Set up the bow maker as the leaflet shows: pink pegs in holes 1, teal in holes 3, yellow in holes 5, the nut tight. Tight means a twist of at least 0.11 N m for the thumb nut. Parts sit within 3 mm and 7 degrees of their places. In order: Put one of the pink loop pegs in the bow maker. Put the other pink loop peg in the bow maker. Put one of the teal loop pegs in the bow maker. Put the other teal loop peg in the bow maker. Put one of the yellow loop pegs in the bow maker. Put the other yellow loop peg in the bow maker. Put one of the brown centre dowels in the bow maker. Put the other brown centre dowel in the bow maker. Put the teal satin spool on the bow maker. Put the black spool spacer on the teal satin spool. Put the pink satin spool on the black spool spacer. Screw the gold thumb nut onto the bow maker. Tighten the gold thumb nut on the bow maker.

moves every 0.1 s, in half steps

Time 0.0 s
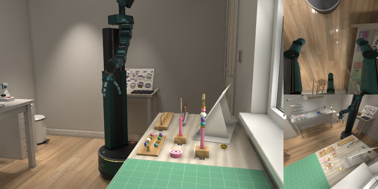C510 R431575726500600500568500426148t500416653i573542653m427542653e451510778

hold
Rt500506500i495497500m505497500
Rt500512500i490494500m510494500
Rt500511500i490494500m510494500
Rt500509500i491495500m509495500
Rt500506500i491495500m509495500
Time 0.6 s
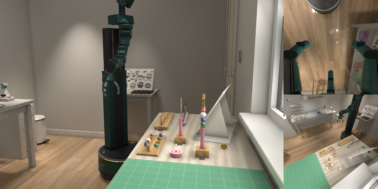C510 R431575726500600500568500426122t500430653i560535653m440535653e451510778

Rt500505500i491495500m509495500
Rt500505500i491495500m509495500
Rt500507500i491495500m509495500
Rt500508500i490494500m510494500
Rt500508500i490494500m510494500
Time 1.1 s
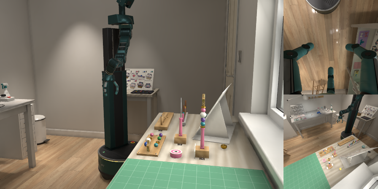C510 R431575726500600500568500426096t500439653i547527653m453527653e451510778

R500500500500498500500t500508500i490494500m510494500
R507500500500496500500t500508500i490494500m510494500
R525502496499490498500t500508500i489494500m511494500
R548502491498480497500t500510500i489494500m511494500
R574504489498468494500t500512500i489494500m511493500
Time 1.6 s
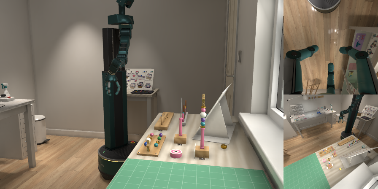C510 R439576724502600499576498435060t500455653i530517653m470517653e454511779

R597504492497458492500t500512500i489493500m511493500
R618504496497448492500t500513499i489494499m511494499
R636504504498438491500t500513499i494497499m506497499
R649502517498430491500t500513500i496497500m504497500
R657500531497424492500t500511500
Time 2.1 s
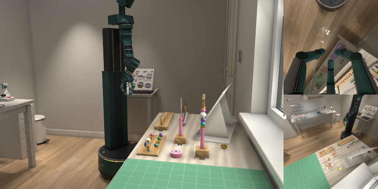C510 R475577726509600501599491487029t500475653i519511653m482511653e470518786

R660498549497420492500t500506497i488493495m512493495
R655494565498418494500t500502500i499499500m501499500
R646492580498416497500t500504499i495497498m505497498
R635490591496414498500t500513495i487493492m513493492
R619488598497416500500t500500501i504502501m496502501
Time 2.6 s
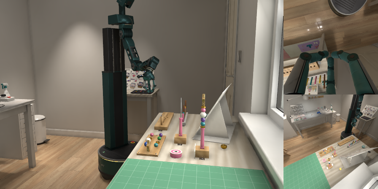C510 R515575747509599506578489562003t500487649i507504647m493504647e485527805

R601486599496422501500
R584486597494426502500
R567486592492432503500t500498501
R553486583492440503500
R540486573494450502500
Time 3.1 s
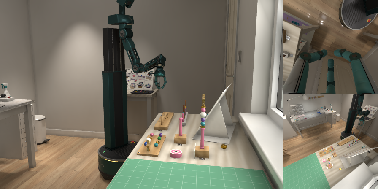C510 R535570772502600502524497597023t500480652i517510652m483510652e488533822

R529488558496460501500
R520490543497470502500
R511494527498482501500
R504498512500492500500
hold
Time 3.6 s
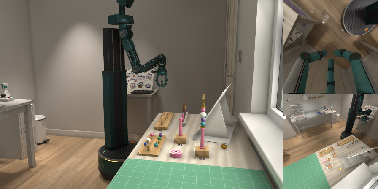C510 R539569780500600500504500600023t500480652i517510652m483510652e486535828

R500500500
R500500500500500500500
hold
B500500497
B500500488
B500500476
R499500498 B500500463
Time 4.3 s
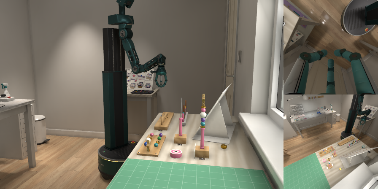C510 R537569778500600500507500600023t500480652i517510652m483510652e485535827

B500500452
R498500497 B500500442
B500500435
B500500429
B500500426
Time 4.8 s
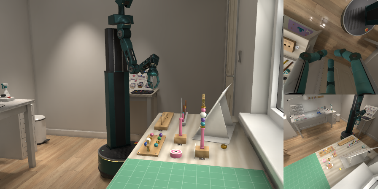C510 R518569761500600500527500596023t500480652i517510652m483510652e477535819

B500500425
B500500426
B500500429
B500500434
B500500441
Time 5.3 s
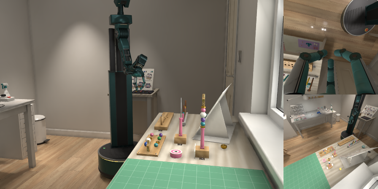C510 R485569744500600500555500584023t500480652i517510652m483510652e465535812

B500500451
B500500462
B500500473
R503500500 B500500486
B502500496
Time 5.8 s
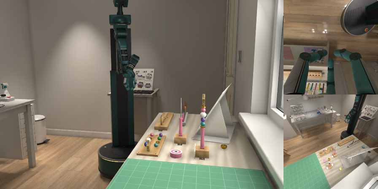C510 R470569739500600500565500576023t500480652i517510652m483510652e459535810

R503498500 B508500501
B516500501
B524500500
B533500500
B541500500
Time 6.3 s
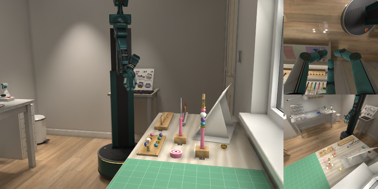C510 R471568732500600500565500576023t500480652i517510652m483510652e460535799

B547500500
R500502497 B553500500
B558500499
B562500499
B566500499
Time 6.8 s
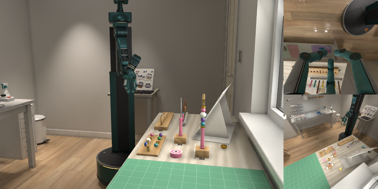C510 R473568700500600500566500576023t500480652i517510652m483510652e462535770

B569500500
B569500499
B569500499
B569500499
B567500500
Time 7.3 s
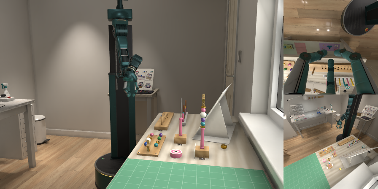C510 R476569665500600500566500575023t500480652i517510652m483510652e465535732

B564500500
B560500500
B555500499
B549500499
B542500500
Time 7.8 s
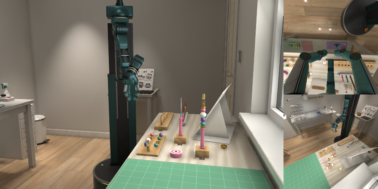C510 R478569631500600500566500575023t500480652i517510652m483510652e467535700

B535500500
B528500500
B520500500
B511500500
B504500501
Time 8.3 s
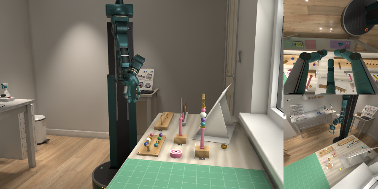C510 R479569615500600501566500575023t500480652i517510652m483510652e468535686

B500500507
B500500517
B501500527
R503502498 B503500537
R503502498 B503500545
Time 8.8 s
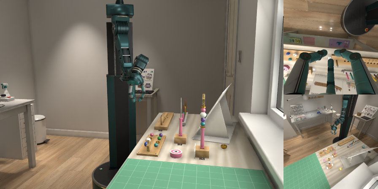C510 R486568617500600500561500579023t500480653i517510652m483510652e472535686

B503500553
B504500560
B504500566
R501500502 B504500571
B505500575
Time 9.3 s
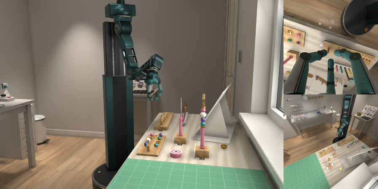C510 R515569626500600500540500592023t500480652i517510652m483510652e483535690

B505500578
B505500580
B505500580
B505500579
B505500577
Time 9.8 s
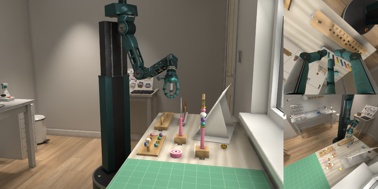C510 R545569646500600500511500599023t500480652i517510652m483510652e496535697

B505500573
B505500569
B504500563
B503500556
B503500548
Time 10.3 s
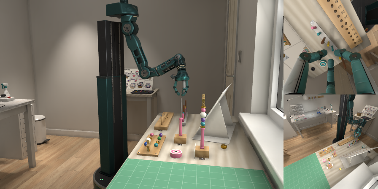C510 R565569669500600500485500599023t500480652i517510652m483510652e504535706

B503500540
B502500531
R500500497 B501500522
B501500512
R499500498
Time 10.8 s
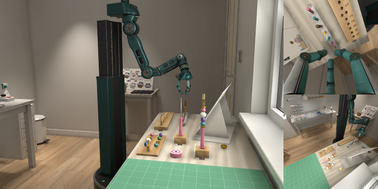C510 R571569680500600500475500597023t500480652i517510652m483510652e507535711

R499500498
hold
hold
hold
R502522506
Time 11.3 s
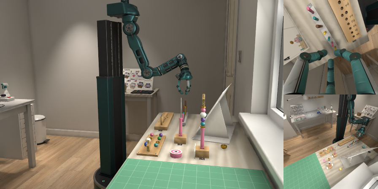C510 R571569680500600500475500597023t500480652i517510652m483510652e507535711

R506548511500498500500
R509566516500496500500
R511572517500496500500
R508564514
R506550511499498498500
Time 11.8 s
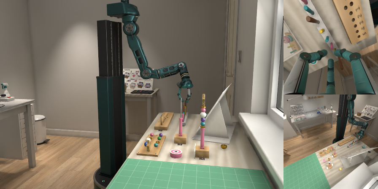C510 R573585684499600500473500596023t500480652i517510652m483510652e505536712

R502528506
hold
hold
hold
hold
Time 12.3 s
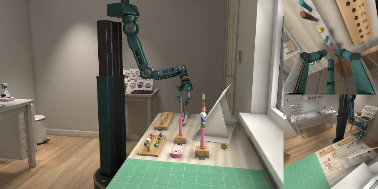C510 R574589684500600500472500596023t500480652i517510652m483510652e504536713

R494520499
R490540497
R492546499
R497536500
R500520500
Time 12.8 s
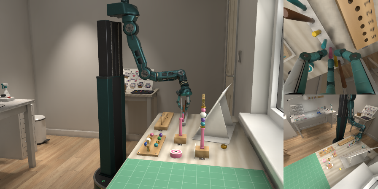C510 R572598684499600500472500596023t500480652i517510652m483510652e503537713

hold
R500500500
R500500500
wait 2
R500500500500498500500t500503500i498499500m502499500
Rt500505500i496498500m504498500
R500500500500498500500t500505500
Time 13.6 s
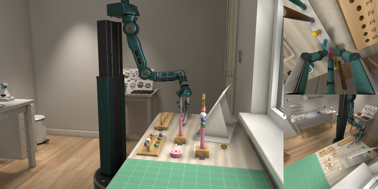C510 R572598684500600500471500596019t500483653i516509652m484509652e502537713

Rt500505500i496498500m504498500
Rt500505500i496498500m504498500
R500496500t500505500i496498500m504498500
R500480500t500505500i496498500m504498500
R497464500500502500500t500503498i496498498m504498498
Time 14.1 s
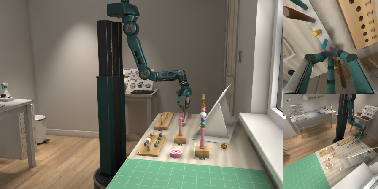C510 R572596684500600500471500596009t500489653i512507653m488507653e502537713

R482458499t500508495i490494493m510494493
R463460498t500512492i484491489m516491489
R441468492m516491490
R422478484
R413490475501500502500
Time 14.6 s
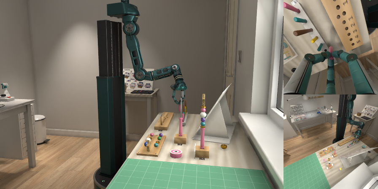C510 R563587683500600500471501596006t500490652i511506652m489506652e491540714

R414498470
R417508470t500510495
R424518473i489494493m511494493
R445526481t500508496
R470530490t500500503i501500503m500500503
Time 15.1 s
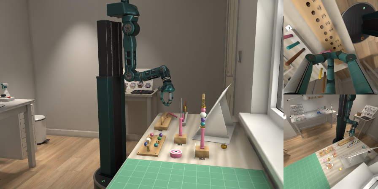C510 R539590675500600500471500596000t500494650i507504649m493504650e475541718

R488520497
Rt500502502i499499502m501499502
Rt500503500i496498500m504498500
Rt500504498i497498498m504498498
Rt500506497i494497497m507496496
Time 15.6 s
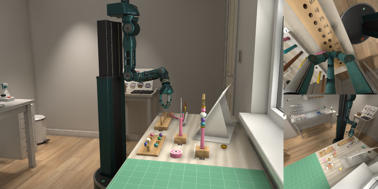C510 R538592675500600500471500596000t500493654i508505653m492504654e473541719

Rm507496496
R500500500502502499500
R502500499505508496500t500501498i498499498m502499498
R502500499508518491500t500493499i505503499m495503499
R503502500512524486500t500488499i509505499m491505499
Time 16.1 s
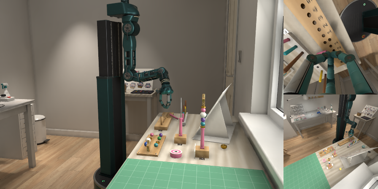C510 R538592675503600503478497597002t500491652i508505652m492505653e473541719

R503502500513528485500t500489500i509505500m491505500
R502502499512530483500
R502504499511528482500
R501506502511528482500
R501506502509528483500
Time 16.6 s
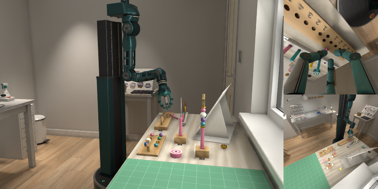C510 R539593675522597512503487599022t500481652i517510652m483510653e471541721

R503508500508530481500
R503510500507530480500
R501510502505528481500
R502510503504528479500
R502512503504530479500
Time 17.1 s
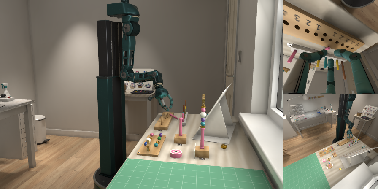C510 R541596675543590509527478594023t500480652i517510652m483510653e467540725

R501512502503528480500
R503514500501528479500
R502516503501528479500
R502516503499528478500
R502516503497528480500
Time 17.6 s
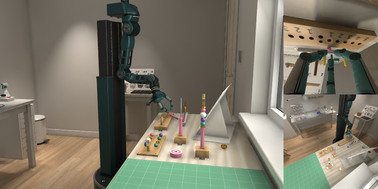C510 R542599676559581498544470584023t500480652i517510652m483510653e460538728

R502514503497526482500
R501512502498520487500
R503506500498512491500
hold
R500500500
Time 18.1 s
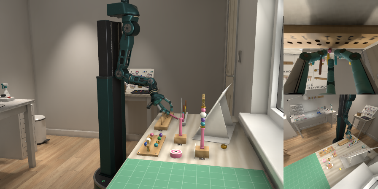C510 R543602676567572484555466576023t500480652i517510652m483510653e457538728

hold
hold
R505506496501496502500
R508512491501492504500
R511514492501492504500
R512516496
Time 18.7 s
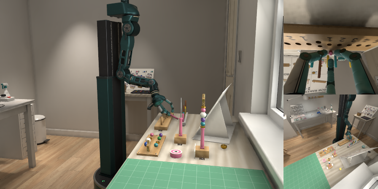C510 R544604674566574488552466579023t500480652i517510652m483510653e460538727

hold
hold
R500500500
hold
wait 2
R500502500t500505500i496498500m505497500
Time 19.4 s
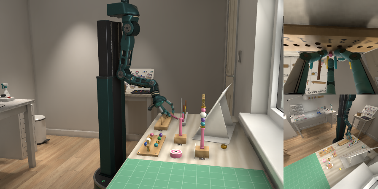C510 R545605674566574488552466579022t500481652i517510652m483510653e461539727

hold
R500502500t500505500i496498500m505497500
R500502500t500505500i496498500m505497500
R500502500t500505500i496498500m505497500
Rt500501500i498499500m505497500
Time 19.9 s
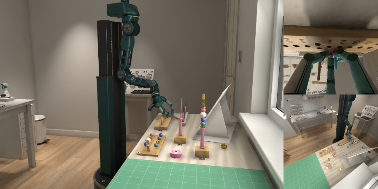C510 R545606674566574488552466579010t500488653i513507653m489506653e461539726

R500502500t500504498i494497497m507496496
R500500500t500509495i488493493m512493492
R500486500t500512493i485491490m515492489
R502472499t500509495i488493492m512493492
R506462498i488493493
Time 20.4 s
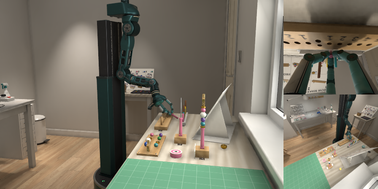C510 R545603674566574488552467579007t500489652i512507652m491505652e460539727

R509462498
R507476500
R503492500
R500498500
hold
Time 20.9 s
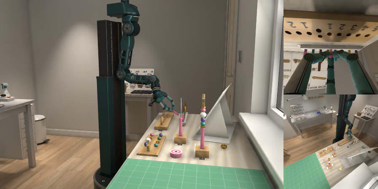C510 R546597674566574488552466579007t500488652i512507652m491505652e460539727

hold
hold
R495494496500492507500
R491488492502484516500
R490484490503480523500
R490484493502478526500
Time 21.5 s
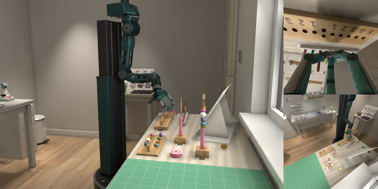C510 R544595673557582496546472584007t500488652i512507652m491505652e463539726

R490482493501478527500
R490484493499478528500
R494484495499478528500
R495486496498476527500
R493488498495476526500t500509495i489492493
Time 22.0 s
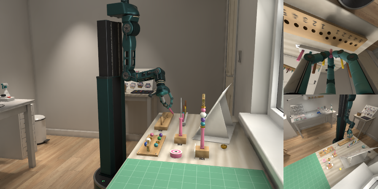C510 R541591672533594505533484593007t500488652i512507652m491505652e471541721

R494490499493478528500i489492493
R498490501493478528500i489492493
R500494503492476526500i489492493
R498498504491476524500i489492493
R498498504491478524500i489492493
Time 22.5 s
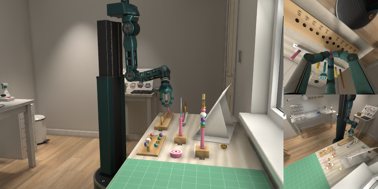C510 R539590672510599503516496599007t500488652i512507652m491505652e478541717

R499500506489478526500i489492493
R500504510488476524500i489492493
R501506512487476522500i489491494
R501508512487478522500i489491494
R500508510487480520500i489491493
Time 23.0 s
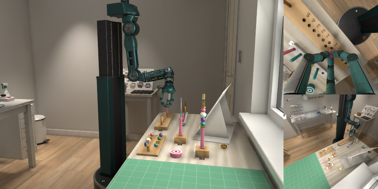C510 R539591675486598489492509599007t500488652i512507652m491505652e482541716

R502508509488484514500i489491493
R502504506493492508500i489491493
Ri489491493
Ri489491493
Ri489491493
Ri489491493
Ri489491493
Ri489491493
Ri489491493
Rt501509496i489491493
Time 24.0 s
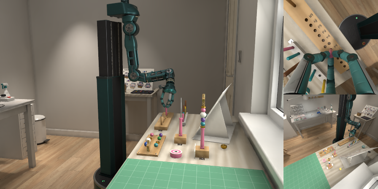C510 R539591675481597484486513598007t500488652i512507652m491505652e482541716

R500504497503500500500t501509496i489491493
R500508497506500501500t501509496i489490493
R502508499t501509495i489490493m511494493
R502510499503500500500t501509495i489490493
R500514500t501509495i489490493
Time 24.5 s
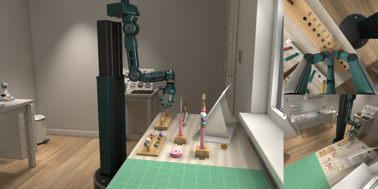C510 R539593675481597487486510598007t500488652i512507652m491505652e483541716

R500516500i489490493
R500520500t501509496i489490493
R500520500t501509496i489490493
R500514500i489490493
R500504500t501508496i490491494m509495495
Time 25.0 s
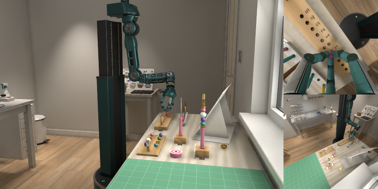C510 R539598675481597488486510598007t500488652i512507652m491505652e483541716

Rt501510495i489490492m510494494
Rt501511494i487489491m512493493
Rt501512493i486488490m514492491
Rt501512494i486488491
Rt501509495i489491493m510494494
R500502500500498500500t500503499i496497498m503498498
Rt500499500i501500500m499500500
Rt500499500m499501500
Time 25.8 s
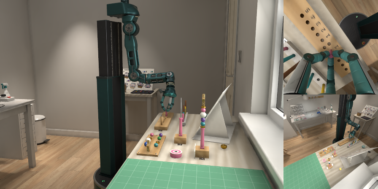C510 R539598675481597487485510598009t500487652i513507652m491505652e483541716

Rt500498500i501501500m498501500
Rt500498500i502501500m498501500
Rt500495500i504503500m494503500
Rt500495500
R499496498i502501500m495503501
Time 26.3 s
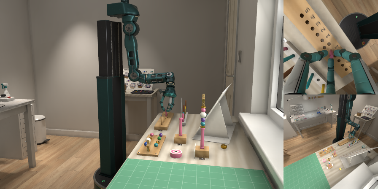C510 R539598675481597487485510598019t500482652i516509652m486508652e483541716

R499476498
R501456494500502500500
R510454477502502499500
R520462454
R529468433502500496500
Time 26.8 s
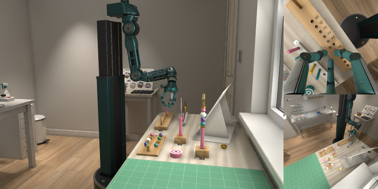C510 R542588668482598489486509599022t500481652i517510652m483510653e486540714

R537472419505500494500
R542482413509500488500
R549494412509498483500
R555510420510500480500
R558524434509504483500
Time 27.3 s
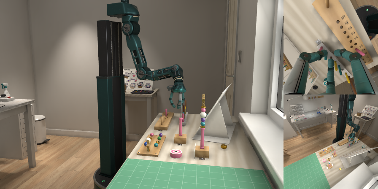C510 R555587645495600498487502599022t500481652i517510652m483510653e500536702

R550536454506502488500
R536544475502498493500
R520548493
R506542501
R500524503
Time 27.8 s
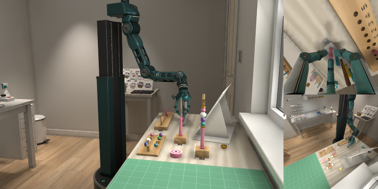C510 R562597640499600500487500599022t500481652i517510652m483510653e506533696

hold
hold
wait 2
Rt500504500i496498500m504497500
R500500500500498500500
Rt500504500i496498500m505497500
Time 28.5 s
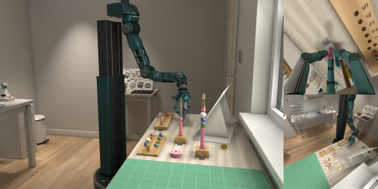C510 R562598641500600500486500599017t500484652i515508652m486508653e506533696

Rt500504500i496498500m505497500
Rt500504500i496498500m505497500
R500496500t500504500i496498500m505497499
R500478500t500502499i497498498m504498498
R495460504t500506496i491495494m510494494
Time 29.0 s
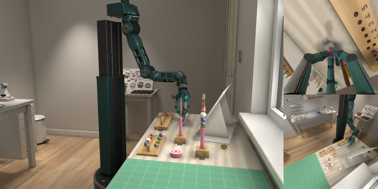C510 R562596640500600500486500599009t500487653i512507653m490506653e506533696

R474454515500498500500t500511494i485491491m515491490
R450456530500494500500t500512493i484491490m516491489
R431468548500490500500
R419482562500488500500
R416500569501486502500
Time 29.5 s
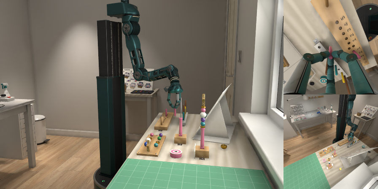C510 R548586650500600499479501598006t500488651i510506652m491505652e491539707

R424516568503486500500
R444528552503490500500
R467532533501494502500
R487522515
hold
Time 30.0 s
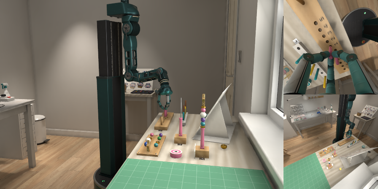C510 R535592663500600500471500596006t500488651i510506652m491505652e476541718

hold
hold
R500500500
hold
hold
R501510502
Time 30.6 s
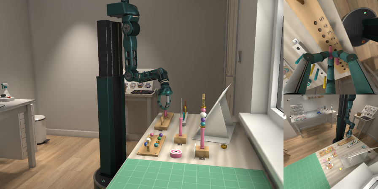C510 R535592663500600500471500596006t500488651i510506652m491505652e477541718

R502522503
R501530502
R500528500
R500516500
R500506500
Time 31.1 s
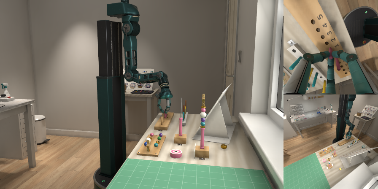C510 R535598663500600500471500596006t500488651i510506652m491505652e476541718

hold
hold
Rt500506498i492495496m508495496
R500502500500498500500t500501500i499500500m501500500
Rt500499500i501500500m499500500
Rt500499500i501501500m499501500
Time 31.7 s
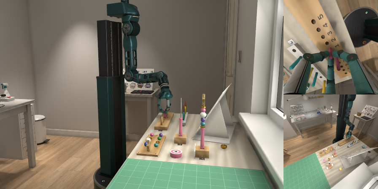C510 R535598663500600500471500596010t500486652i512507652m490506653e476541718

Rt500498499i501501499m498501499
R500500500t500497499i502501499m498501499
Rt500494500i504503500m494503500
R500496500t500496501
R500476500
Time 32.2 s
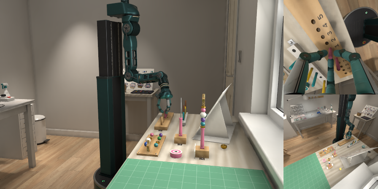C510 R535598663500600500471500596021t500481652i516509652m484509652e476541718

R503456498500502500500
R512450486500506500500
R525454471500510500500
R546464455500516500500
R564476446500524500500
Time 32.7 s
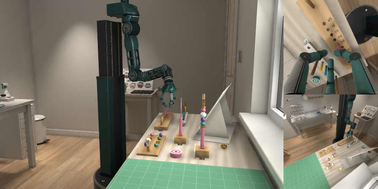C510 R543586655500600500481500598022t500481652i517510652m483510652e484540712

R576490445501526502500
R581502451500526500500
R575516473500518500500
R560526497500510500500
R540534510
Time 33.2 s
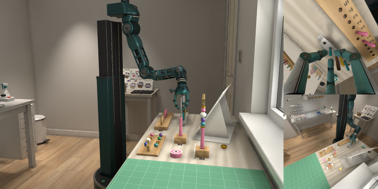C510 R562590648499600501498499600022t500481652i517510652m483510652e505534700

R524538515499500498500
R512540509
R504538502
R500524500
hold
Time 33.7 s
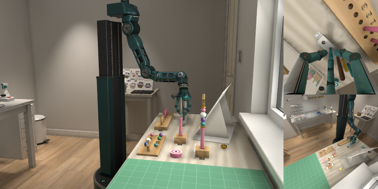C510 R564598649500600501497499600022t500481652i517510652m483510652e507534700

R498500501
hold
hold
hold
R500500500500498500500t500505500i496498500m504498500
hold
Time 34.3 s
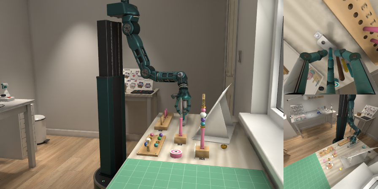C510 R564598649500600500497500600020t500482652i516509652m484509652e507534700

Rt500505500m504498500
Rt500505500i496498500m504497500
Rt500505500i496498500m504497500
R500496500t500505500i496498500m505497500
R500480500t500502498i497498498m504498497
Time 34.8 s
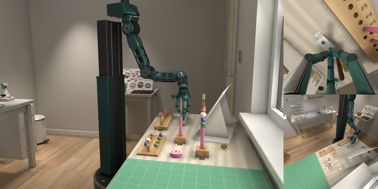C510 R564598649500600500497500600009t500489653i512507653m489507654e506534700

R499464498t500507496i490494494m510494493
R491460492t500512493i485491490m516491489
R478462484500496500500i484491490
R457466483500492500500
R438472487500490500500
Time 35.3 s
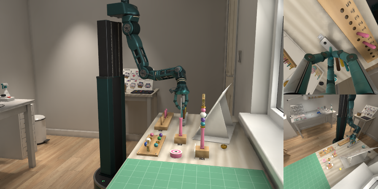C510 R559588647500600500494500600006t500490652i511506652m490506652e502535701

R423484498500482500500
R413496508500476500500
R409512516498476501500
R419522519498480501500
R444528515501486502500
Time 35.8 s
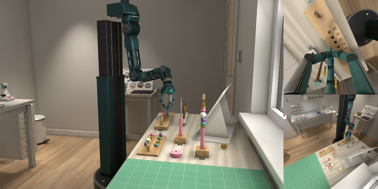C510 R536588649500600500475500597006t500490652i511506652m490506652e484540711

R469528509
R487520502500498500500
hold
hold
hold
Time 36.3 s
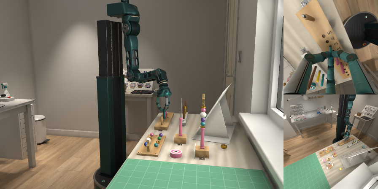C510 R532592650500600500472500596006t500490652i511506652m490506652e480541714

hold
R502510499
R502522499
R502528499
R500528500
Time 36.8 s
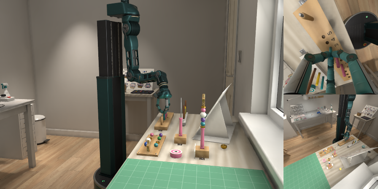C510 R532596650500600500472500596006t500490652i511506652m490506652e481541714

R500516500
hold
R500502500
hold
hold
R500502500500498500500t500506497i492496496m508496496
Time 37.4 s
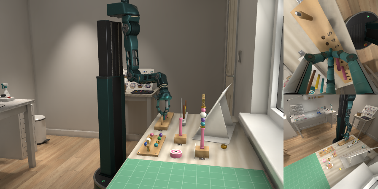C510 R532598650500600500472500596006t500490652i511506652m490506652e481541714

Rt500501500i499500500m501500500
Rt500499500i501500500m499500500
Rt500498500i501501500m499501500
Rt500498499i501501499m498501499
Rt500497500i502501500
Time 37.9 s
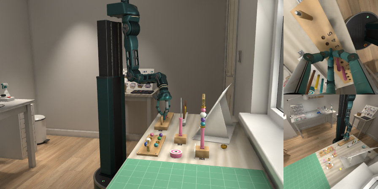C510 R532599650500600500471500596011t500487652i513507652m488507652e480541714

Rt500494500i505503500m495503500
R500494500
R500474500t500496500i503501500
R502452503
R519446518
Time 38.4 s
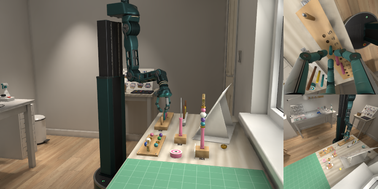C510 R533592651500600500471500596023t500481652i517510652m483510652e481541714

R537454535500496500500
R556464553500492500500
R571472564501492502500
R582484568501490502500
R587494565502490499500
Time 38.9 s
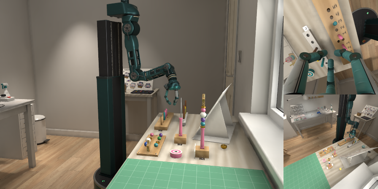C510 R551584667500600499464501593023t500481652i517510652m483510652e486540712

R589510558502490499500
R588524549502490499500
R571540531502492499500
R551550514502494499500
R528552504
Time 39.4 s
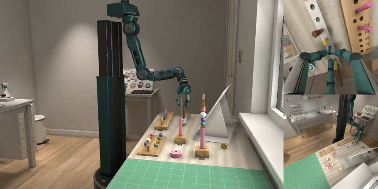C510 R569592676500600500457500590023t500481652i517510652m483510652e499538711

R507546500
R499526498
hold
hold
R500500500
hold
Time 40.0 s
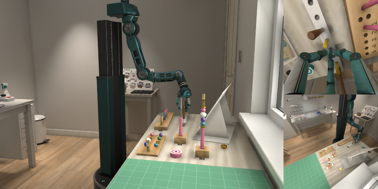C510 R570598676500600500457500590023t500481652i517510652m483510652e499538710

hold
R500500500500498500500t500504500i497498500m504498500
hold
Rt500504500i497498500m504498500
Rt500504500i496498500m504498500
Rt500504500m504498500
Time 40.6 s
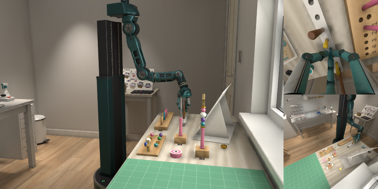C510 R570598676500600500456500590013t500486652i513508652m487508652e499538710

R500496500t500504500i496498500m504498500
R498478501t500504500i496498500m504497500
R494460502500502500500t500502499i496498498m504498498
R476454511t500507496i490494494m510494493
R453458521500506503500t500511493i485491490m516491489
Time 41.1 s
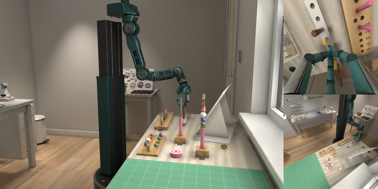C510 R568591677501600500457500590008t500488652i511506652m489506653e497538711

R429468529500512503500t500512493i485491490
R414478535500514500500t500511494
R408498537500514500500
R410516533501514502500
R434528522501510502500
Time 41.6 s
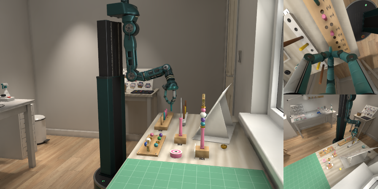C510 R546588686500600500469500595006t500489651i510506652m490506652e476541717

R464532512501506502500
R486522505
hold
R500502500
hold
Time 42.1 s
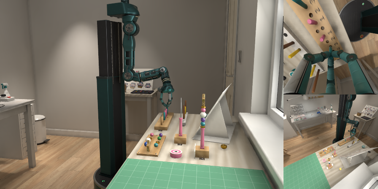C510 R541592687500600500471500596006t500489651i510506652m490506652e472541718

hold
R501510502
R503522500
R503528500
R501528502
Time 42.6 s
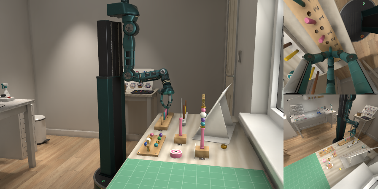C510 R541596687500600500471500596006t500489651i510506652m490506652e472541718

R500518500
hold
hold
hold
Rt500505498i492496496m508495496
Rt500499500i499500500m501500500
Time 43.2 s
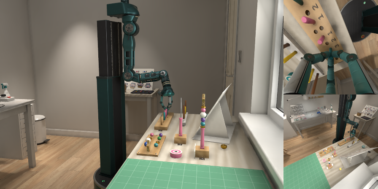C510 R541598687500600500471500596006t500489651i511506652m490506652e472541718

R498502501500498500500i501500500m499500500
Rt500499500i501501500m499501500
Rt500498499i502501499m498501499
Rt500497500i502501500
Rt500494500i504503500m495503500
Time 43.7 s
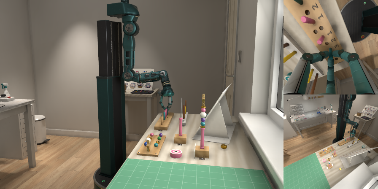C510 R541599688500600500470500595012t500486651i513507652m488507652e471541718

R500496500t500495501
R500476500500502500500
R503456500500504500500
R518450501500506500500
R537456502500510500500t500499500
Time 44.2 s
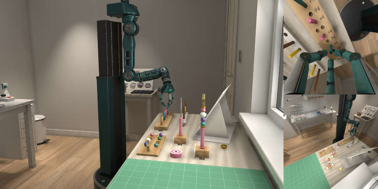C510 R541592688500600500472500596022t500481652i517510652m483510652e473541718

R561466504500516500500
R581476504501522502500
R592490503501524502500
R594502501500522500500
R581516511500516500500
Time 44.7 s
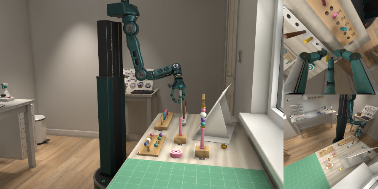C510 R561586688500600500490500599023t500480652i517510652m483510652e498538714

R563526520500512500500
R540534523
R522536519499502498500
R508538511
R502538503
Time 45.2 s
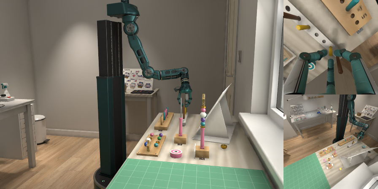C510 R574595693500600500497500600023t500480652i517510652m483510652e508535715

R500524500
hold
hold
hold
hold
R502500499t500504500i497498500m504498500
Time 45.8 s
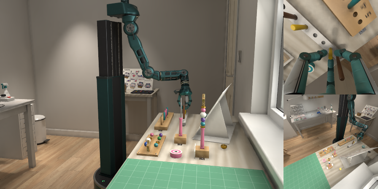C510 R574598693500600500497500600023t500480652i517510652m483510652e508535715

R503500500500498500500
Rt500504500i497498500m504498500
Rt500504500i497498500m504498500
Rt500504500i497498500m504498500
R500496500t500504500i496498500m504498500
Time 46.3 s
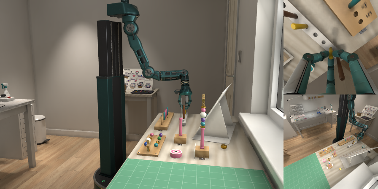C510 R575598693500600500496500600011t500487652i512507652m488507653e508535715

R500480500t500505500i496498500m504497500
R498464497500502500500t500502499i497498498m504498498
R488460491t500507496i491495494m510494493
R476462485t500511493i485491490m516491489
R455466487500494500500t500512493i485491490
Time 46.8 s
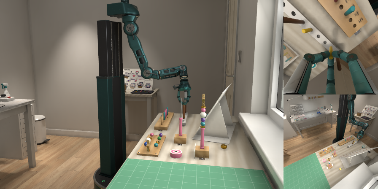C510 R571589691500600500497500600007t500489652i511506652m490506652e506536715

R437470493500486500500
R422482509501480502500
R414494525501478502500
R415512537500476500500
R425524537500478500500
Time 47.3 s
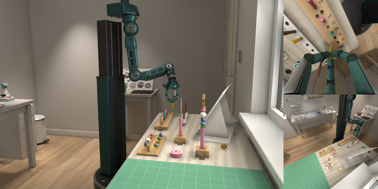C510 R549587696500600500477500597006t500489652i511506651m490506652e483541717

R448532527500484500500
R472532516501492502500
R488520507
R498506501
R500502500500500500500
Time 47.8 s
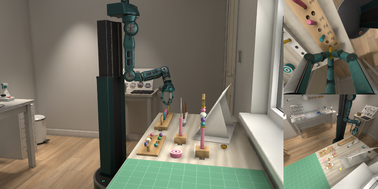C510 R544592700500600500472500596006t500489652i511506651m490506652e473541717

R500500500
hold
hold
hold
R503510500
R504522502
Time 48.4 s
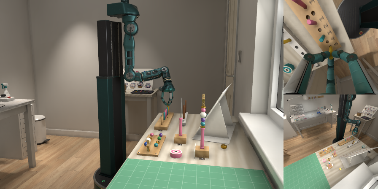C510 R544593700500600500472500596006t500489652i511506651m490506652e473541717

R504528502
R503528500
R500518500
hold
hold
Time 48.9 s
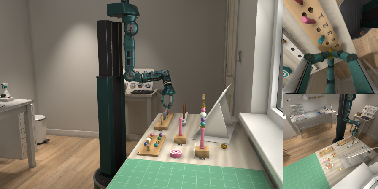C510 R544598700500600500472500596006t500489651i511506651m490506652e473541717

R500502500500498500500t500505497i493496496m508496495
Rt500501500i499500500m501500500
R500502500500498500500t500499500i501500500m499500500
Rt500499500i501501500m499501500
Rt500498500i501501500m498501500
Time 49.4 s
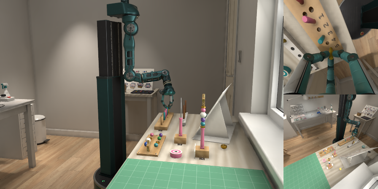C510 R544599700500600500470500596010t500487652i512507652m489507652e473541717

Rt500497500i502501500m498501500
Rt500494500i505503500m495503500
R500496500i504502500
R500476500
R504454495500502500500
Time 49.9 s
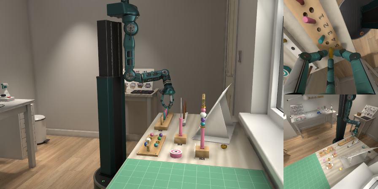C510 R544596700500600500470500596021t500481652i517510652m484509652e473541717

R513450480500498500500
R526458465500492500500
R543470447500488500500
R557480429500486500500
R566492422498482501500t500499501i500500501
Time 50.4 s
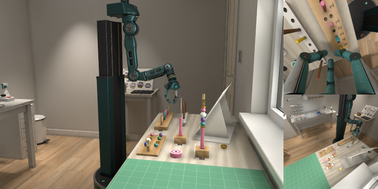C510 R551587690500600500465500594022t500481652i517510652m483510652e483541716

R570502424498482501500
R561512426499484498500
R547520429499488498500
R527530447
R512536463
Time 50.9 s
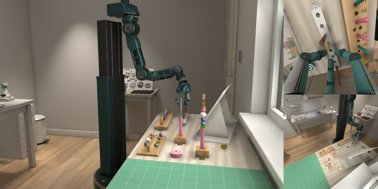C510 R568590669499600500452499588023t500480653i517510653m483510652e498538709

R502542483
R500540497
R500526503
hold
R500502500
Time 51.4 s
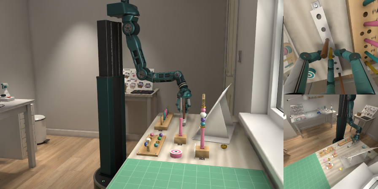C510 R568598667500600500452500588023t500480653i517510653m483510652e499538708

hold
hold
hold
Rt500506500i495497500m504498501
R500500500500498500500
Rt500506500i495497500m505497500
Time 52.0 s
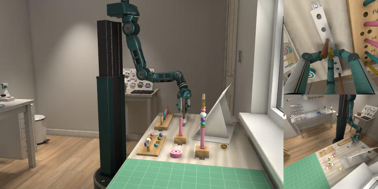C510 R568598667500600500452500587016t500484653i514508653m485508653e499538708

Rt500506499i495497499m506497499
Rt500506499i495497499m506497499
R500496500t500501499i498499499m502499499
R500478500t500505497i492496495m507496495
R498462501500502500500t500510494i486492491m513492491
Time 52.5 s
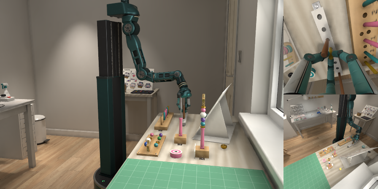C510 R568597667500600500451500587009t500488653i511506653m488507653e499538708

R494456509t500513493i483490489m517490489
R488456517500502500500i484491490m516491490
R472456513500504500500
R454458502501506502500
R441468475501510502500
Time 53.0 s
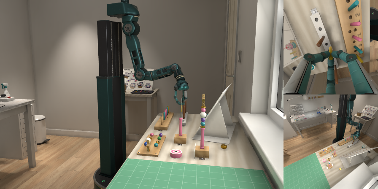C510 R564585669501600500454501589006t500489652i510506652m489506652e494539710

R434482447501512502500
R434496427500512500500
R441504419500512500500
R441512419498512501500
R437520424498510501500
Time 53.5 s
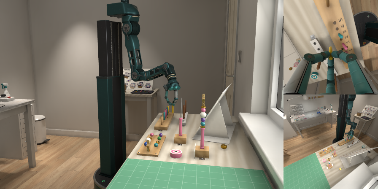C510 R545583650500600500465500594006t500489652i510506652m489506652e489540708

R432528434498510501500
R432532446498510501500
R446534466
R467532483500502500500
R485520494500502500500
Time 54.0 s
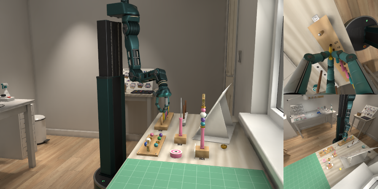C510 R529592638500600501471499596006t500489652i510506652m489506652e485540707

hold
hold
hold
hold
R500512500
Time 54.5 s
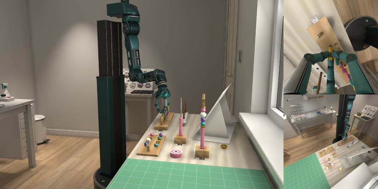C510 R529593638500600500472500596006t500489652i510506652m489506652e485540707

R502522499
R502528499
R502526499
R500516500
hold
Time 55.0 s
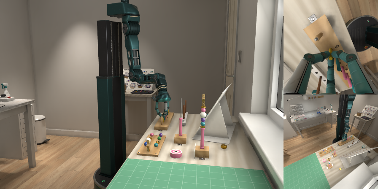C510 R529599638500600500472500596006t500489652i510506652m489506652e485540707

hold
R500502500500498500500t500509495i488493493m512493493
Rt500503499i496498498m504497498
Rt500499500i501500500m499500500
Rt500499500i501501500m499501500
Rt500498500i501501500m499501500
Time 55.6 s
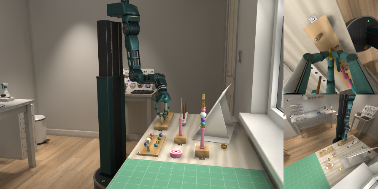C510 R529599638500600500471500596010t500487652i511507652m488507652e485540707

Rt500498500i502501500m498501500
Rt500494500i505503500m496503500
R500494500
R501474502
R505454504500502500500
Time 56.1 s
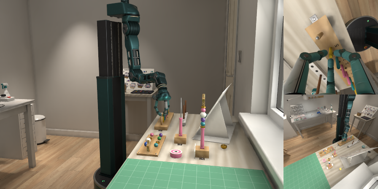C510 R529595638500600500471500596021t500481652i516509652m484509652e485540707

R518450514500504500500
R533456527
R552456538
R568452546500502500500i501500500
R579456551500500500500
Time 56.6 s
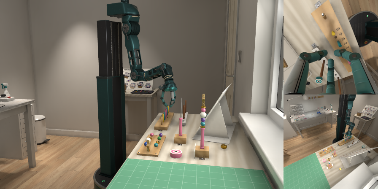C510 R540583646500600500473501596022t500481652i517510652m483510652e488539707

R584464551
R588478546501498502500
R589494541
R572518528502498499500
R549540515
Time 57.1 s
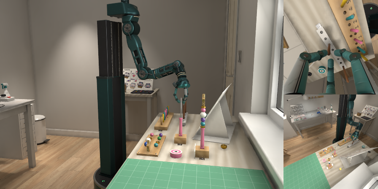C510 R564581658500600500471500596022t500481652i517510652m483510652e501536705

R524548505
R506542501
R498524501
hold
hold
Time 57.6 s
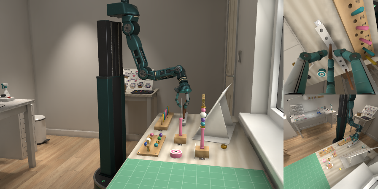C510 R566588658500600500471500596022t500481652i517510652m483510652e502536705

R500500500
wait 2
Rt500504500i496498500m504498500
R500500500500498500500
Rt500504500i496498500m504498500
Rt500504500i496498500m504497500
Rt500504500i496498500m504498500
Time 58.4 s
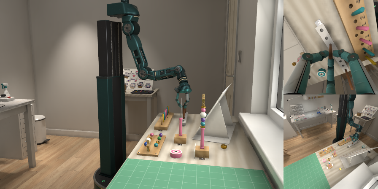C510 R566588658500600500471500596012t500486652i513507652m488507653e502536705

R500498500t500504500i496498500m504497500
R500480500t500501500i498499499m502499499
R496462501500504500500t500505497i493496495m508496495
R482452509500510500500t500510494i487492491m513492491
R462452516500516500500t500512493i484491490m516491490
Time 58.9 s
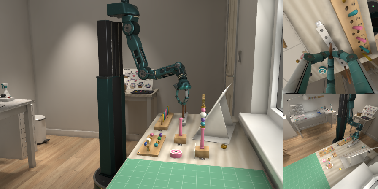C510 R564581659500600500474500597007t500488652i511506652m490506652e501536705

R438464527501522502500
R420480533501528502500
R411500532501528502500
R415516527501526502500
R438526517501520502500
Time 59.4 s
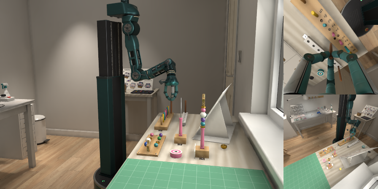C510 R544578667501600500498500600006t500489651i511506652m490506652e487540712

R464530509498510501500
R485520504498504501500
hold
R503502500501500502500
hold
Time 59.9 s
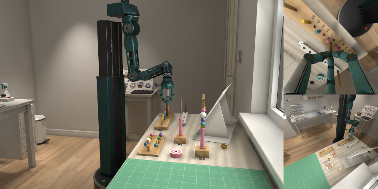C510 R539582668500600500503500600006t500489651i511506652m490506652e482541715

R500500500
hold
hold
R501510502
R501522502
R501530502
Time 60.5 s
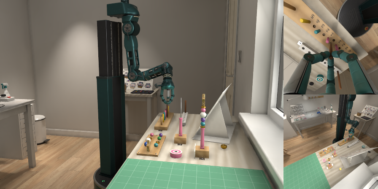C510 R539584668500600500503500600006t500489651i511506652m490506652e482541715

R500530500
R500518500
R500506500
hold
hold
Rt500506497i492495496m508496496
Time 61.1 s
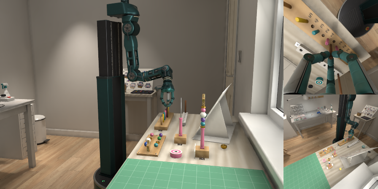C510 R539588668500600500502500600006t500489651i511506652m490506652e482541715

R502500499500498500500t500500501i499500500m501500500
Rt500499500i501500500m499500500
Rt500499500i501501500m499501500
Rt500498499i502501499m498501499
Rt500497499i502501499m498501499
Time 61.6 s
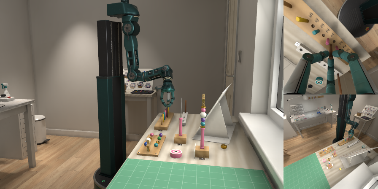C510 R539588668500600500502500600012t500486652i513507652m488507652e482541715

Rt500495500i504503500m495503500
R500496500
R500476500t500497501
R504458505
R518456514500498500500
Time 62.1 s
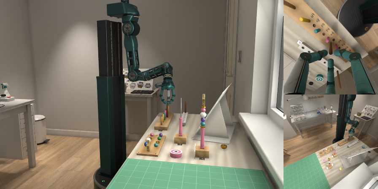C510 R540582669500600500501500600022t500481652i517510652m483510652e482541715

R537462525500494500500t500499500
R553468540500490500500
R564472552500488500500
R570480560500486500500
R572488565502484499500
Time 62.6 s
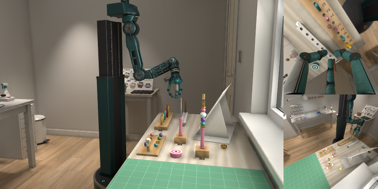C510 R554575680500600499492501600022t500480652i517510652m483510652e493539713

R569496568503484500500
R568504569503482500500
R566514568502482499500
R560524560500482500500
R546536543500486500500
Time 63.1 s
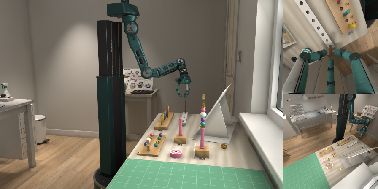C510 R574579700499600499474500597022t500480652i517510652m483510652e505536717

R527546525502492499500
R510546510
R501540502500498497500
R498524501
R498508501
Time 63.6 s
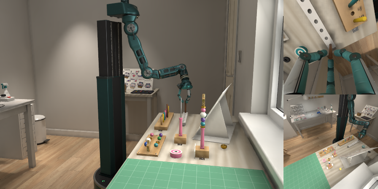C510 R576588702500600500471500596022t500480652i517510652m483510652e506536718

hold
hold
hold
Rt500504500i497498500m504498500
R499500498500498500500
Rt500505500i497498500m504498500
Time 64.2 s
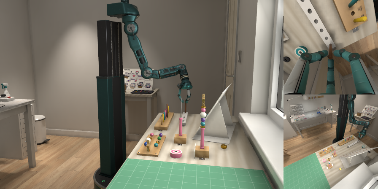C510 R576588702500600500471500596017t500483652i515509652m486508652e505536718

Rt500504500i496498500m504498500
Rt500504500m504498500
R500496500t500504500i496498500m504498500
R500480500t500501500i499500500m501500500
R499462498500502500500t500504497i494496496m506496496
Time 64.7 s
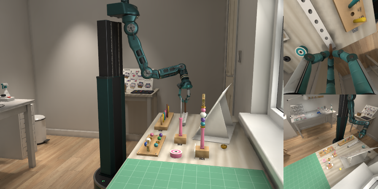C510 R576587702500600500471500596010t500487653i512507653m489506653e505536718

R486452491t500509495i488493492m513493492
R470452480500502500500t500512493i484491490m516491489
R447454467501502502500m515491490
R430458458501504502500
R421460452
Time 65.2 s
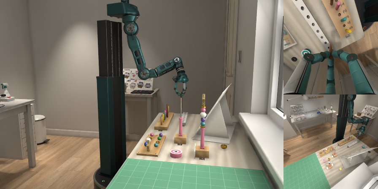C510 R566574695500600500473500596006t500489651i511506651m490506651e499538716

R419464453498502501500
R418466455
R416470456
R415478454
R416490453
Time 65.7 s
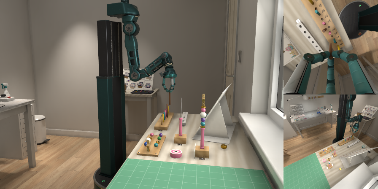C510 R542565682500600500474500597006t500489651i511506651m490506651e483541715

R427516450
R444540447
R477556457500498500500
R507564470500496500500
R518558481498496501500
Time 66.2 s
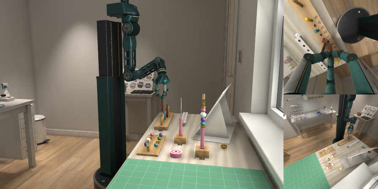C510 R531576670500600501472499596006t500489651i511506651m490506651e474541719

R517544492
R509524498
hold
R500500500
hold
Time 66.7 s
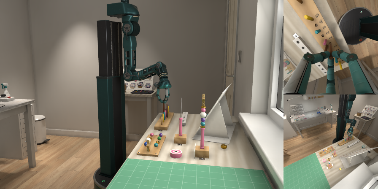C510 R533582669500600500472500596006t500489651i511506651m490506651e474541719

hold
hold
R501510502
R501522502
R501530502
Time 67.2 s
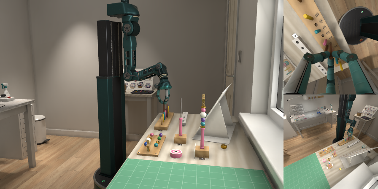C510 R534584669500600500472500596006t500489651i511506651m490506651e474541719

R501530502
R500520500
hold
hold
hold
R500502500500498500500t500505498i492495496m507496496
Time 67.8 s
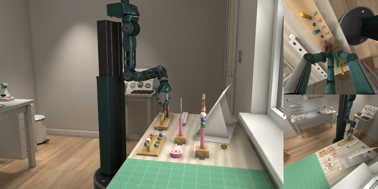C510 R534588669500600500472500596006t500489651i511506651m490505651e473541720

Rt500499500i499500500m501500500
R500502500500498500500i501500500m499500500
Rt500499500i501501500m499501500
Rt500498500i502501500m498501500
Rt500497500i502501500m498501500
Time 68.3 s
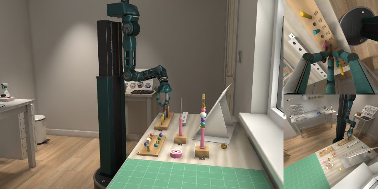C510 R534589669500600500470500596011t500486652i513507652m488507652e473541720

Rt500496500i503502500m497502500
R500494500t500498500i502501500
R504472502t500493500i506504500m493504500
R514450505500502500500t500488500i511506500m489507500
R542444513500500500500t500483501i515508501m485509501
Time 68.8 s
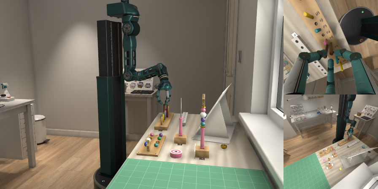C510 R535585670500600500471500596023t500480652i517510652m483510652e474541719

R575448519500496500500t500482501i516509501m484510501
R591458521t500486500i512507500m487507500
R599466521501496502500
R603474520501494502500t500497500
R605482518502494499500i502501500
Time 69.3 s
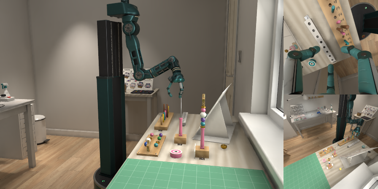C510 R559572675499600500467500594067t500458652i536521652m464521652e496539711

R605488518500494497500
R605488518500492497500
R605486518500492500500
R605484518500492500500
R604484521500490497500
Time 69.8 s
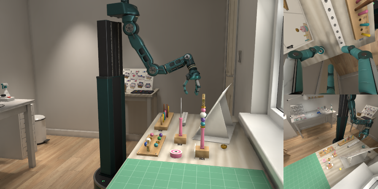C510 R588568680499600500461500592068t500458653i537521652m464521652e520529709

R600484519500490497500
R589488515502490499500
R571492511502492499500
R540496507499496498500
hold
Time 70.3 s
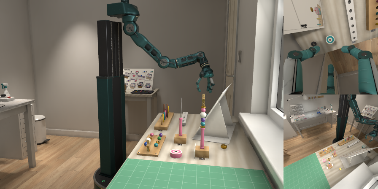C510 R610566684499600500454499589068t500458653i537521652m464521652e537516709

hold
hold
hold
hold
R500504500
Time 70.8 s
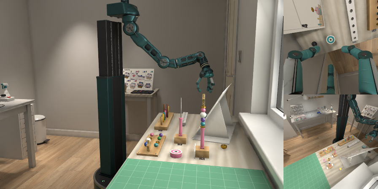C510 R610566684500600500454500589068t500458653i537521652m464521652e537516709

R500512500e499514498
R500524500e500528500
R500536500e500538500
R502546499e499542498
R500554500e497544500
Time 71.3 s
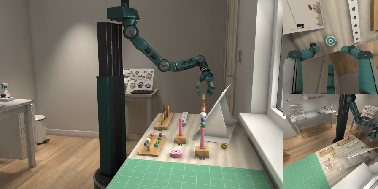C510 R610574684500600500454500589068t500458653i537521652m464521652e537524709

R500548500e497542500
R500540500e500542500
R500540500e500544500
R500544500e499544498
R500544500e499542498
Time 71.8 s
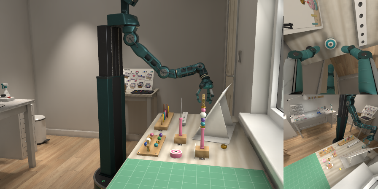C510 R610587684500600500454500589068t500458653i537521652m464521652e537536709

R500540500e500542500
R500542500e500542500
R500540500e500542500
R500540500e500542500
R500536500e500542500
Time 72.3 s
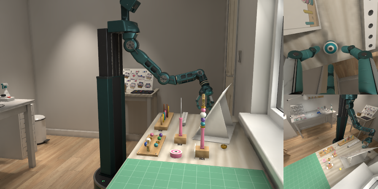C510 R610598684500600500454500589068t500458653i537521652m464521652e537547709

R500528500e500540500
R500514500e500524500
hold
hold
hold
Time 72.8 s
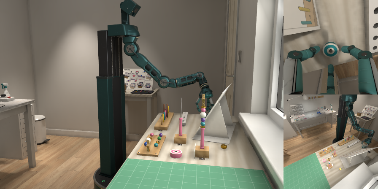C510 R610602684500600500454500589068t500458653i537521652m464521652e537553709

hold
hold
R500504500
R500512500
R500520500
hold
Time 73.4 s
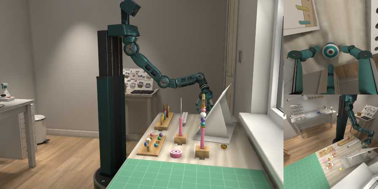C510 R610604684500600500454500589068t500458653i537521652m464521652e537553709

R500504500
hold
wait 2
R500514500
R500528500
R499532498
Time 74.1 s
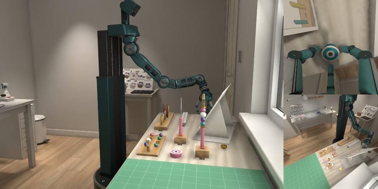C510 R610608684500600500454500589068t500458653i537521652m464521652e536553709

R499528498
R500516500
hold
R500500500
hold
hold
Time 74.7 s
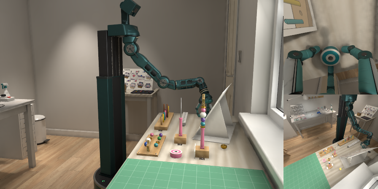C510 R609612684500600500454500589068t500458653i537521652m464521652e536553709

R500500500500498500500t500506500i495497500m505497500
Rt500511500i490495500m509495500
Rt500503500i497498500m503498500
Rt500507498i491495498m509495498
Rt500505500i497498500m500500501
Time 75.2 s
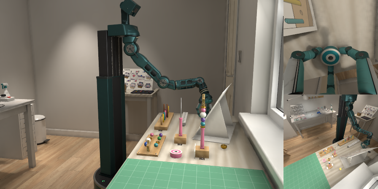C510 R610612684500600500453500588051t500466652i529517652m470517652e536553709

Rt500504499i496498499m503498499
Rt500508498i490494497m510494497
R500496500t500512496i484491494m517490494
R495480496t500512496i484491494m517490494
R485460494500502500500m516491494
R457454480
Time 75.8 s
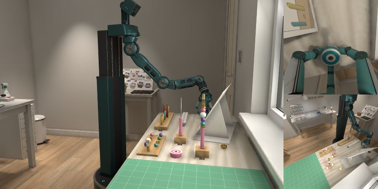C510 R608607683500600500454500589049t500468652i528516652m471517652e535554709

R433454465500504500500
R419460453500506500500
R415464444501506502500
R416468439501508502500
R419470433501510502500
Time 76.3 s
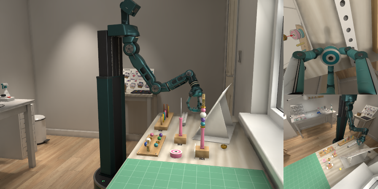C510 R587596670501600500458500591049t500468652i528516652m471517652e521564704

R420470431501510502500
R421470429500510503500
R424470430498510501500
R422472431498512501500
R419474433500512503500
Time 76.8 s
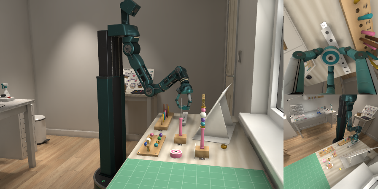C510 R565588651501600500468500595049t500468652i528516652m471517652e512567696

R420474435501512502500
R416478436500512500500
R414484437498510501500i484492494
R413492438498512501500i484492494
R411500439500512500500i484492494
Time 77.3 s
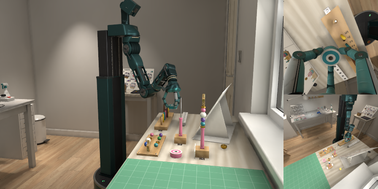C510 R542583634500600500479500598049t500468652i528516652m471517652e504568688

R416510443500512500500i484492494m516492494
R427518447498512501500i484492494m516492494
R452526466i484493494m516492494
R475532484501504502500i484493494m516492494
R491522494i484493494m517492494
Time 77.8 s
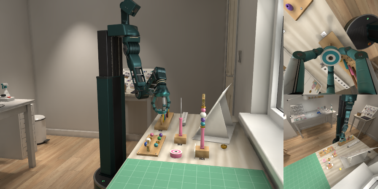C510 R526589623500600501487499599049t500468652i528516652m471517652e496569686

R499506498498500501500i484493494m517492494
Ri484493494m517492494
R501500502i484493494m517492494
Ri484493494m517492494
Ri484493494m517492494
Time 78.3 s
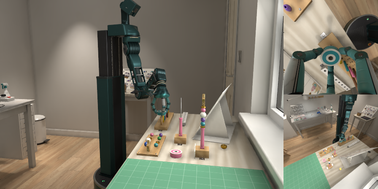C510 R525590623500600500487500599049t500468652i528516652m471517652e495569687

Ri484493494m517492494
Ri484493494m517492494
R500500500i484493494m517492494
R502510499i484493494m517492494
R502520499i484493494m517492494
R500530500i484493494m517492494
R501540502i483493494m517492494
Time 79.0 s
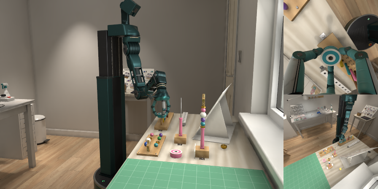C510 R526595622500600500487500599049t500468652i528516652m471517652e495570688

R500550500i483494494m517492494
R500554500i483494494m517492494
R500546500i483494494m517492494
R500532500i483494494m517492493
R500516500i483494494m517492493
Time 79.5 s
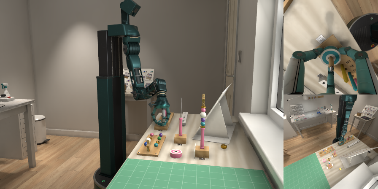C510 R526606622500600500487500599049t500468652i528516652m471517652e492572692

Ri483494494m517492494
Ri483494494m517492494
Ri483494494m517492494
Ri483494494m517492494
Ri483494494m517492494
Ri483494494m517492494
Ri483494494m517492494
Rt500509497i487496496m513494496
Rt500503499i496498499m504498499
R500500500500498500500t500499500i501500500m499500500
Rt500499500
Rt500498500i501501500m499501500
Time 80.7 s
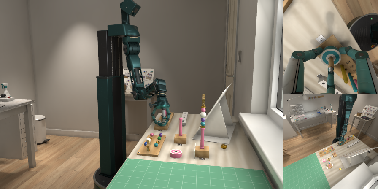C510 R526606622500600500486500599053t500465652i530517652m469518652e492572693

Rt500498500i502501500m498501500
Rt500494500i505503500m495503500
Rt500493500i506503500m494503500
R500498500m496502500
R500484500
R500466500
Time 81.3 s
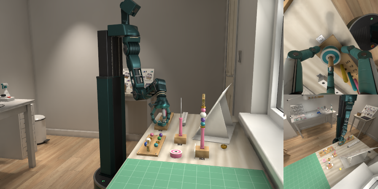C510 R526605622500600500486500599067t500458652i536521652m464521652e492572692

R500460500500502500500
R500466500
R500480500
hold
hold
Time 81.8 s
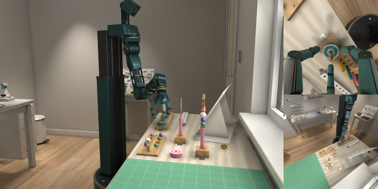C510 R526598622500600500487500599067t500458652i536521652m464521652e493571690

hold
Rt500498501i502501501m498501501
Rt500488503i511506503m489506503
Rt500475503i524514503m476514503
Rt500468501i531518500m469518500
Rt500473498i526515497m475515497
Rt500483497
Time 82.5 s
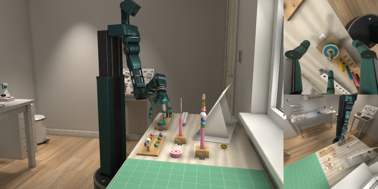C510 R526598622500600500487500599138t500424655i567539654m433539654e493571690

Rt500491497
hold
Rt500499500
hold
R509488508500496500500t500511500i495497500m505497500
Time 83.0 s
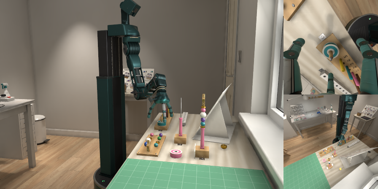C510 R526598622500600500487500599148t500415653i573542653m428542653e493571690

R523466520500490500500t500512500i490494500m509495500
R541452531500486500500t500510500i490494500m510494500
R561448541500482500500t500507500i491495500m509495500
R578452546502478499500t500506500i491495500m509495500
R586460547502478499500t500505500i491495500m509495500
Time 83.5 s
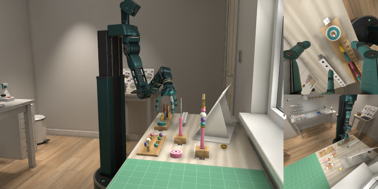C510 R539586631500600500472500596120t500431653i559534653m441534653e501569689

R591464547500478500500t500505500i491495500m509495500
R592470548501478502500t500506500i491495500m509495500
R595474549502478499500t500508500i491495500m510494500
R595476549502478499500t500508500i490494500m510494500
R595478549502478499500t500508499i490494499m510494498
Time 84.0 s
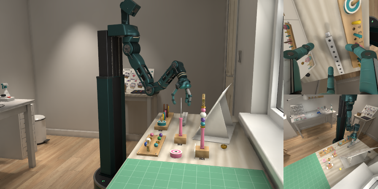C510 R565578645499600500453500588091t500442653i545526653m456525653e516563690

R595478549502478499500t500508500i490494494m510494493
R595478549500476500500t500508500i490494489m510494488
R595478549499476498500t500510499i489494485m510494486
R594478551500476497500t500512493i496498494m504498494
R593478553502474499500t500512489i497498495m503498496
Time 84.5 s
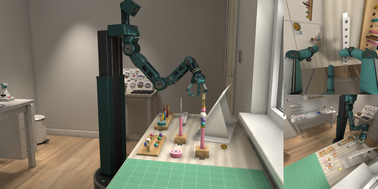C510 R591572658499600500434500575056t500457650i529517639m472516639e531554693

R593476553500472497500t500512486i498499498m502499498
R592476551499474498500t500508495i497498497m503498497
R591476554499474498500t500502503i494497496m506496496
R591474554500472497500t500496504i500500499m500500499
R592476551500472497500t500501495m498501501
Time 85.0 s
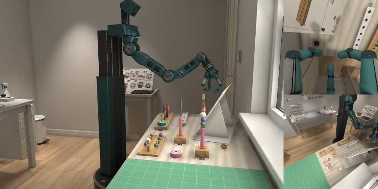C510 R614566671499600500419500558042t500468643i524514635m476514635e546539698

R595476549500474497500t500502496i499499500m501500500
R588480543502476499500t500500497i501501501m499501501
R578484536500480497500t500501499i498499500m501499500
R555490523500488497500t500501498i502501501m498501501
R523494507
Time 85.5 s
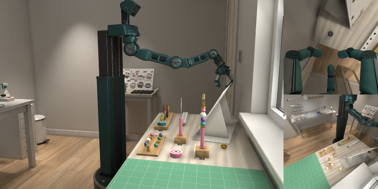C510 R638561684499600500408499538043t500469638i525514636m475515636e558515702

R504498499
hold
R500500497499500498500
hold
hold
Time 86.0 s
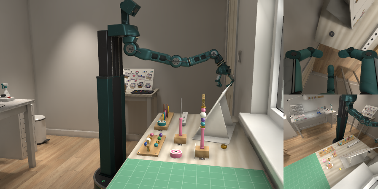C510 R639561684500600500408500538045t500469637i527515637m473515636e558515702

R500504500
R500512500e500510500
R500522500e500522500
R500534500e500534500
R500542500e500540500
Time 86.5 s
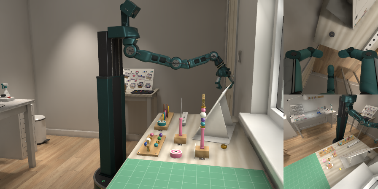C510 R639566684500600500408500538045t500469637i527515637m473515636e558519702

R500552500e499544498
R500546500e500542500
R499540498e500540500
R500534500e500538500
R500536500e500538500
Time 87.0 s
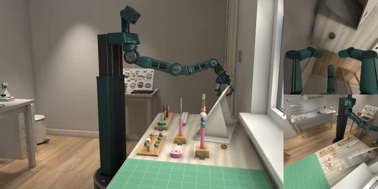C510 R639577684500600500408500538045t500469637i527515637m473515636e558531702

R500540500e500540500
R500538500e500540500
R500542500e500542500
R500542500e500542500
R500542500e500540500
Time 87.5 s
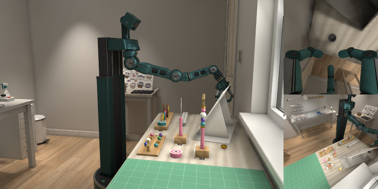C510 R639588684500600500408500538045t500469637i527515637m473515636e558542702

R500538500e500540500
R500538500e500540500
R500538500e500540500
R500540500e500540500
R500540500e500540500
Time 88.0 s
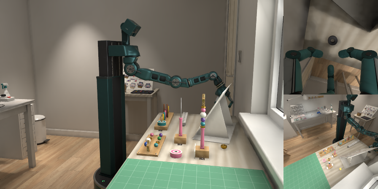C510 R639600684500600500408500538045t500469637i527515637m473515636e558553702

R500534500e500538500
R500524500e502532499
hold
R500502500
hold
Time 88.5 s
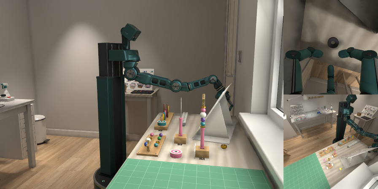C510 R639605684500600500408500538045t500469637i527515637m473515636e558559702

hold
hold
R498508474500508500500
R498518451500516500500
R497528460500514500500
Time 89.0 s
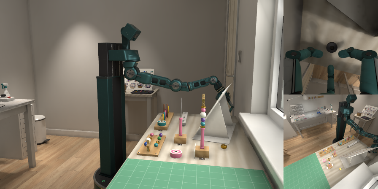C510 R639608679500600500410500543045t500469637i527515637m473515636e559557700

R497534482
R499526498
hold
hold
hold
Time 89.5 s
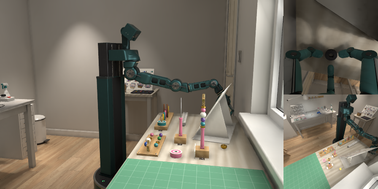C510 R638612676500600500411500546045t500469637i527515637m473515636e558558699

hold
R499518498
R499534498
R499526498
hold
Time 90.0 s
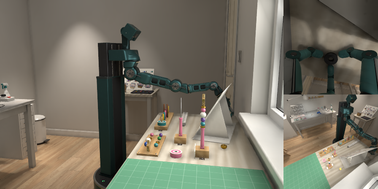C510 R638617676500600500411500546045t500469637i527515636m473515636e558559699

R500504500
hold
hold
Rt500504500i498499500m502499500
Rt500506500i496498500m504498500
hold
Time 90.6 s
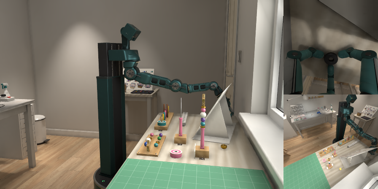C510 R638617676500600500411500546042t500471637i526515636m474515636e558559699

Rt500504500i496498500m504498500
Ri496498500m504498500
Rt500502500i496498500m504498500
Rt500498500i499500500m501500500
Rt500500498i497498498m503498498
Rt500501499
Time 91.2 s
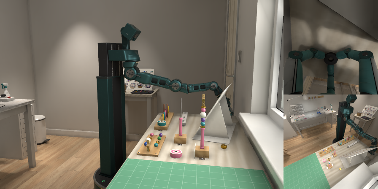C510 R638617676500600500411500546033t500475636i521512636m479512636e558559699

R500496500t500503499i496497498m504498498
R500488500
R500480500
R500476500
R499468506
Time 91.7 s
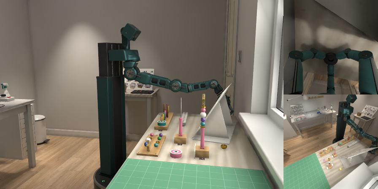C510 R638612676500600500411500546031t500476636i521512636m479512635e558559699

R501462514500498500500
R500476533500496500500
R498494544500496500500
R497504530
R500500510
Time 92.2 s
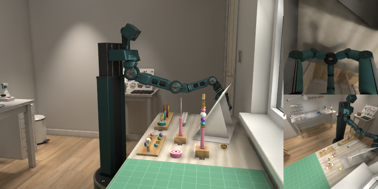C510 R638608684500600499410500544031t500476636i521512636m479512635e558562703

R500500500
hold
hold
R500492500e502490499
R500478500e502478499
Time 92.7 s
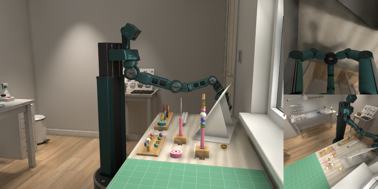C510 R638607684500600500410500544031t500476636i521512636m479512635e558561703

R500464500e502464499
R500454500e502456499
R500444500e502452499
R500450500e502456499
R500458500e500460500
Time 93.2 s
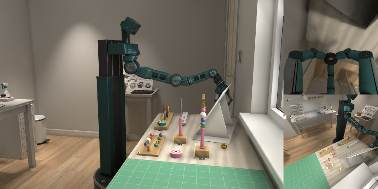C510 R638594684500600500410500544031t500476636i521512636m479512635e558549703

R497464500e499460498
R499460498e499458498
R500456500e500454500
R500454500e500454500
R500458500e500456500
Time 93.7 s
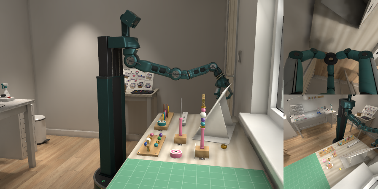C510 R638582684500600500410500544031t500476636i521512636m479512635e558538703

R500466500e499460498
R500480500e499472498
hold
hold
hold
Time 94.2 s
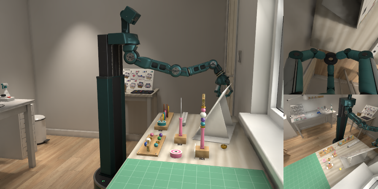C510 R638579684500600500410500544031t500476636i521512636m479512635e558532703

hold
R470496493500508500500
R439496483500518500500
R415502471500522500500
R404504463501524502500
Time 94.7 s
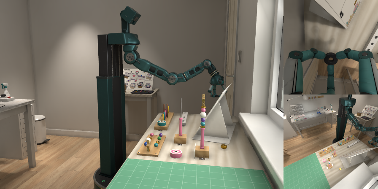C510 R624579679501600500416501555031t500476636i521512636m479512635e552546702

R400508455501524502500
R401508450501522502500
R402510447500522503500
R403510445500522503500
R405508444501522504500
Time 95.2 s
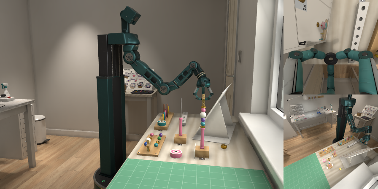C510 R598581666501600500430501571031t500476636i521512636m479512635e538564696

R406506443501522504500
R406506443501524502500
R405504441501524502500
R405502441500526503500
R406502443500528503500
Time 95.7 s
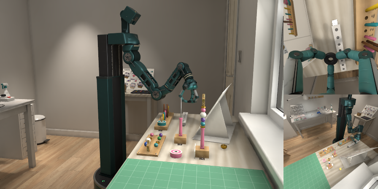C510 R572582650501600500448500586031t500476636i521512636m479512635e525572689

R406504443500528503500
R408506445498528501500
R408506445500528500500
R406508446501528502500
R408514445500526503500
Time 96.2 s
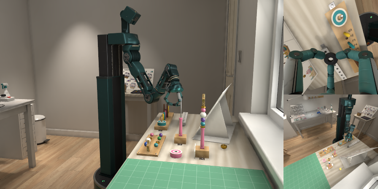C510 R546584635500600500473500596031t500476636i521512636m479512635e513576682

R410520445498522501500
R413526448498518501500
R421530452500516500500
R443536465500510500500
R471538482
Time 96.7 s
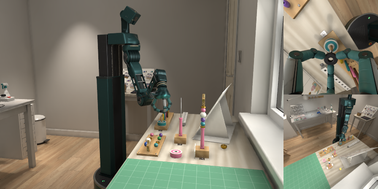C510 R526592623501600501486500599031t500476636i521512636m479512635e500580680

R490526493t500503498m503498499
hold
R500500500498502501500
hold
hold
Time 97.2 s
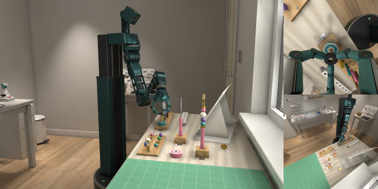C510 R525594622500600500487500599031t500476635i521512636m479512636e498581681

R501512502
R501524502
R501534502
R501540502
R500540500
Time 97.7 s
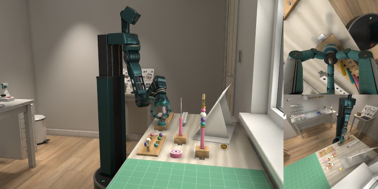C510 R526602622500600500487500599031t500476635i521512636m479512636e496584685

R500534500
R500520500
hold
R500502500
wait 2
R500502500500498500500t500501500i498499500m502499500
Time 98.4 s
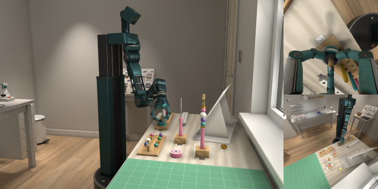C510 R526606622500600500487500599031t500476635i521512636m479512636e495585687

Rt500501500i499500500m501500500
R500502500500498500500t500499500i501500500m499500500
Rt500498500i502501500m498501500
Rt500497500i502501500m498501500
Rt500497500i503502500m497502500
Rt500495501i505503501m495503501
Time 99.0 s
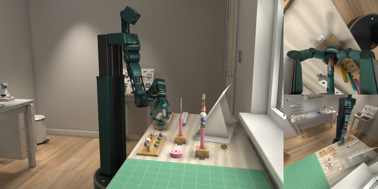C510 R526606622500600500486500599036t500473635i522513635m478513635e495585687

R500498500t500495501i506503501m494503501
R500484500t500495501i505503501m495503501
R500468500500502500500i502501501
R500460500t500501500m500500501
R500464500i499499500m501499500
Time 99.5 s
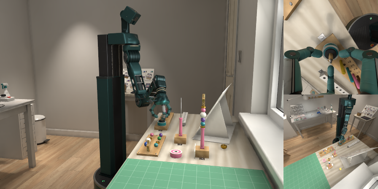C510 R526599623500600500487500599048t500468636i528516637m472516637e497583685

R500480500
R502494499
hold
R500500500
hold
Rt500494506i505503506m495503506
Rt500478515i519511515m481511515
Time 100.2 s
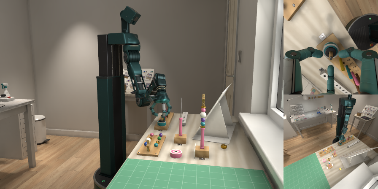C510 R526598622500600500487500599048t500468638i528516638m472516638e497583683

Rt500464516i531518516m470518516
Rt500457508i535520509m465520509
Rt500470501
Rt500483499i516509499m484509499
Rt500494499
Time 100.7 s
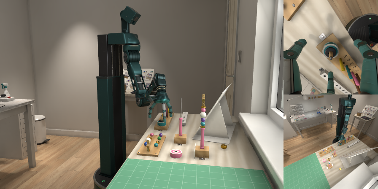C510 R526598622500600500487500599145t500418653i569540653m431540653e497583683

Ri504502499
hold
R501496502t500506500i498499500m502499500
R510474507500498500500t500514500i493496500m507496500
R522450513500494500500i490494500m510494500
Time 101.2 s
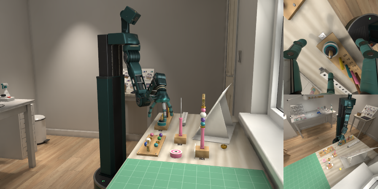C510 R527595623500600500486500599142t500423653i570540653m430540653e498582683

R543442517500488500500t500508500i490495500m509495500
R560444520501484502500t500505500i491495500m509495500
R561454517501486502500t500504500i491495500m509495500
R551466514502488499500t500504500i491495500m509495500
R529482508t500506500i491495500m509495500
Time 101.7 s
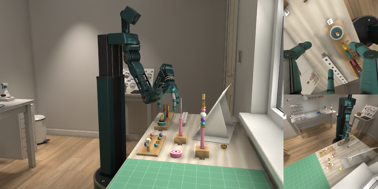C510 R540582628500600500474500597112t500434653i555531653m445532653e509575677

R510494503500498500500t500507500i490494500m509495500
Rt500508500i490494500m509495500
Rt500508500i490494500m510494500
Rt500508500i491495500m510494500
Rt500508500i496497500m504498500
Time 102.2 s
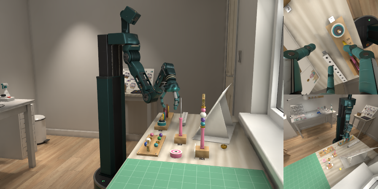C510 R542581628500600500473500596082t500446653i540523653m459524653e510575677

Rt500508500i497498500m504498500
Rt500502500
Rt500503499i493496498m508496498
Rt500503500i499499500m501499500
Rt500505500 B500500498
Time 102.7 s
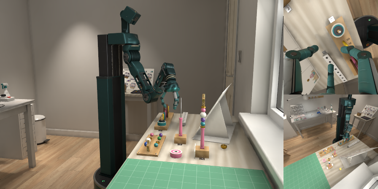C510 R542581628500600500473500596067t500454652i534520652m466520652e510575677

Rt500502500i499500500m501500500 B500500493
Rt500502500i501501500m499501500 B499500485
B498500476
R497500500 B498500468
Rt500501500 B497500460
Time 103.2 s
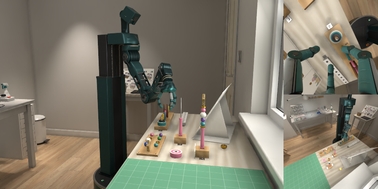C510 R536581624500600500479500598068t500457652i536521652m464521653e506575674

R499500498 B497500453
B497500447
R499498498 B496500442
B495500436
B495500431
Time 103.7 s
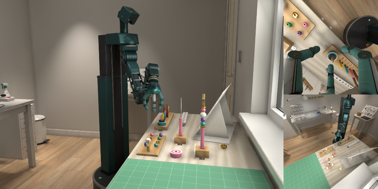C510 R509581611500600500501500600068t500458652i536521652m464521653e492575667

B495500427
B495500424
R500500500 B495500421
B495500419
B494500417
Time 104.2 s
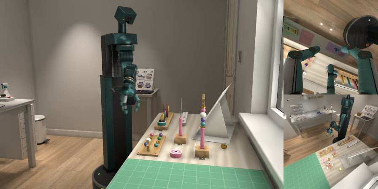C510 R471581603500600500530500595068t500458652i536521652m464521653e471575661

R498500501 B494500417
B494500417
R500500500 B495500419
B495500421
B495500424
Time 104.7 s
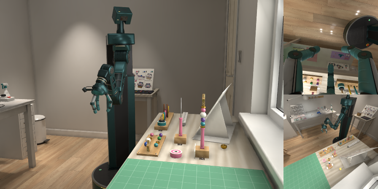C510 R430581608500600500557500582068t500458652i536521652m464521653e448575663

B495500428
B495500433
B495500438
B496500444
B497500450
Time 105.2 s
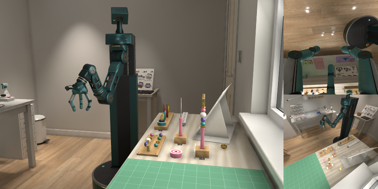C510 R399581621500600500576500565068t500458652i536521652m464521653e431575669

R502500499 B497500457
B497500465
B498500472
R503500500 B499500480
B499500488
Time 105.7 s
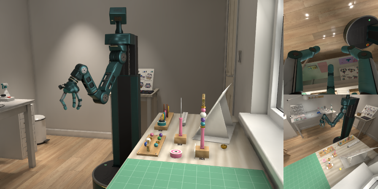C510 R385581630500600500584500555068t500458652i536521652m464521653e423575674

R503500498
B503500500
B510500501
B517500501
B523500502
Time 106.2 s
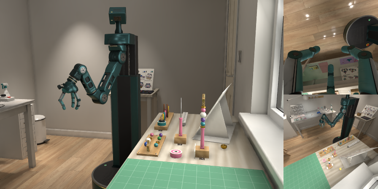C510 R384581627500600500584500554068t500458652i536521652m464521653e422575671

B529500502
B535500502
B540500502
B546500501
B551500501
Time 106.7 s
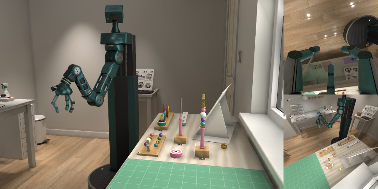C510 R380581607500600500584500554068t500458652i536521652m464521653e417575651

B555500500
B559500500
B563500500
B566500500
B568500500
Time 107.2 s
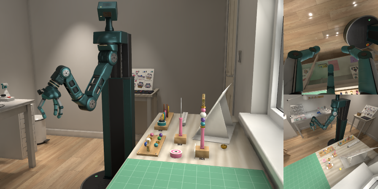C510 R372581574500600500584500554068t500458652i536521652m464521653e410575619

B570500500
B572500500
B573500500
B572500500
B571500500
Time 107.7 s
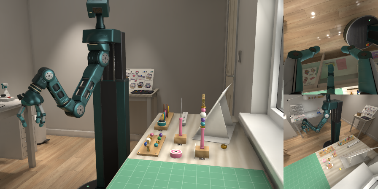C510 R364581536500600500584500554068t500458652i536521652m464521653e401575580

B570500500
B569500500
B567500500
B564500500
B560500500
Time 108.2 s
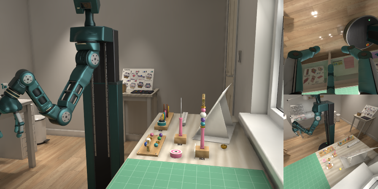C510 R355581499500600500584500554068t500458652i536521652m464521653e393575544

B557500500
B553500500
B548500499
B542500499
B537500500
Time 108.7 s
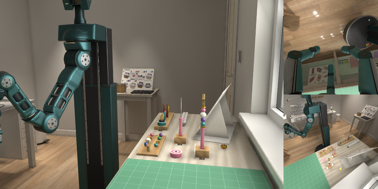C510 R349581472500600500584500554068t500458652i536521652m464521653e386575516

R500498503 B531500500
B525500500
B519500500
B512500500
B506500500
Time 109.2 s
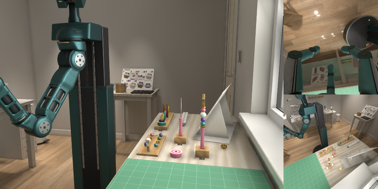C510 R346581459500600500584500554068t500458652i536521652m464521653e384575504

B502500502
B500500507
B500500516
B501500524
B502500532
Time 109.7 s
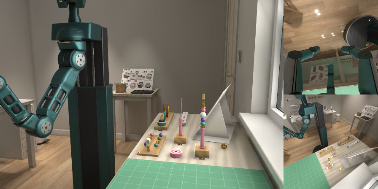C510 R351581456500600500582500558068t500458652i536521652m464521653e386575502

R502500499 B503500539
B503500546
R502500499 B503500552
B504500558
R503500500 B505500564
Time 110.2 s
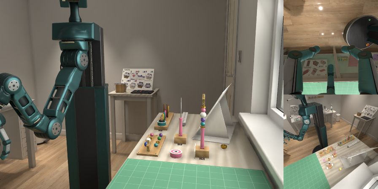C510 R372581444500600500570500572068t500458652i536521652m464521653e399575496

B505500569
B505500572
B505501576
B505501579
B505501580
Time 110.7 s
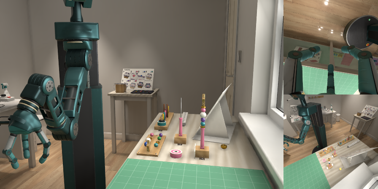C510 R404581434500600500550500587068t500458652i536521652m464521653e419575491

B505501582
B505501583
B506501582
B506501581
R502500499 B505501579
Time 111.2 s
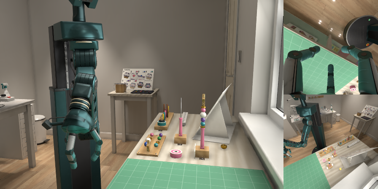C510 R449581435500600500517500598068t500458652i536521652m464521653e442575492

B505501577
B505501573
B504501569
B504501565
B504501560
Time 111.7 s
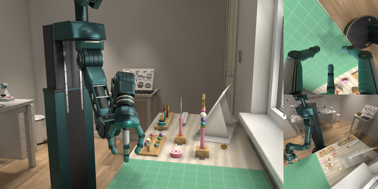C510 R484581446500600500490500599068t500458652i536521652m464521653e461575500

B503501554
R497500500 B503501547
B503501541
B502500534
B501500527
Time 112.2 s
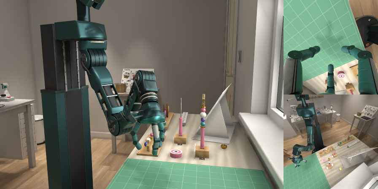C510 R503581457500600500474500596068t500458652i536521652m464521653e472575507

B501500520
B501500512
R499500498
hold
hold
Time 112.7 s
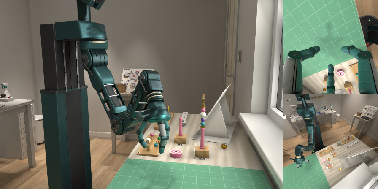C510 R508581461500600500469500595068t500458652i536521652m464521653e474575509

hold
hold
R504502505
R512510526500498500500
R523518550
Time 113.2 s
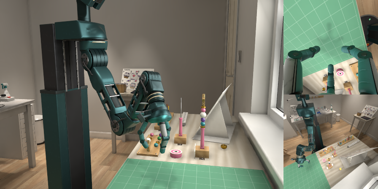C510 R509582463500600500468500595068t500458652i536521652m464521653e474575510

R532526571
R539528584
R541530587
R541530584500502500500
R540530583
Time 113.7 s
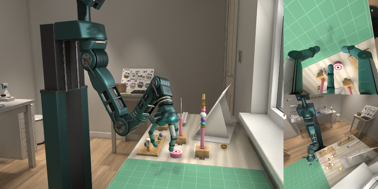C510 R520591487500600499469501595068t500458652i536521652m464521653e476581525

R541530584
R540532585
R539532584502502499500
R536534581
R533534573
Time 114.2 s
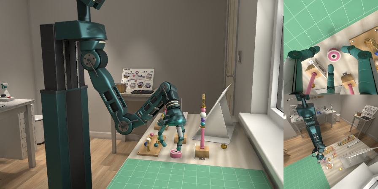C510 R531600510500600499470501595068t500458652i536521652m463521653e476583538

R522534549
R510532523
R502520506
hold
R500500500
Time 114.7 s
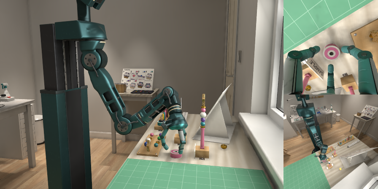C510 R533605515500600500470500595068t500458652i536521652m463521653e474585541

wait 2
R500512503
R499526506
R498530504
R498526501
R500516500500500500500
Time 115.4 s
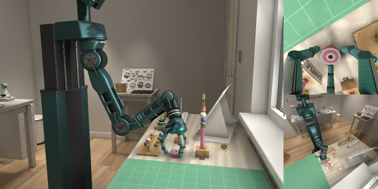C510 R533611516500600500470500595068t500458652i536521652m463521653e471586542

hold
hold
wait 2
Rt500506500i495497500m505497500
R500500500500498500500t500511500i490494500m510494500
Rt500502499i497498499m504498499
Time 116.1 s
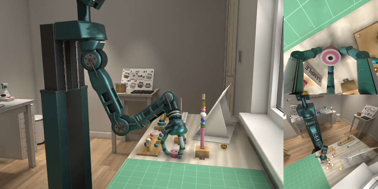C510 R533612516500600500469500595054t500465653i530518653m470518653e471586542

Rt500507498i491495497m509495497
Rt500503499i497498499m503498499
Rt500508499i491495498m509495498
Rt500512497i486492496m514492496
R500496500t500514496i483490494m517491494
R500478500
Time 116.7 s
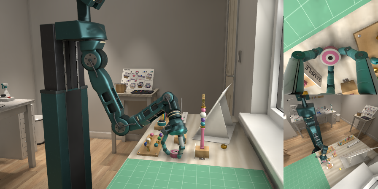C510 R533612516500600500469500595049t500466652i528516652m472516652e471586542

R500456503500498500500
R495444514500488500500i484491494
R492442526500474500500
R485456537501466502500
R481472545501466502500
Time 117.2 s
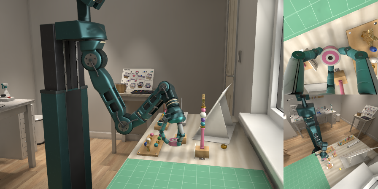C510 R531598521500600500453500589049t500466652i528516652m472516652e474585543

R480484553500464500500
R479492559500464500500
R478496564501464502500
R478500570501464502500
R478502577500464500500
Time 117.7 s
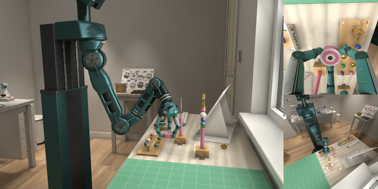C510 R525596538500600500426500568049t500466652i528516652m472516652e468587548

R478504580500466500500
R481502585503466500500
R483502591503464500500
R487500592501464502500
R490496593500466500500
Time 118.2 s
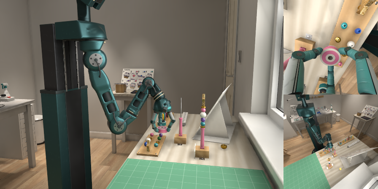C510 R520596562500600499408500539049t500466652i528516652m472516652e463588555

R494492598502468499500
R499488601503468500500
R504482600501470502500
R508478600501472502500
R512474599503474500500
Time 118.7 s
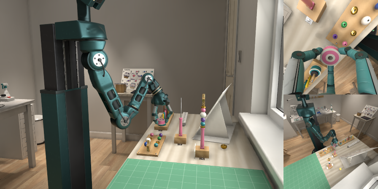C510 R520593589500600499401500510049t500466652i528516652m472516652e468585567

R515470596503478500500
R517466595502484499500
R517466595502492499500
R516478593502502499500
R511494584500510500500
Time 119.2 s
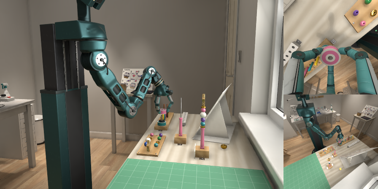C510 R525585616500600499400500499049t500466652i528516652m472516652e475575584

R504516552500510500500
R500532520502506499500
R498526501
hold
hold
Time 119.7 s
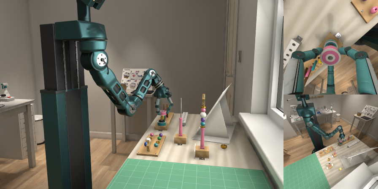C510 R526589623500600499400500504049t500466652i528516652m472516652e474574586

hold
hold
R499508498
R496518498
R497528500
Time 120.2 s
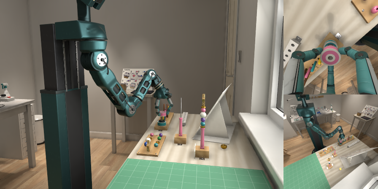C510 R525591622500600499400500504049t500466652i528516652m472516652e473575585

R500532500
R500532500
R500526500
R500516500
hold
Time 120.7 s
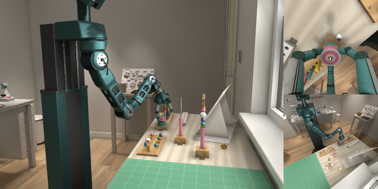C510 R525598622500600499400500504049t500466652i528516652m472516652e471578583

hold
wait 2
Rt500507498i492495498m508496498
R500502500501498502500t500499500i499500500m501500500
Ri501500500m499500500
Rt500499500i501501500m499501500
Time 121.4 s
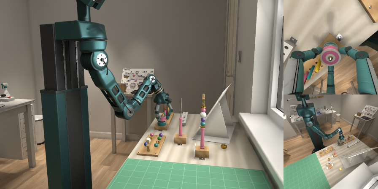C510 R525599622500600500400500503052t500465652i530517652m471517652e471578582

Rt500498500i501501500m498501500
Rt500497500i502501500m498501500
Rt500493500i506503500m494504500
R500494500t500502500i498499500m502499500
R502474499
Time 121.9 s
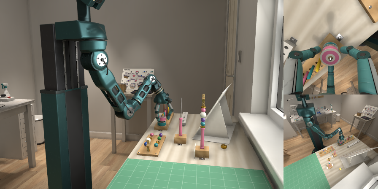C510 R525598622500600500400500503058t500462652i532518652m469518652e471578583

R505452496500502500500t500510500i496498500m504498500
R518446487t500504500i496498500m504498500
R533448475t500504500i496498500m503498500
R548448461500498500500i497498499m503498499
R558442451t500507498i492495497m508495497
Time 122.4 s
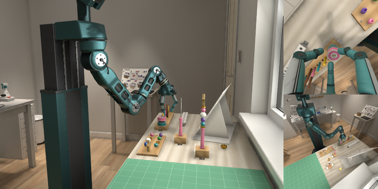C510 R534583616500600500400500503044t500470652i526515652m474515652e479572585

R564440446500502500500t500501500i499499500m501499500
R566444442t500505499i494497499m506497499
R566448435499504498500t500498501i503502502m497502502
R565452430499508498500
R561456426500510500500t500497501
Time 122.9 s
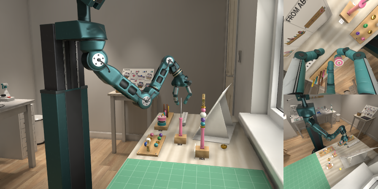C510 R550570600500600500400500507039t500472652i524514652m476514652e495562580

R558462421500510500500
R553470414500512500500
R548478411500512500500
R539488410499512498500
R532498410499512498500
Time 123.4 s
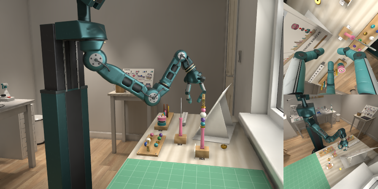C510 R565563574500600500402500519042t500471652i526515652m475515652e506556568

R529508410500512500500
R528516411500510500500
R526526412499510498500
R527536417499508498500
R532550423500506500500
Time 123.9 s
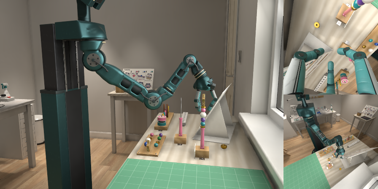C510 R572569550500600500404500528042t500471652i526515652m475515652e508557553

R538560428500504500500
R544568439
R549574452499502498500
R551578468
R553578480
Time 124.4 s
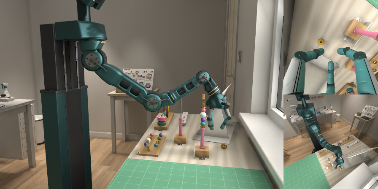C510 R585589537498600500405499530042t500471652i526515652m475515652e508557545

R554578492
R554576502
R539564505
R519546505
R506524505
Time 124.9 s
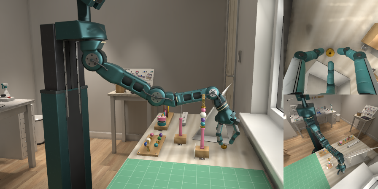C510 R595606536499600500405499530042t500471652i526515652m475515652e513551544

hold
hold
hold
hold
R500500500
R500502500
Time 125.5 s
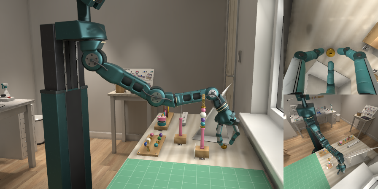C510 R595607536500600500405500530042t500471652i526515652m475515652e512551544

R500512503
R501522504
R500526503
R500522500
hold
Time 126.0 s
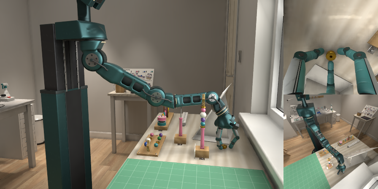C510 R595612537499600500405500530042t500471652i526515652m475515652e512551545

R500504500
hold
R500500500
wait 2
Rt500505500i495497500m505497500
R500500500500498500500t500511500i490494500m509495500
Rt500503499i496498499m504498499
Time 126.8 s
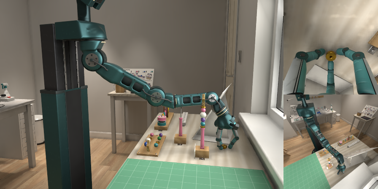C510 R595612537500600500404500529033t500476652i522513653m478512653e512551545

Rt500507497i491495496m509495496
Rt500511495i486492493m514492493
Rt500509497i489494495m511493495
Ri490494496
R500496500m511494496
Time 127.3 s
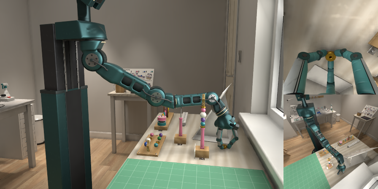C510 R595612537500600500404500529025t500479651i518510651m482510651e512551545

R500478500t500509497i489494495m511494495
R499458498m512493495
R497438492
R493426488500498500500t500510496i488493494m513492494
R493428490t500511495i486492493m515492492
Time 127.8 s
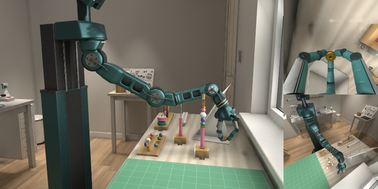C510 R594599536500600500404500528024t500479652i518510651m482510652e512552544

R492440493501496502500t500512495m515491492
R495466496
R499488498i486492493
hold
hold
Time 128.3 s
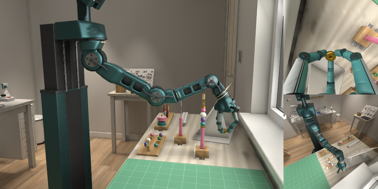C510 R593591535500600500404500527024t500480652i517510651m482510652e513550543

hold
R500494500
R500486500e498488501
R500474500e498474501
R498466501e498466501
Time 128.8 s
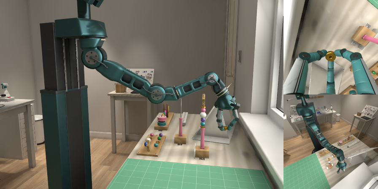C510 R593587535500600500404500527024t500480652i517510651m482510652e513547543

R498458501e498462501
R500452500e501458502
R502452499e500458500
R500458500e500460500
R500460500e498462501
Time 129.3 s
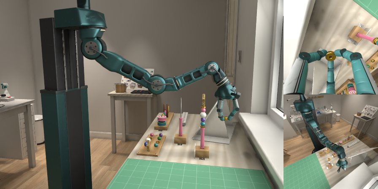C510 R593575535500600500404500527024t500480652i517510651m482510652e513536543

R500462500e498464501
R500464500e498464501
R500464500e498464501
R500464500e498464501
R500464500e498464501
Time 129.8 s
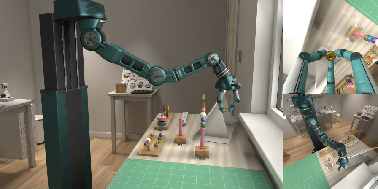C510 R593565535500600500404500527024t500480652i517510651m482510652e513526543

R500464500e498464501
R500464500e498466501
R500466500e498468501
R499466498e498468501
R499466498e497466500
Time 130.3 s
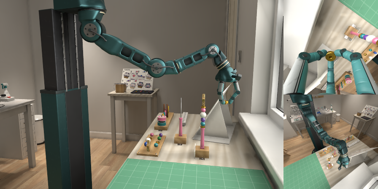C510 R593556535500600500404500527024t500480652i517510651m482510652e513517543

R500464500e498464501
R500464500e498464501
R500464500e498464501
R500462500e498464501
R500466500e498466501
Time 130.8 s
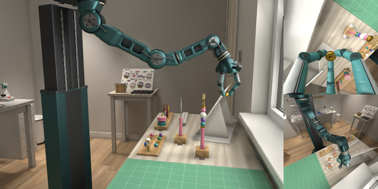C510 R593545535500600500404500527024t500480652i517510651m482510652e513507543

R500464500e498466501
R498466501e498466501
R500468500e498466501
R500474500i486493494e497468500
R500482500e497476500
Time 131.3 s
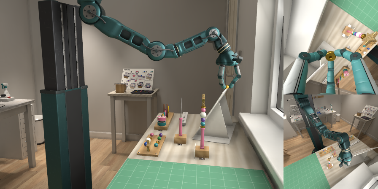C510 R593537535500600500404500527024t500480652i517510652m482510652e513497543

Re497490500
hold
hold
hold
hold
B500500505
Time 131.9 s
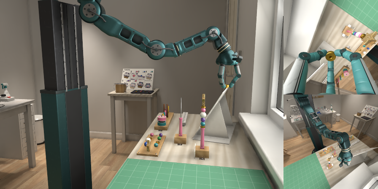C510 R593537535500600500404500527024t500480652i517510652m482510652e513496543

Ri486493493 B500500517
B500500534
R501498504 B500500549
B500500560
R499500506 B500500566
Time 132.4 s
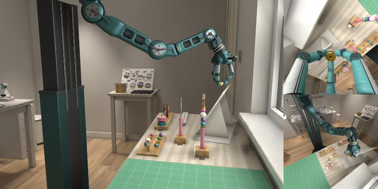C510 R595537564500600500401500510024t500480652i517510652m482510652e514496556

Ri486493493 B500500568
Ri486493493 B500500566
Ri486493493 B500500559
Ri486493493 B500500548
R500498497i486493493 B500500533
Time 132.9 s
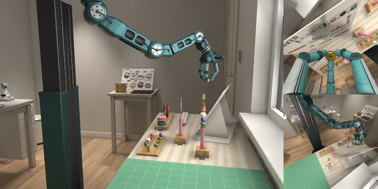C510 R588537602500600500401500488024t500480652i517510652m482510652e511496578

Ri486493493 B500500517
R501498494i486493493
Ri486493493
Ri486493493
Ri486493493
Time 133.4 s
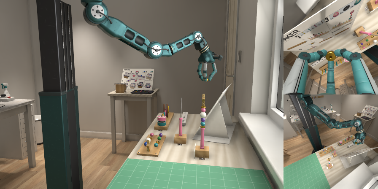C510 R588537604500600500401500487024t500480652i517510652m482510652e510496580

Ri486493493
Ri486494493
Ri486494493
Ri486494493
Ri486494493
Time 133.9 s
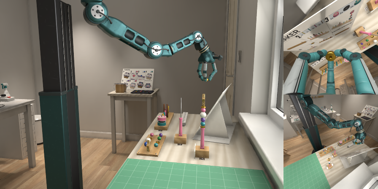C510 R588537604500600500401500487024t500480652i517510652m482510652e511496580

Ri486494493
R484512505500498500500i486494493
R457532513500494500500i486494493
R433550518500492500500i486494493
R420558523500490500500i486494493
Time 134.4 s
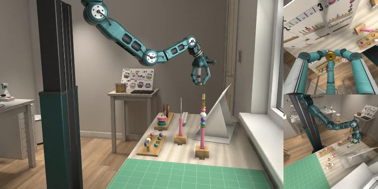C510 R577545607500600500402500482024t500480652i517510652m482510652e504505580

R415562524500490500500i486494493
R415564524500490500500i486494493
R417564523498490501500i486494493
R417564523500488503500i486494493
R417564523501488502500i486494493
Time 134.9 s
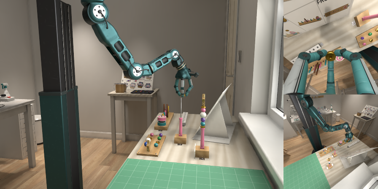C510 R556561613500600499404500473024t500480652i517510652m482510652e484523578

R415566524500490500500i486494493
R415566524500490500500i486494493
R418566525501490502500i486494493
R423564524501492502500i486494493
R424564523500492500500t500512494i486494493
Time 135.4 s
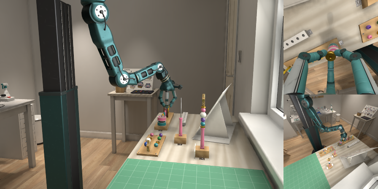C510 R532581621500600500407500464024t500480652i517510652m482510652e466532574

R442560516500494500500i486494493
R467550510501496502500i486494493
R488532504t500512495i485494493m516492492
R498514501i485494493m516492492
R500502500i485494493m516492492
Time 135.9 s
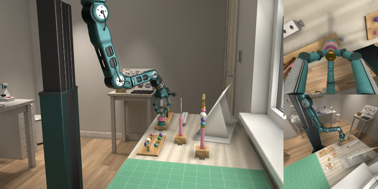C510 R525590623499600500408499461024t500480652i517510652m482510652e460534572

Ri485494493m516492492
Ri485494493m516492492
Ri485494493m516492492
Ri485494493m516492492
Ri485494493m516492492
Ri485494493m516492492
R500502500i485494493m516492492
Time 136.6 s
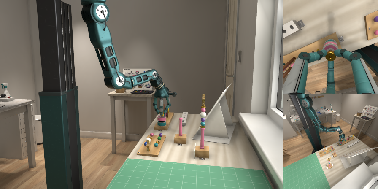C510 R525590623499600500408499461024t500480652i517510652m482510652e460534572

R500508500i485494493m516492492
R500512500i485494493m516492492
R502514499i485494493m516492492
R502510499i485495493m516492492
Ri485495493m516492492
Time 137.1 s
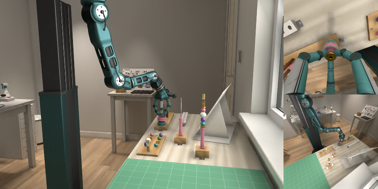C510 R525592623500600500408500461024t500480652i517510652m482510652e460534572

Ri485494493m516492492
Ri485495493m516492492
Ri485495493m516492492
Ri485495493m516492492
Ri485495493m516492492
Ri485495493m516492492
Ri485495493m516492492
R500502500500518500500i485495493m516492492
R500504500498546501500i485495493m516492492
R500504500498572501500i485495493m516492492
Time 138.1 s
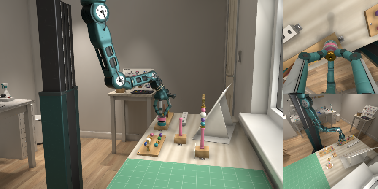C510 R525592623499600500403500477024t500480652i517510652m482510652e461534573

R500504500498592501500i485495493m516492492
R500504500500604500500i485495493m516492492
R500504500500608500500i485495493m516492492
R500504500498608501500i485495493m516492492
R501502502498606501500i485495493m516492492
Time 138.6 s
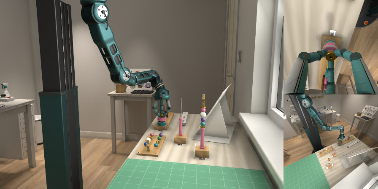C510 R525592623500600501418499557024t500480651i517510652m482510652e468528585

R501502502498606501500i485495493m516492492
R501502502498606501500i485495493m516492492
R501502502500606503500i484495493m516492492
R503502500501606502500i485495493m516492492
R503502500501608502500i485495493m516492492
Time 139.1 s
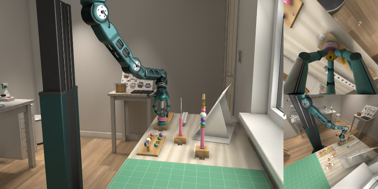C510 R526592623501600501513499599024t500480652i517510652m483510652e483515595

R502502499500608503500i485495493m516493492
R502502499500606503500i485495493m516493492
R502502499501606502500i485495493m516493492
R502502499500608500500i485495493m516493492
R502502499500608500500i485495493m516493492
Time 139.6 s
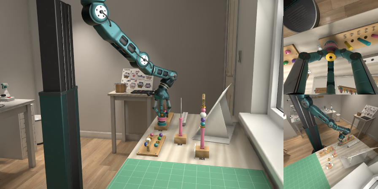C510 R526592622501600500591499542024t500480652i517510652m483510652e493509593

R502502499503606500500i485495493m516493492
R502502499503606500500i485495493m516493492
R502502499503608500500i485495493m516493492
R502502499503608500500i485495493m516493492
R500502497502606499500i485496493m516493492
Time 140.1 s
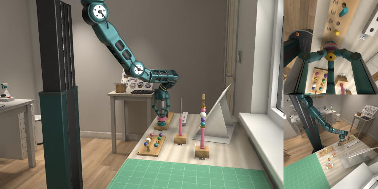C510 R525592622501600499589499455024t500480652i517510652m483510652e484522580

R500502497502606499500i485496494m516493492
R500502497502608499500i485496493m516493492
R500502497502608499500i485496493m516493492
R499502498502606499500i485496493m516493492
R499502498500606500500i486496494m515493493
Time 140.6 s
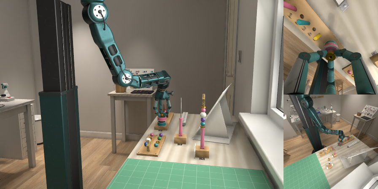C510 R525593622500600499500499400024t500480652i517510652m483510652e469532571

R499502498500596500500t500506498i493498498m508497497
R500502500500580497500t500499500i500500501m501500500
R500502500500554497500i501500500m499500500
R500502500502524499500t500498500i501501500m499501500
Rt500498499i502501499m499501499
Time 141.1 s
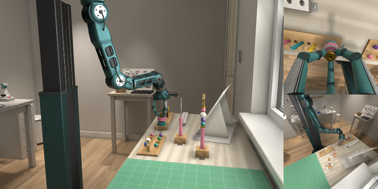C510 R525593622500600500442500418028t500478652i519511652m481511652e462534570

Rt500497499i503501499m498501499
R500500500t500498500m498501499
Rm498501500
R499500498500482500500t500499501
R499500498500454500500t500499501i502501501m498501501
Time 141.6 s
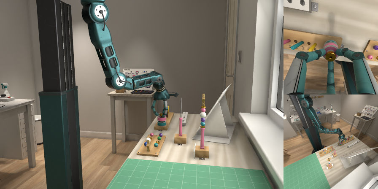C510 R525593622500600500444500417033t500475652i521512651m479512651e462534569

R502500499500428500500t500499501
R503500500500408500500t500499500
R501500502500396500500
R501500502500394500500
R502500499500394500500
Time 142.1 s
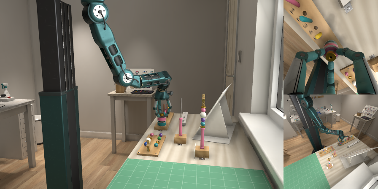C510 R525593622501600499529499404036t500473652i523513652m477513652e473530573

R502498499500394500500
R500498500498396501500
R501500502498396501500
R501500502498396501500
R500498500498396501500
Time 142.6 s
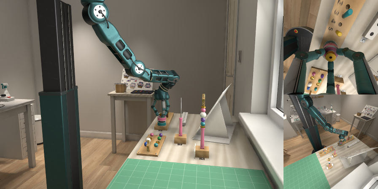C510 R526593622501600500596499473037t500473652i523513652m477513652e488518584

R498498501500394500500
R498498501500394500500
R498500501498394501500
R501500502500396500500
R501500502500396500500
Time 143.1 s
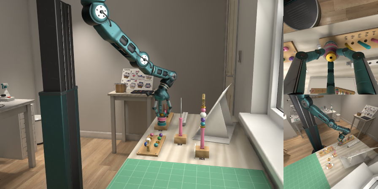C510 R526593622500600501575499566037t500473652i523513652m477513652e492508595

R498500501499394498500
R498500501499394498500
R497500500499396498500
R500500500500396500500
R500500500500394500500
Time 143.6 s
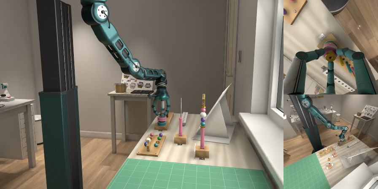C510 R525593622499600501485499599037t500473652i523513652m477513652e479519594

R499502498500394497500
R499502498500396497500
R497500500502396499500
R497500500500394500500
R499500498500394500500
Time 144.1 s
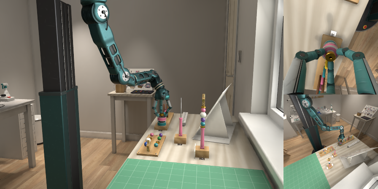C510 R525593622499600500408499540037t500473652i523513652m477513652e465530581

R500500500502396499500
R500500500502406499500t500504500i496498500m504498500
R500500500502420499500
R502500499502448499500t500504500i496498500m504498500
R502502499500478500500t500504500i496498500m504498500
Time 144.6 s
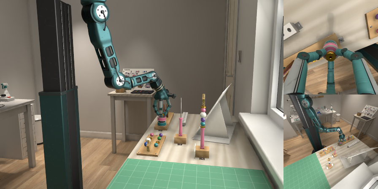C510 R525593622500600499407500463029t500477652i520511652m480511652e460534572

Rt500504500i496498500m500500501
R500500500501500502500t500502499i496498498m505497498
Rt500505497i492495495m510495495
Rt500507496i489494494m512493493
R500500500500518500500m511494494
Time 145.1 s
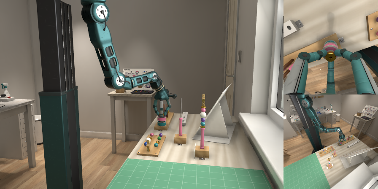C510 R525593622499600500408499461025t500479652i517510652m482511652e460534572

R500500500500546500500
R499500498500572500500
R499500498500592500500m510494495
R498500501498604501500t500508497i490494495m512493494
R500498500498606501500t500510496i488493494m514492493
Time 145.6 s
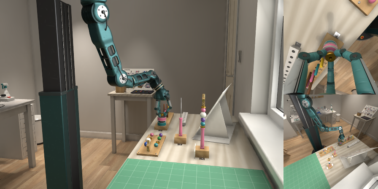C510 R525593622499600501402499521024t500479651i517510651m482511652e464531579

R500498500500606500500t500511495i487492493m515491492
R500498500500606500500
R500498500498604501500m515491492
R500498500498604501500m515491492
R500498500500606500500
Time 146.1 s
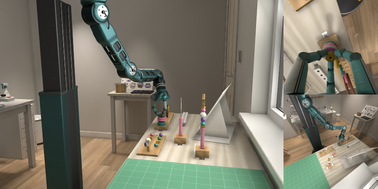C510 R525593622500600501474499597024t500480651i517510651m482511652e476521592

R500498500500606500500
R502498499500604500500
R502498499501604502500
R502498499501606502500
R502498499500606500500
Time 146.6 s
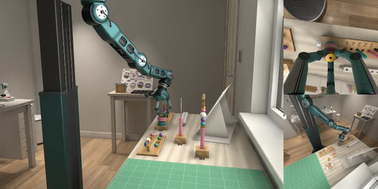C510 R525593623501600501560499580024t500480651i517510651m482511652e490509596

R502498499500606500500
R502498499501606502500
R500498497503606500500
R500498497502604499500
R500498497502606499500
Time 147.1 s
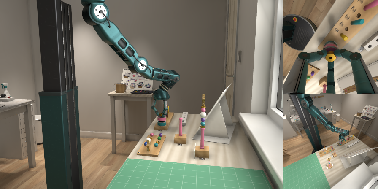C510 R525593623500600499599500483024t500480651i517510651m482510652e489516586

R500498497502606499500
R500498497502606499500
R499498498500606497500
R499498498500606497500
R499498498500606497500
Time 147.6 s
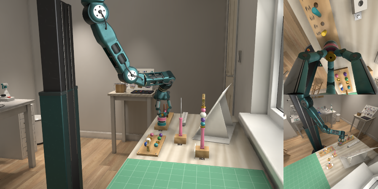C510 R525593623499600499539499408024t500480651i517510651m482510652e476528574

R499498498500606497500
R499498498502606496500t500510496i487493493m514491492
R499498498502596496500t500505498i493496497m507496497
R499498498500582497500t500499500i500500501m500500501
R500498500500554497500i501500500m499501500
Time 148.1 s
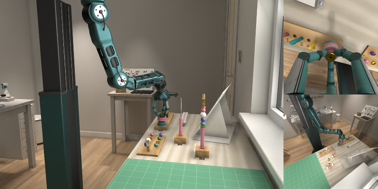C510 R525593622498600500451499413026t500479652i518510652m481511652e463534570

R500498500499522496500t500499500i501501500m499501500
R500498500t500498500i501501499m498501499
R500498500500500497500i502501499
Rt500498500m498501500
R502500499500482500500t500500499
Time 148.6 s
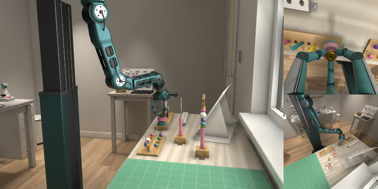C510 R525593623500600500442500418031t500476652i520512651m479512652e462534569

R502500499500454500500t500499500i502501500
R502500499500428500500t500498501i502501501m498501501
R502500499500408500500i502501501
R500500500500396500500
R501498502500394500500t500499500
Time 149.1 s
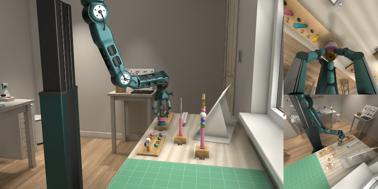C510 R525593622500600499509499400036t500474652i523513652m477513653e470531572

R503498500500394500500
R503500500500394500500
R500500500498396501500
R500498500498396501500
R501498502500394500500
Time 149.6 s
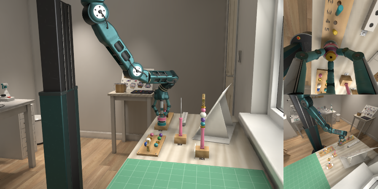C510 R525593622501600500589499454036t500473652i523513652m477513653e485521581

R501500502500394500500
R500500500498396501500
R500498500498396501500
R498498501498396501500
R498498501500394500500
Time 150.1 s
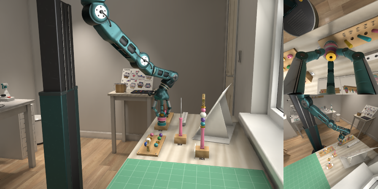C510 R525593622500600500587500550036t500473652i523513652m477513653e493509594

R500498503500394500500
R498500501499396498500
R500500500500396497500
R500502500499394498500
R500502500499394498500
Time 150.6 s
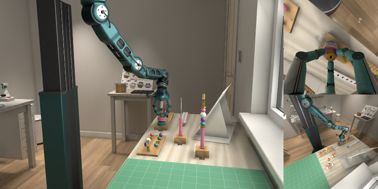C510 R526593622500600501504499600036t500473652i523513652m477513653e482516595

R498500501500396500500
R497500500500396500500
R499500498502394499500
R499500498502394499500
R499500498500396497500
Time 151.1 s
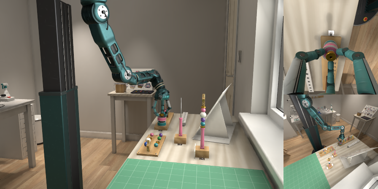C510 R525593622499600500418499557036t500473652i523513652m477513653e468529584

R500502500500396500500
R500502500500394500500m501499500
R502500499502404499500t500504500i496498500m505497500
R499500498502422499500
R500500500502448499500t500504500i496498500m505497500
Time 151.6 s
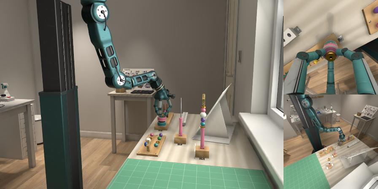C510 R526593623500600499404499471030t500476652i520512652m480511653e461534573

R502500499502478499500t500504500i496498500m501499499
R502500499t500504500m501500499
Rt500501499i497498498m506497497
Rt500504498i492495496m511494496
Rt500507496i489494494m514492493
R500500500500506500500m513492494
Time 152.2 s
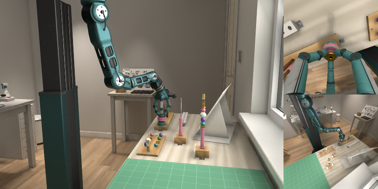C510 R526593622500600500407500462024t500480651i518510652m482511652e460534572

R500500500498532501500
R499500498500560503500
R499500498500582500500
R500500500500598500500t500507497m513492494
R500500500500606500500t500508497i488493495m515491493
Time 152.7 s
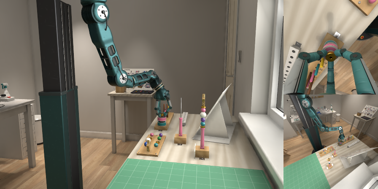C510 R525593622499600501405499531024t500480651i517510651m482511652e463532578

R500498500500606500500t500510496i486492493m517490491
R500498500498604501500
R500500500498604501500
R500500500498606501500
R501498502500606500500
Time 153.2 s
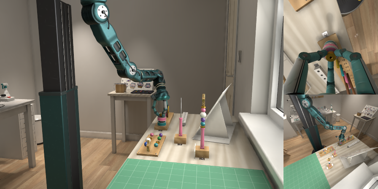C510 R525593622500600501475499597024t500480651i517510652m482510652e475522591

R501498502500606500500
R503498500500604500500
R503498500501604502500
R503498500501606502500
R502498499501606502500
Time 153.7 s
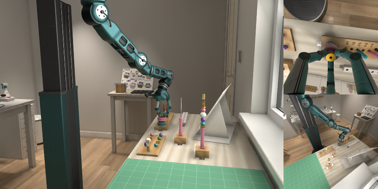C510 R525593622500600500568500574024t500480651i517510652m482510652e490509597

R503498500502606499500
R503498500502606499500
R502498499503606500500
R502500499503606500500
R502500499502606499500
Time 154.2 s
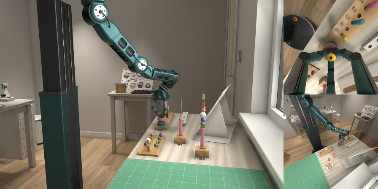C510 R525593622500600499599500483024t500480651i517510652m482510652e490515587

R502498499502606499500
R503498498503606498500
R502500499503608498500
R502498499502608499500
R502498499502606499500
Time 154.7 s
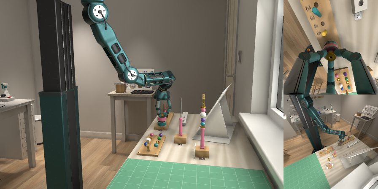C510 R525593623499600499548499412024t500480651i517510652m482510652e477527575

R500498497502606496500
R500498497501606494500
R500498497500604497500t500507497i490494495m512493494
R500498497500590497500t500502499i497498499m504498499
R502498499502568496500t500499500i501500500m499500500
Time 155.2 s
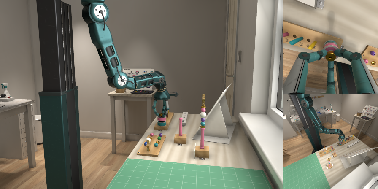C510 R525593622498600499452498413025t500479652i518510652m481511653e464533570

R502498499502538496500t500499500i501501500m499501500
Rt500498500i502501500m499501500
Rt500498500i502501500m498501500
Rt500497500i503502500m497502500
Rt500498500m498501499
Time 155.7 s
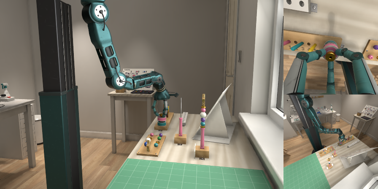C510 R526593622500600500442500418033t500475652i521512652m478513653e462534570

R500500500500494500500i502501500m498501499
R500500500500468500500t500499500i502501500m499501500
R500500500499440498500
R500498500500416500500t500498500
R500500500498402501500
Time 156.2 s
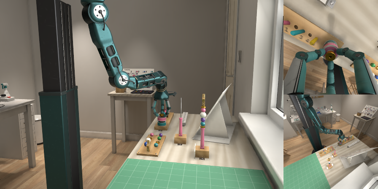C510 R525593622500600499490499401037t500473652i523513652m477513653e466533570

R503500500500396500500t500499501
R503500500501394502500
R502498499501396502500
R500498500500396500500
R501500502498394501500
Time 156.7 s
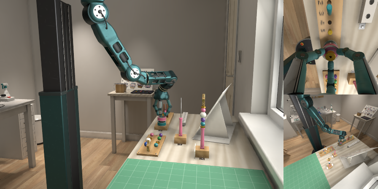C510 R526593622501600500578499437037t500473653i523513652m477513653e481525577

R501500502498394501500
R500498500500396500500
R500498500500396500500
R501498502498396501500
R500498503498394501500
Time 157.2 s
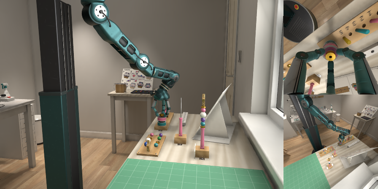C510 R526593622500600501595499532037t500473653i523513652m477513653e492511591

R498500501500394500500
R498500501499394498500
R498500501499394498500
R498500501500396500500
R500500500500396500500
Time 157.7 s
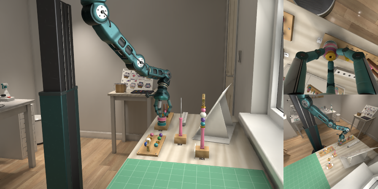C510 R526593623499600501524499597037t500473653i523513652m477513653e486512597

R500500500499396498500
R498500501500394497500
R497500500502394499500
R499500498500394500500
R499502498499396498500
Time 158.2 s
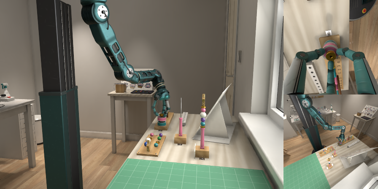C510 R526593623499600500431499573037t500473653i523513652m477513653e472525588

R499502498500396497500
R499500498502394499500
R500500500500396500500
R500500500500400500500t500504500i498499501m503498500
R500500500502412499500t500506500i496498501m505497500
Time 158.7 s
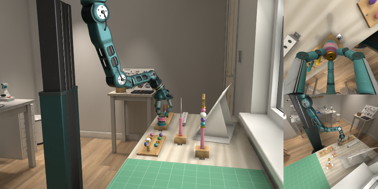C510 R526593623499600499400499493036t500474653i523513652m477513653e462533575

R500500500502432499500t500506500i496498500
R502500499502464499500t500505500i495497500m505497500
Rt500503499i496498499m504498499
R499502498500498500500t500507497i491495496m509495496
Rt500509496i488493494m513492493
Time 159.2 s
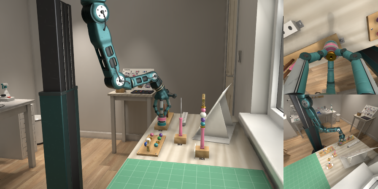C510 R526593623500600500408500461025t500480652i518511653m481511653e460534572

Rt500508496
Rm512493494
hold
R499500498
R498500497
hold
Rt500509496i488493494m513492493
Rt500510495i486492492m515491492
Rt500512495i485491492m516490491
R499500498501518502500
R499500498501546502500
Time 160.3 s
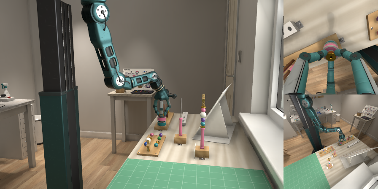C510 R526593623500600500407500463024t500481652i517510652m482510652e460534572

R498500497498572501500m516490491
R496500498498594501500
R497500500498604501500
R497500500500606500500
R497500500499608498500
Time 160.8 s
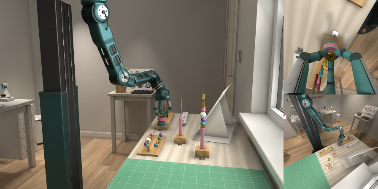C510 R526593622499600501412499548024t500481652i518510652m482510652e466530582

R497500500498608501500
R498500501498606501500
R498500501498606501500
R498500501498606501500
R500500500500606503500
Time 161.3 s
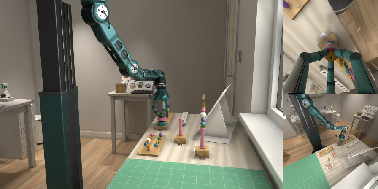C510 R525593622501600501484499599023t500481652i518510652m482510652e479518594

R500500500501606502500
R500498500500604500500
R500498500500604500500
R501500502501606502500
R501498502501606502500
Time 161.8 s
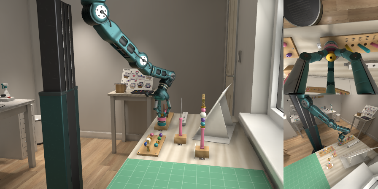C510 R525593622501600500581499559023t500481652i518510652m482510652e492509595

R503498500501606502500
R502500499500604500500
R502500499502604499500
R502500499502606499500
R502500499502606499500
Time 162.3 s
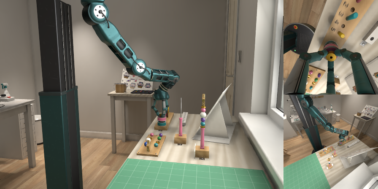C510 R525593623500600499593499464023t500481652i518510652m482510652e487519583

R503500498502606499500
R502500496502606499500
R500500497499606498500
R500500497499606498500
R499500496500604497500
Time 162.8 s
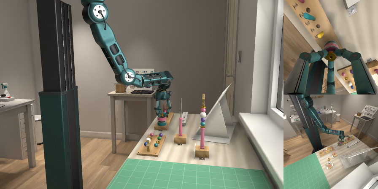C510 R525593623499600499520499402024t500481652i518510652m482510652e472530573

R499498496500604497500t500510495i485492492m515490492
R499498496500596497500t500505498i493496497m507495497
R499500496500582497500t500501500i500500501m499500500
R500498497499554498500t500499500i501500500
R499498498498522497500t500499500i501501500m499501500
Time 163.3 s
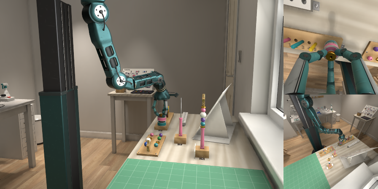C510 R525593623499600500444500417027t500479653i519511653m481511653e462534570

R500500497t500499499i501501499m498501499
R500500497499500498500t500498499i502501499m497502499
Rt500495500i504502500m497502500
Rt500495500i503502500
R500500500
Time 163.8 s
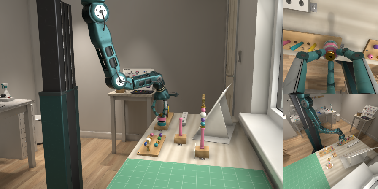C510 R525593622500600500442500418034t500475652i522513652m478513652e462534569

R500500500500482500500t500499500
R500500500500454500500
R502500499500428500500
R502500499500410500500
R500500500500400500500
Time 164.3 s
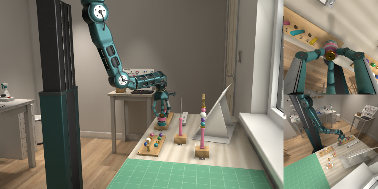C510 R525593622500600499489499401037t500473652i523513652m477513652e467533570

R503500500500396500500
R503500500500396500500
R501500502500396503500
R501498502500396503500
R500498500500396500500
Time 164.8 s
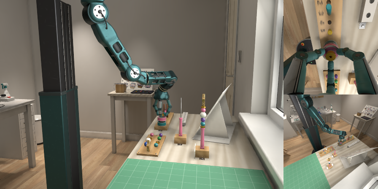C510 R525593622501600500577499436037t500473652i523513652m477513652e482524578

R500500500500396500500
R500500500498396501500
R501498502498396501500
R501498502500398500500
R500498500500398500500
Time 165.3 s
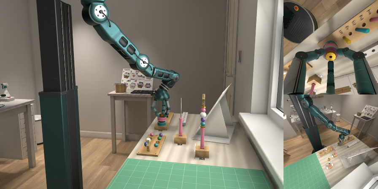C510 R526593622500600501596499529037t500473652i523513652m477513652e492511591

R498498501499396498500
R498498501499396498500
R498500501500396500500
R500502500500396500500
R500502500499396498500
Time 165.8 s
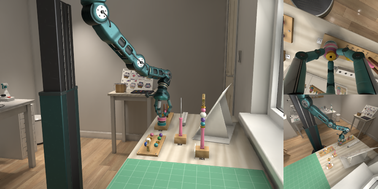C510 R526593622500600501529499596037t500473652i523513652m477513652e485513596

R500500500499406498500t500504500i496498500m504498500
R499500498499422498500
R499500498499448498500t500505500i496498500m504498500
R498500501500478500500t500504500i496498500m504498500
Rt500504500i496498500m499500500
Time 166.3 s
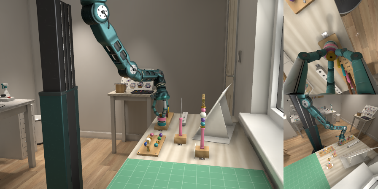C510 R525593622500600500469500595028t500478652i520511653m480511653e476521592

Rt500501499i497498498m504498498
Rt500506497i491495495m510494495
Rt500508496i489494494m512493494
hold
R503500500t500507497
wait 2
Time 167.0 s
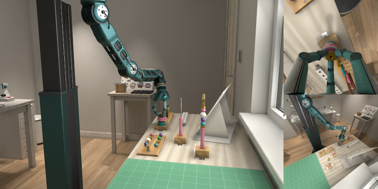C510 R526593622499600500470500595025t500480651i518510652m482510652e476521592

R501498502502528499500t500508497i489493495m511493495
R501500502502558499500t500509496i488493494m512493494
R501500502500582500500t500510495i487492493m513492493
R501498502500598500500t500512495i485491492m515491492
R503498500501604502500t500513494i483490491m517490491
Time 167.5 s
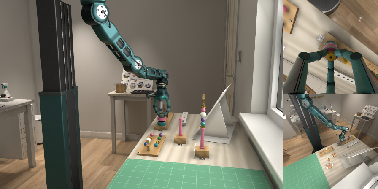C510 R525593622501600501517499599024t500480651i518510651m482510651e485514596

R503498500501604502500t500514493i482489490m518489490
R503498500500604500500
R503498500500606500500
R503498500501606502500
R503498500501606502500
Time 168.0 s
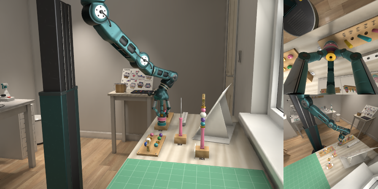C510 R525593622501600500595499531023t500480651i517510651m483510651e493510592

R503498500503604500500
R503498500502604499500
R504498499502606499500
R504498499503606500500
R502498499502606499500i484490490m517489490
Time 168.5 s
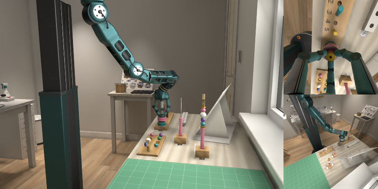C510 R526593623501600499584499446023t500480651i517510651m483510651e483523579

R502498499502606499500i484490491m518489490
R500498500502606499500
R499500498502606499500i486490492m518488490
R500500500500604497500i485490491m516489490
R498500501502602499500t500516493i486491492m517488490
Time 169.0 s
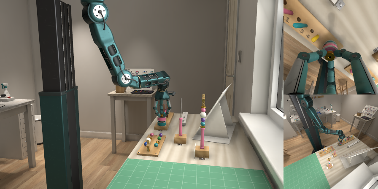C510 R526593622500600499492498400024t500478652i516509651m482510652e468532571

R500500503502590499500i487491492m517488490
R501500502500572497500i485490492m516488491
R501500502502542499500i486490492m517488490
Ri486490492m518487490
Ri486490492m518487489
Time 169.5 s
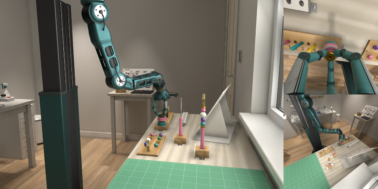C510 R526593622500600500443500418023t500479652i516509651m482510652e462534569

Ri487490492m518487489
Rt500511495i490493495m514490493
Rt500504498i497497498m505496498
R500500503500500500500t500499500i501500500m499500500
Rt500499500
Rt500498500i501501500m499501500
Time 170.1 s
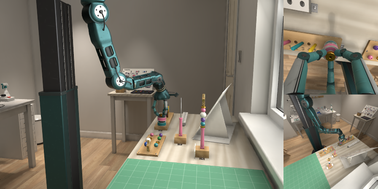C510 R526593622500600500443500418027t500478652i518510651m480512653e462534569

Rt500497500i501501500
R500500500t500494500i505503500m495503499
Ri508504500
R500496500t500496501i507504501m496502500
R500474500i504502501
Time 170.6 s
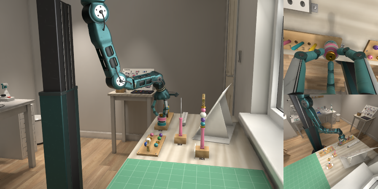C510 R526592622500600500443500418041t500471652i525514652m475514652e462534570

R500446500500502500500t500496501i504502501m497502501
R500422500t500491500i508504500m492504500
R500410500i507504500
R500418500
R500434500498500501500t500498500
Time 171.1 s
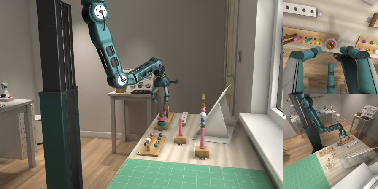C510 R526571622500600500442500418059t500462652i532519652m467519652e464533571

R500462500
hold
hold
hold
hold
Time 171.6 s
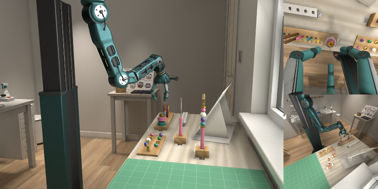C510 R526568622500600500442500418059t500462652i533519652m467519652e465533572

hold
hold
hold
hold
hold
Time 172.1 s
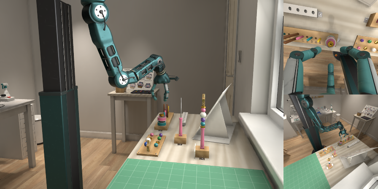C510 R526568622500600500442500418059t500462652i533519652m467519652e465533572

done
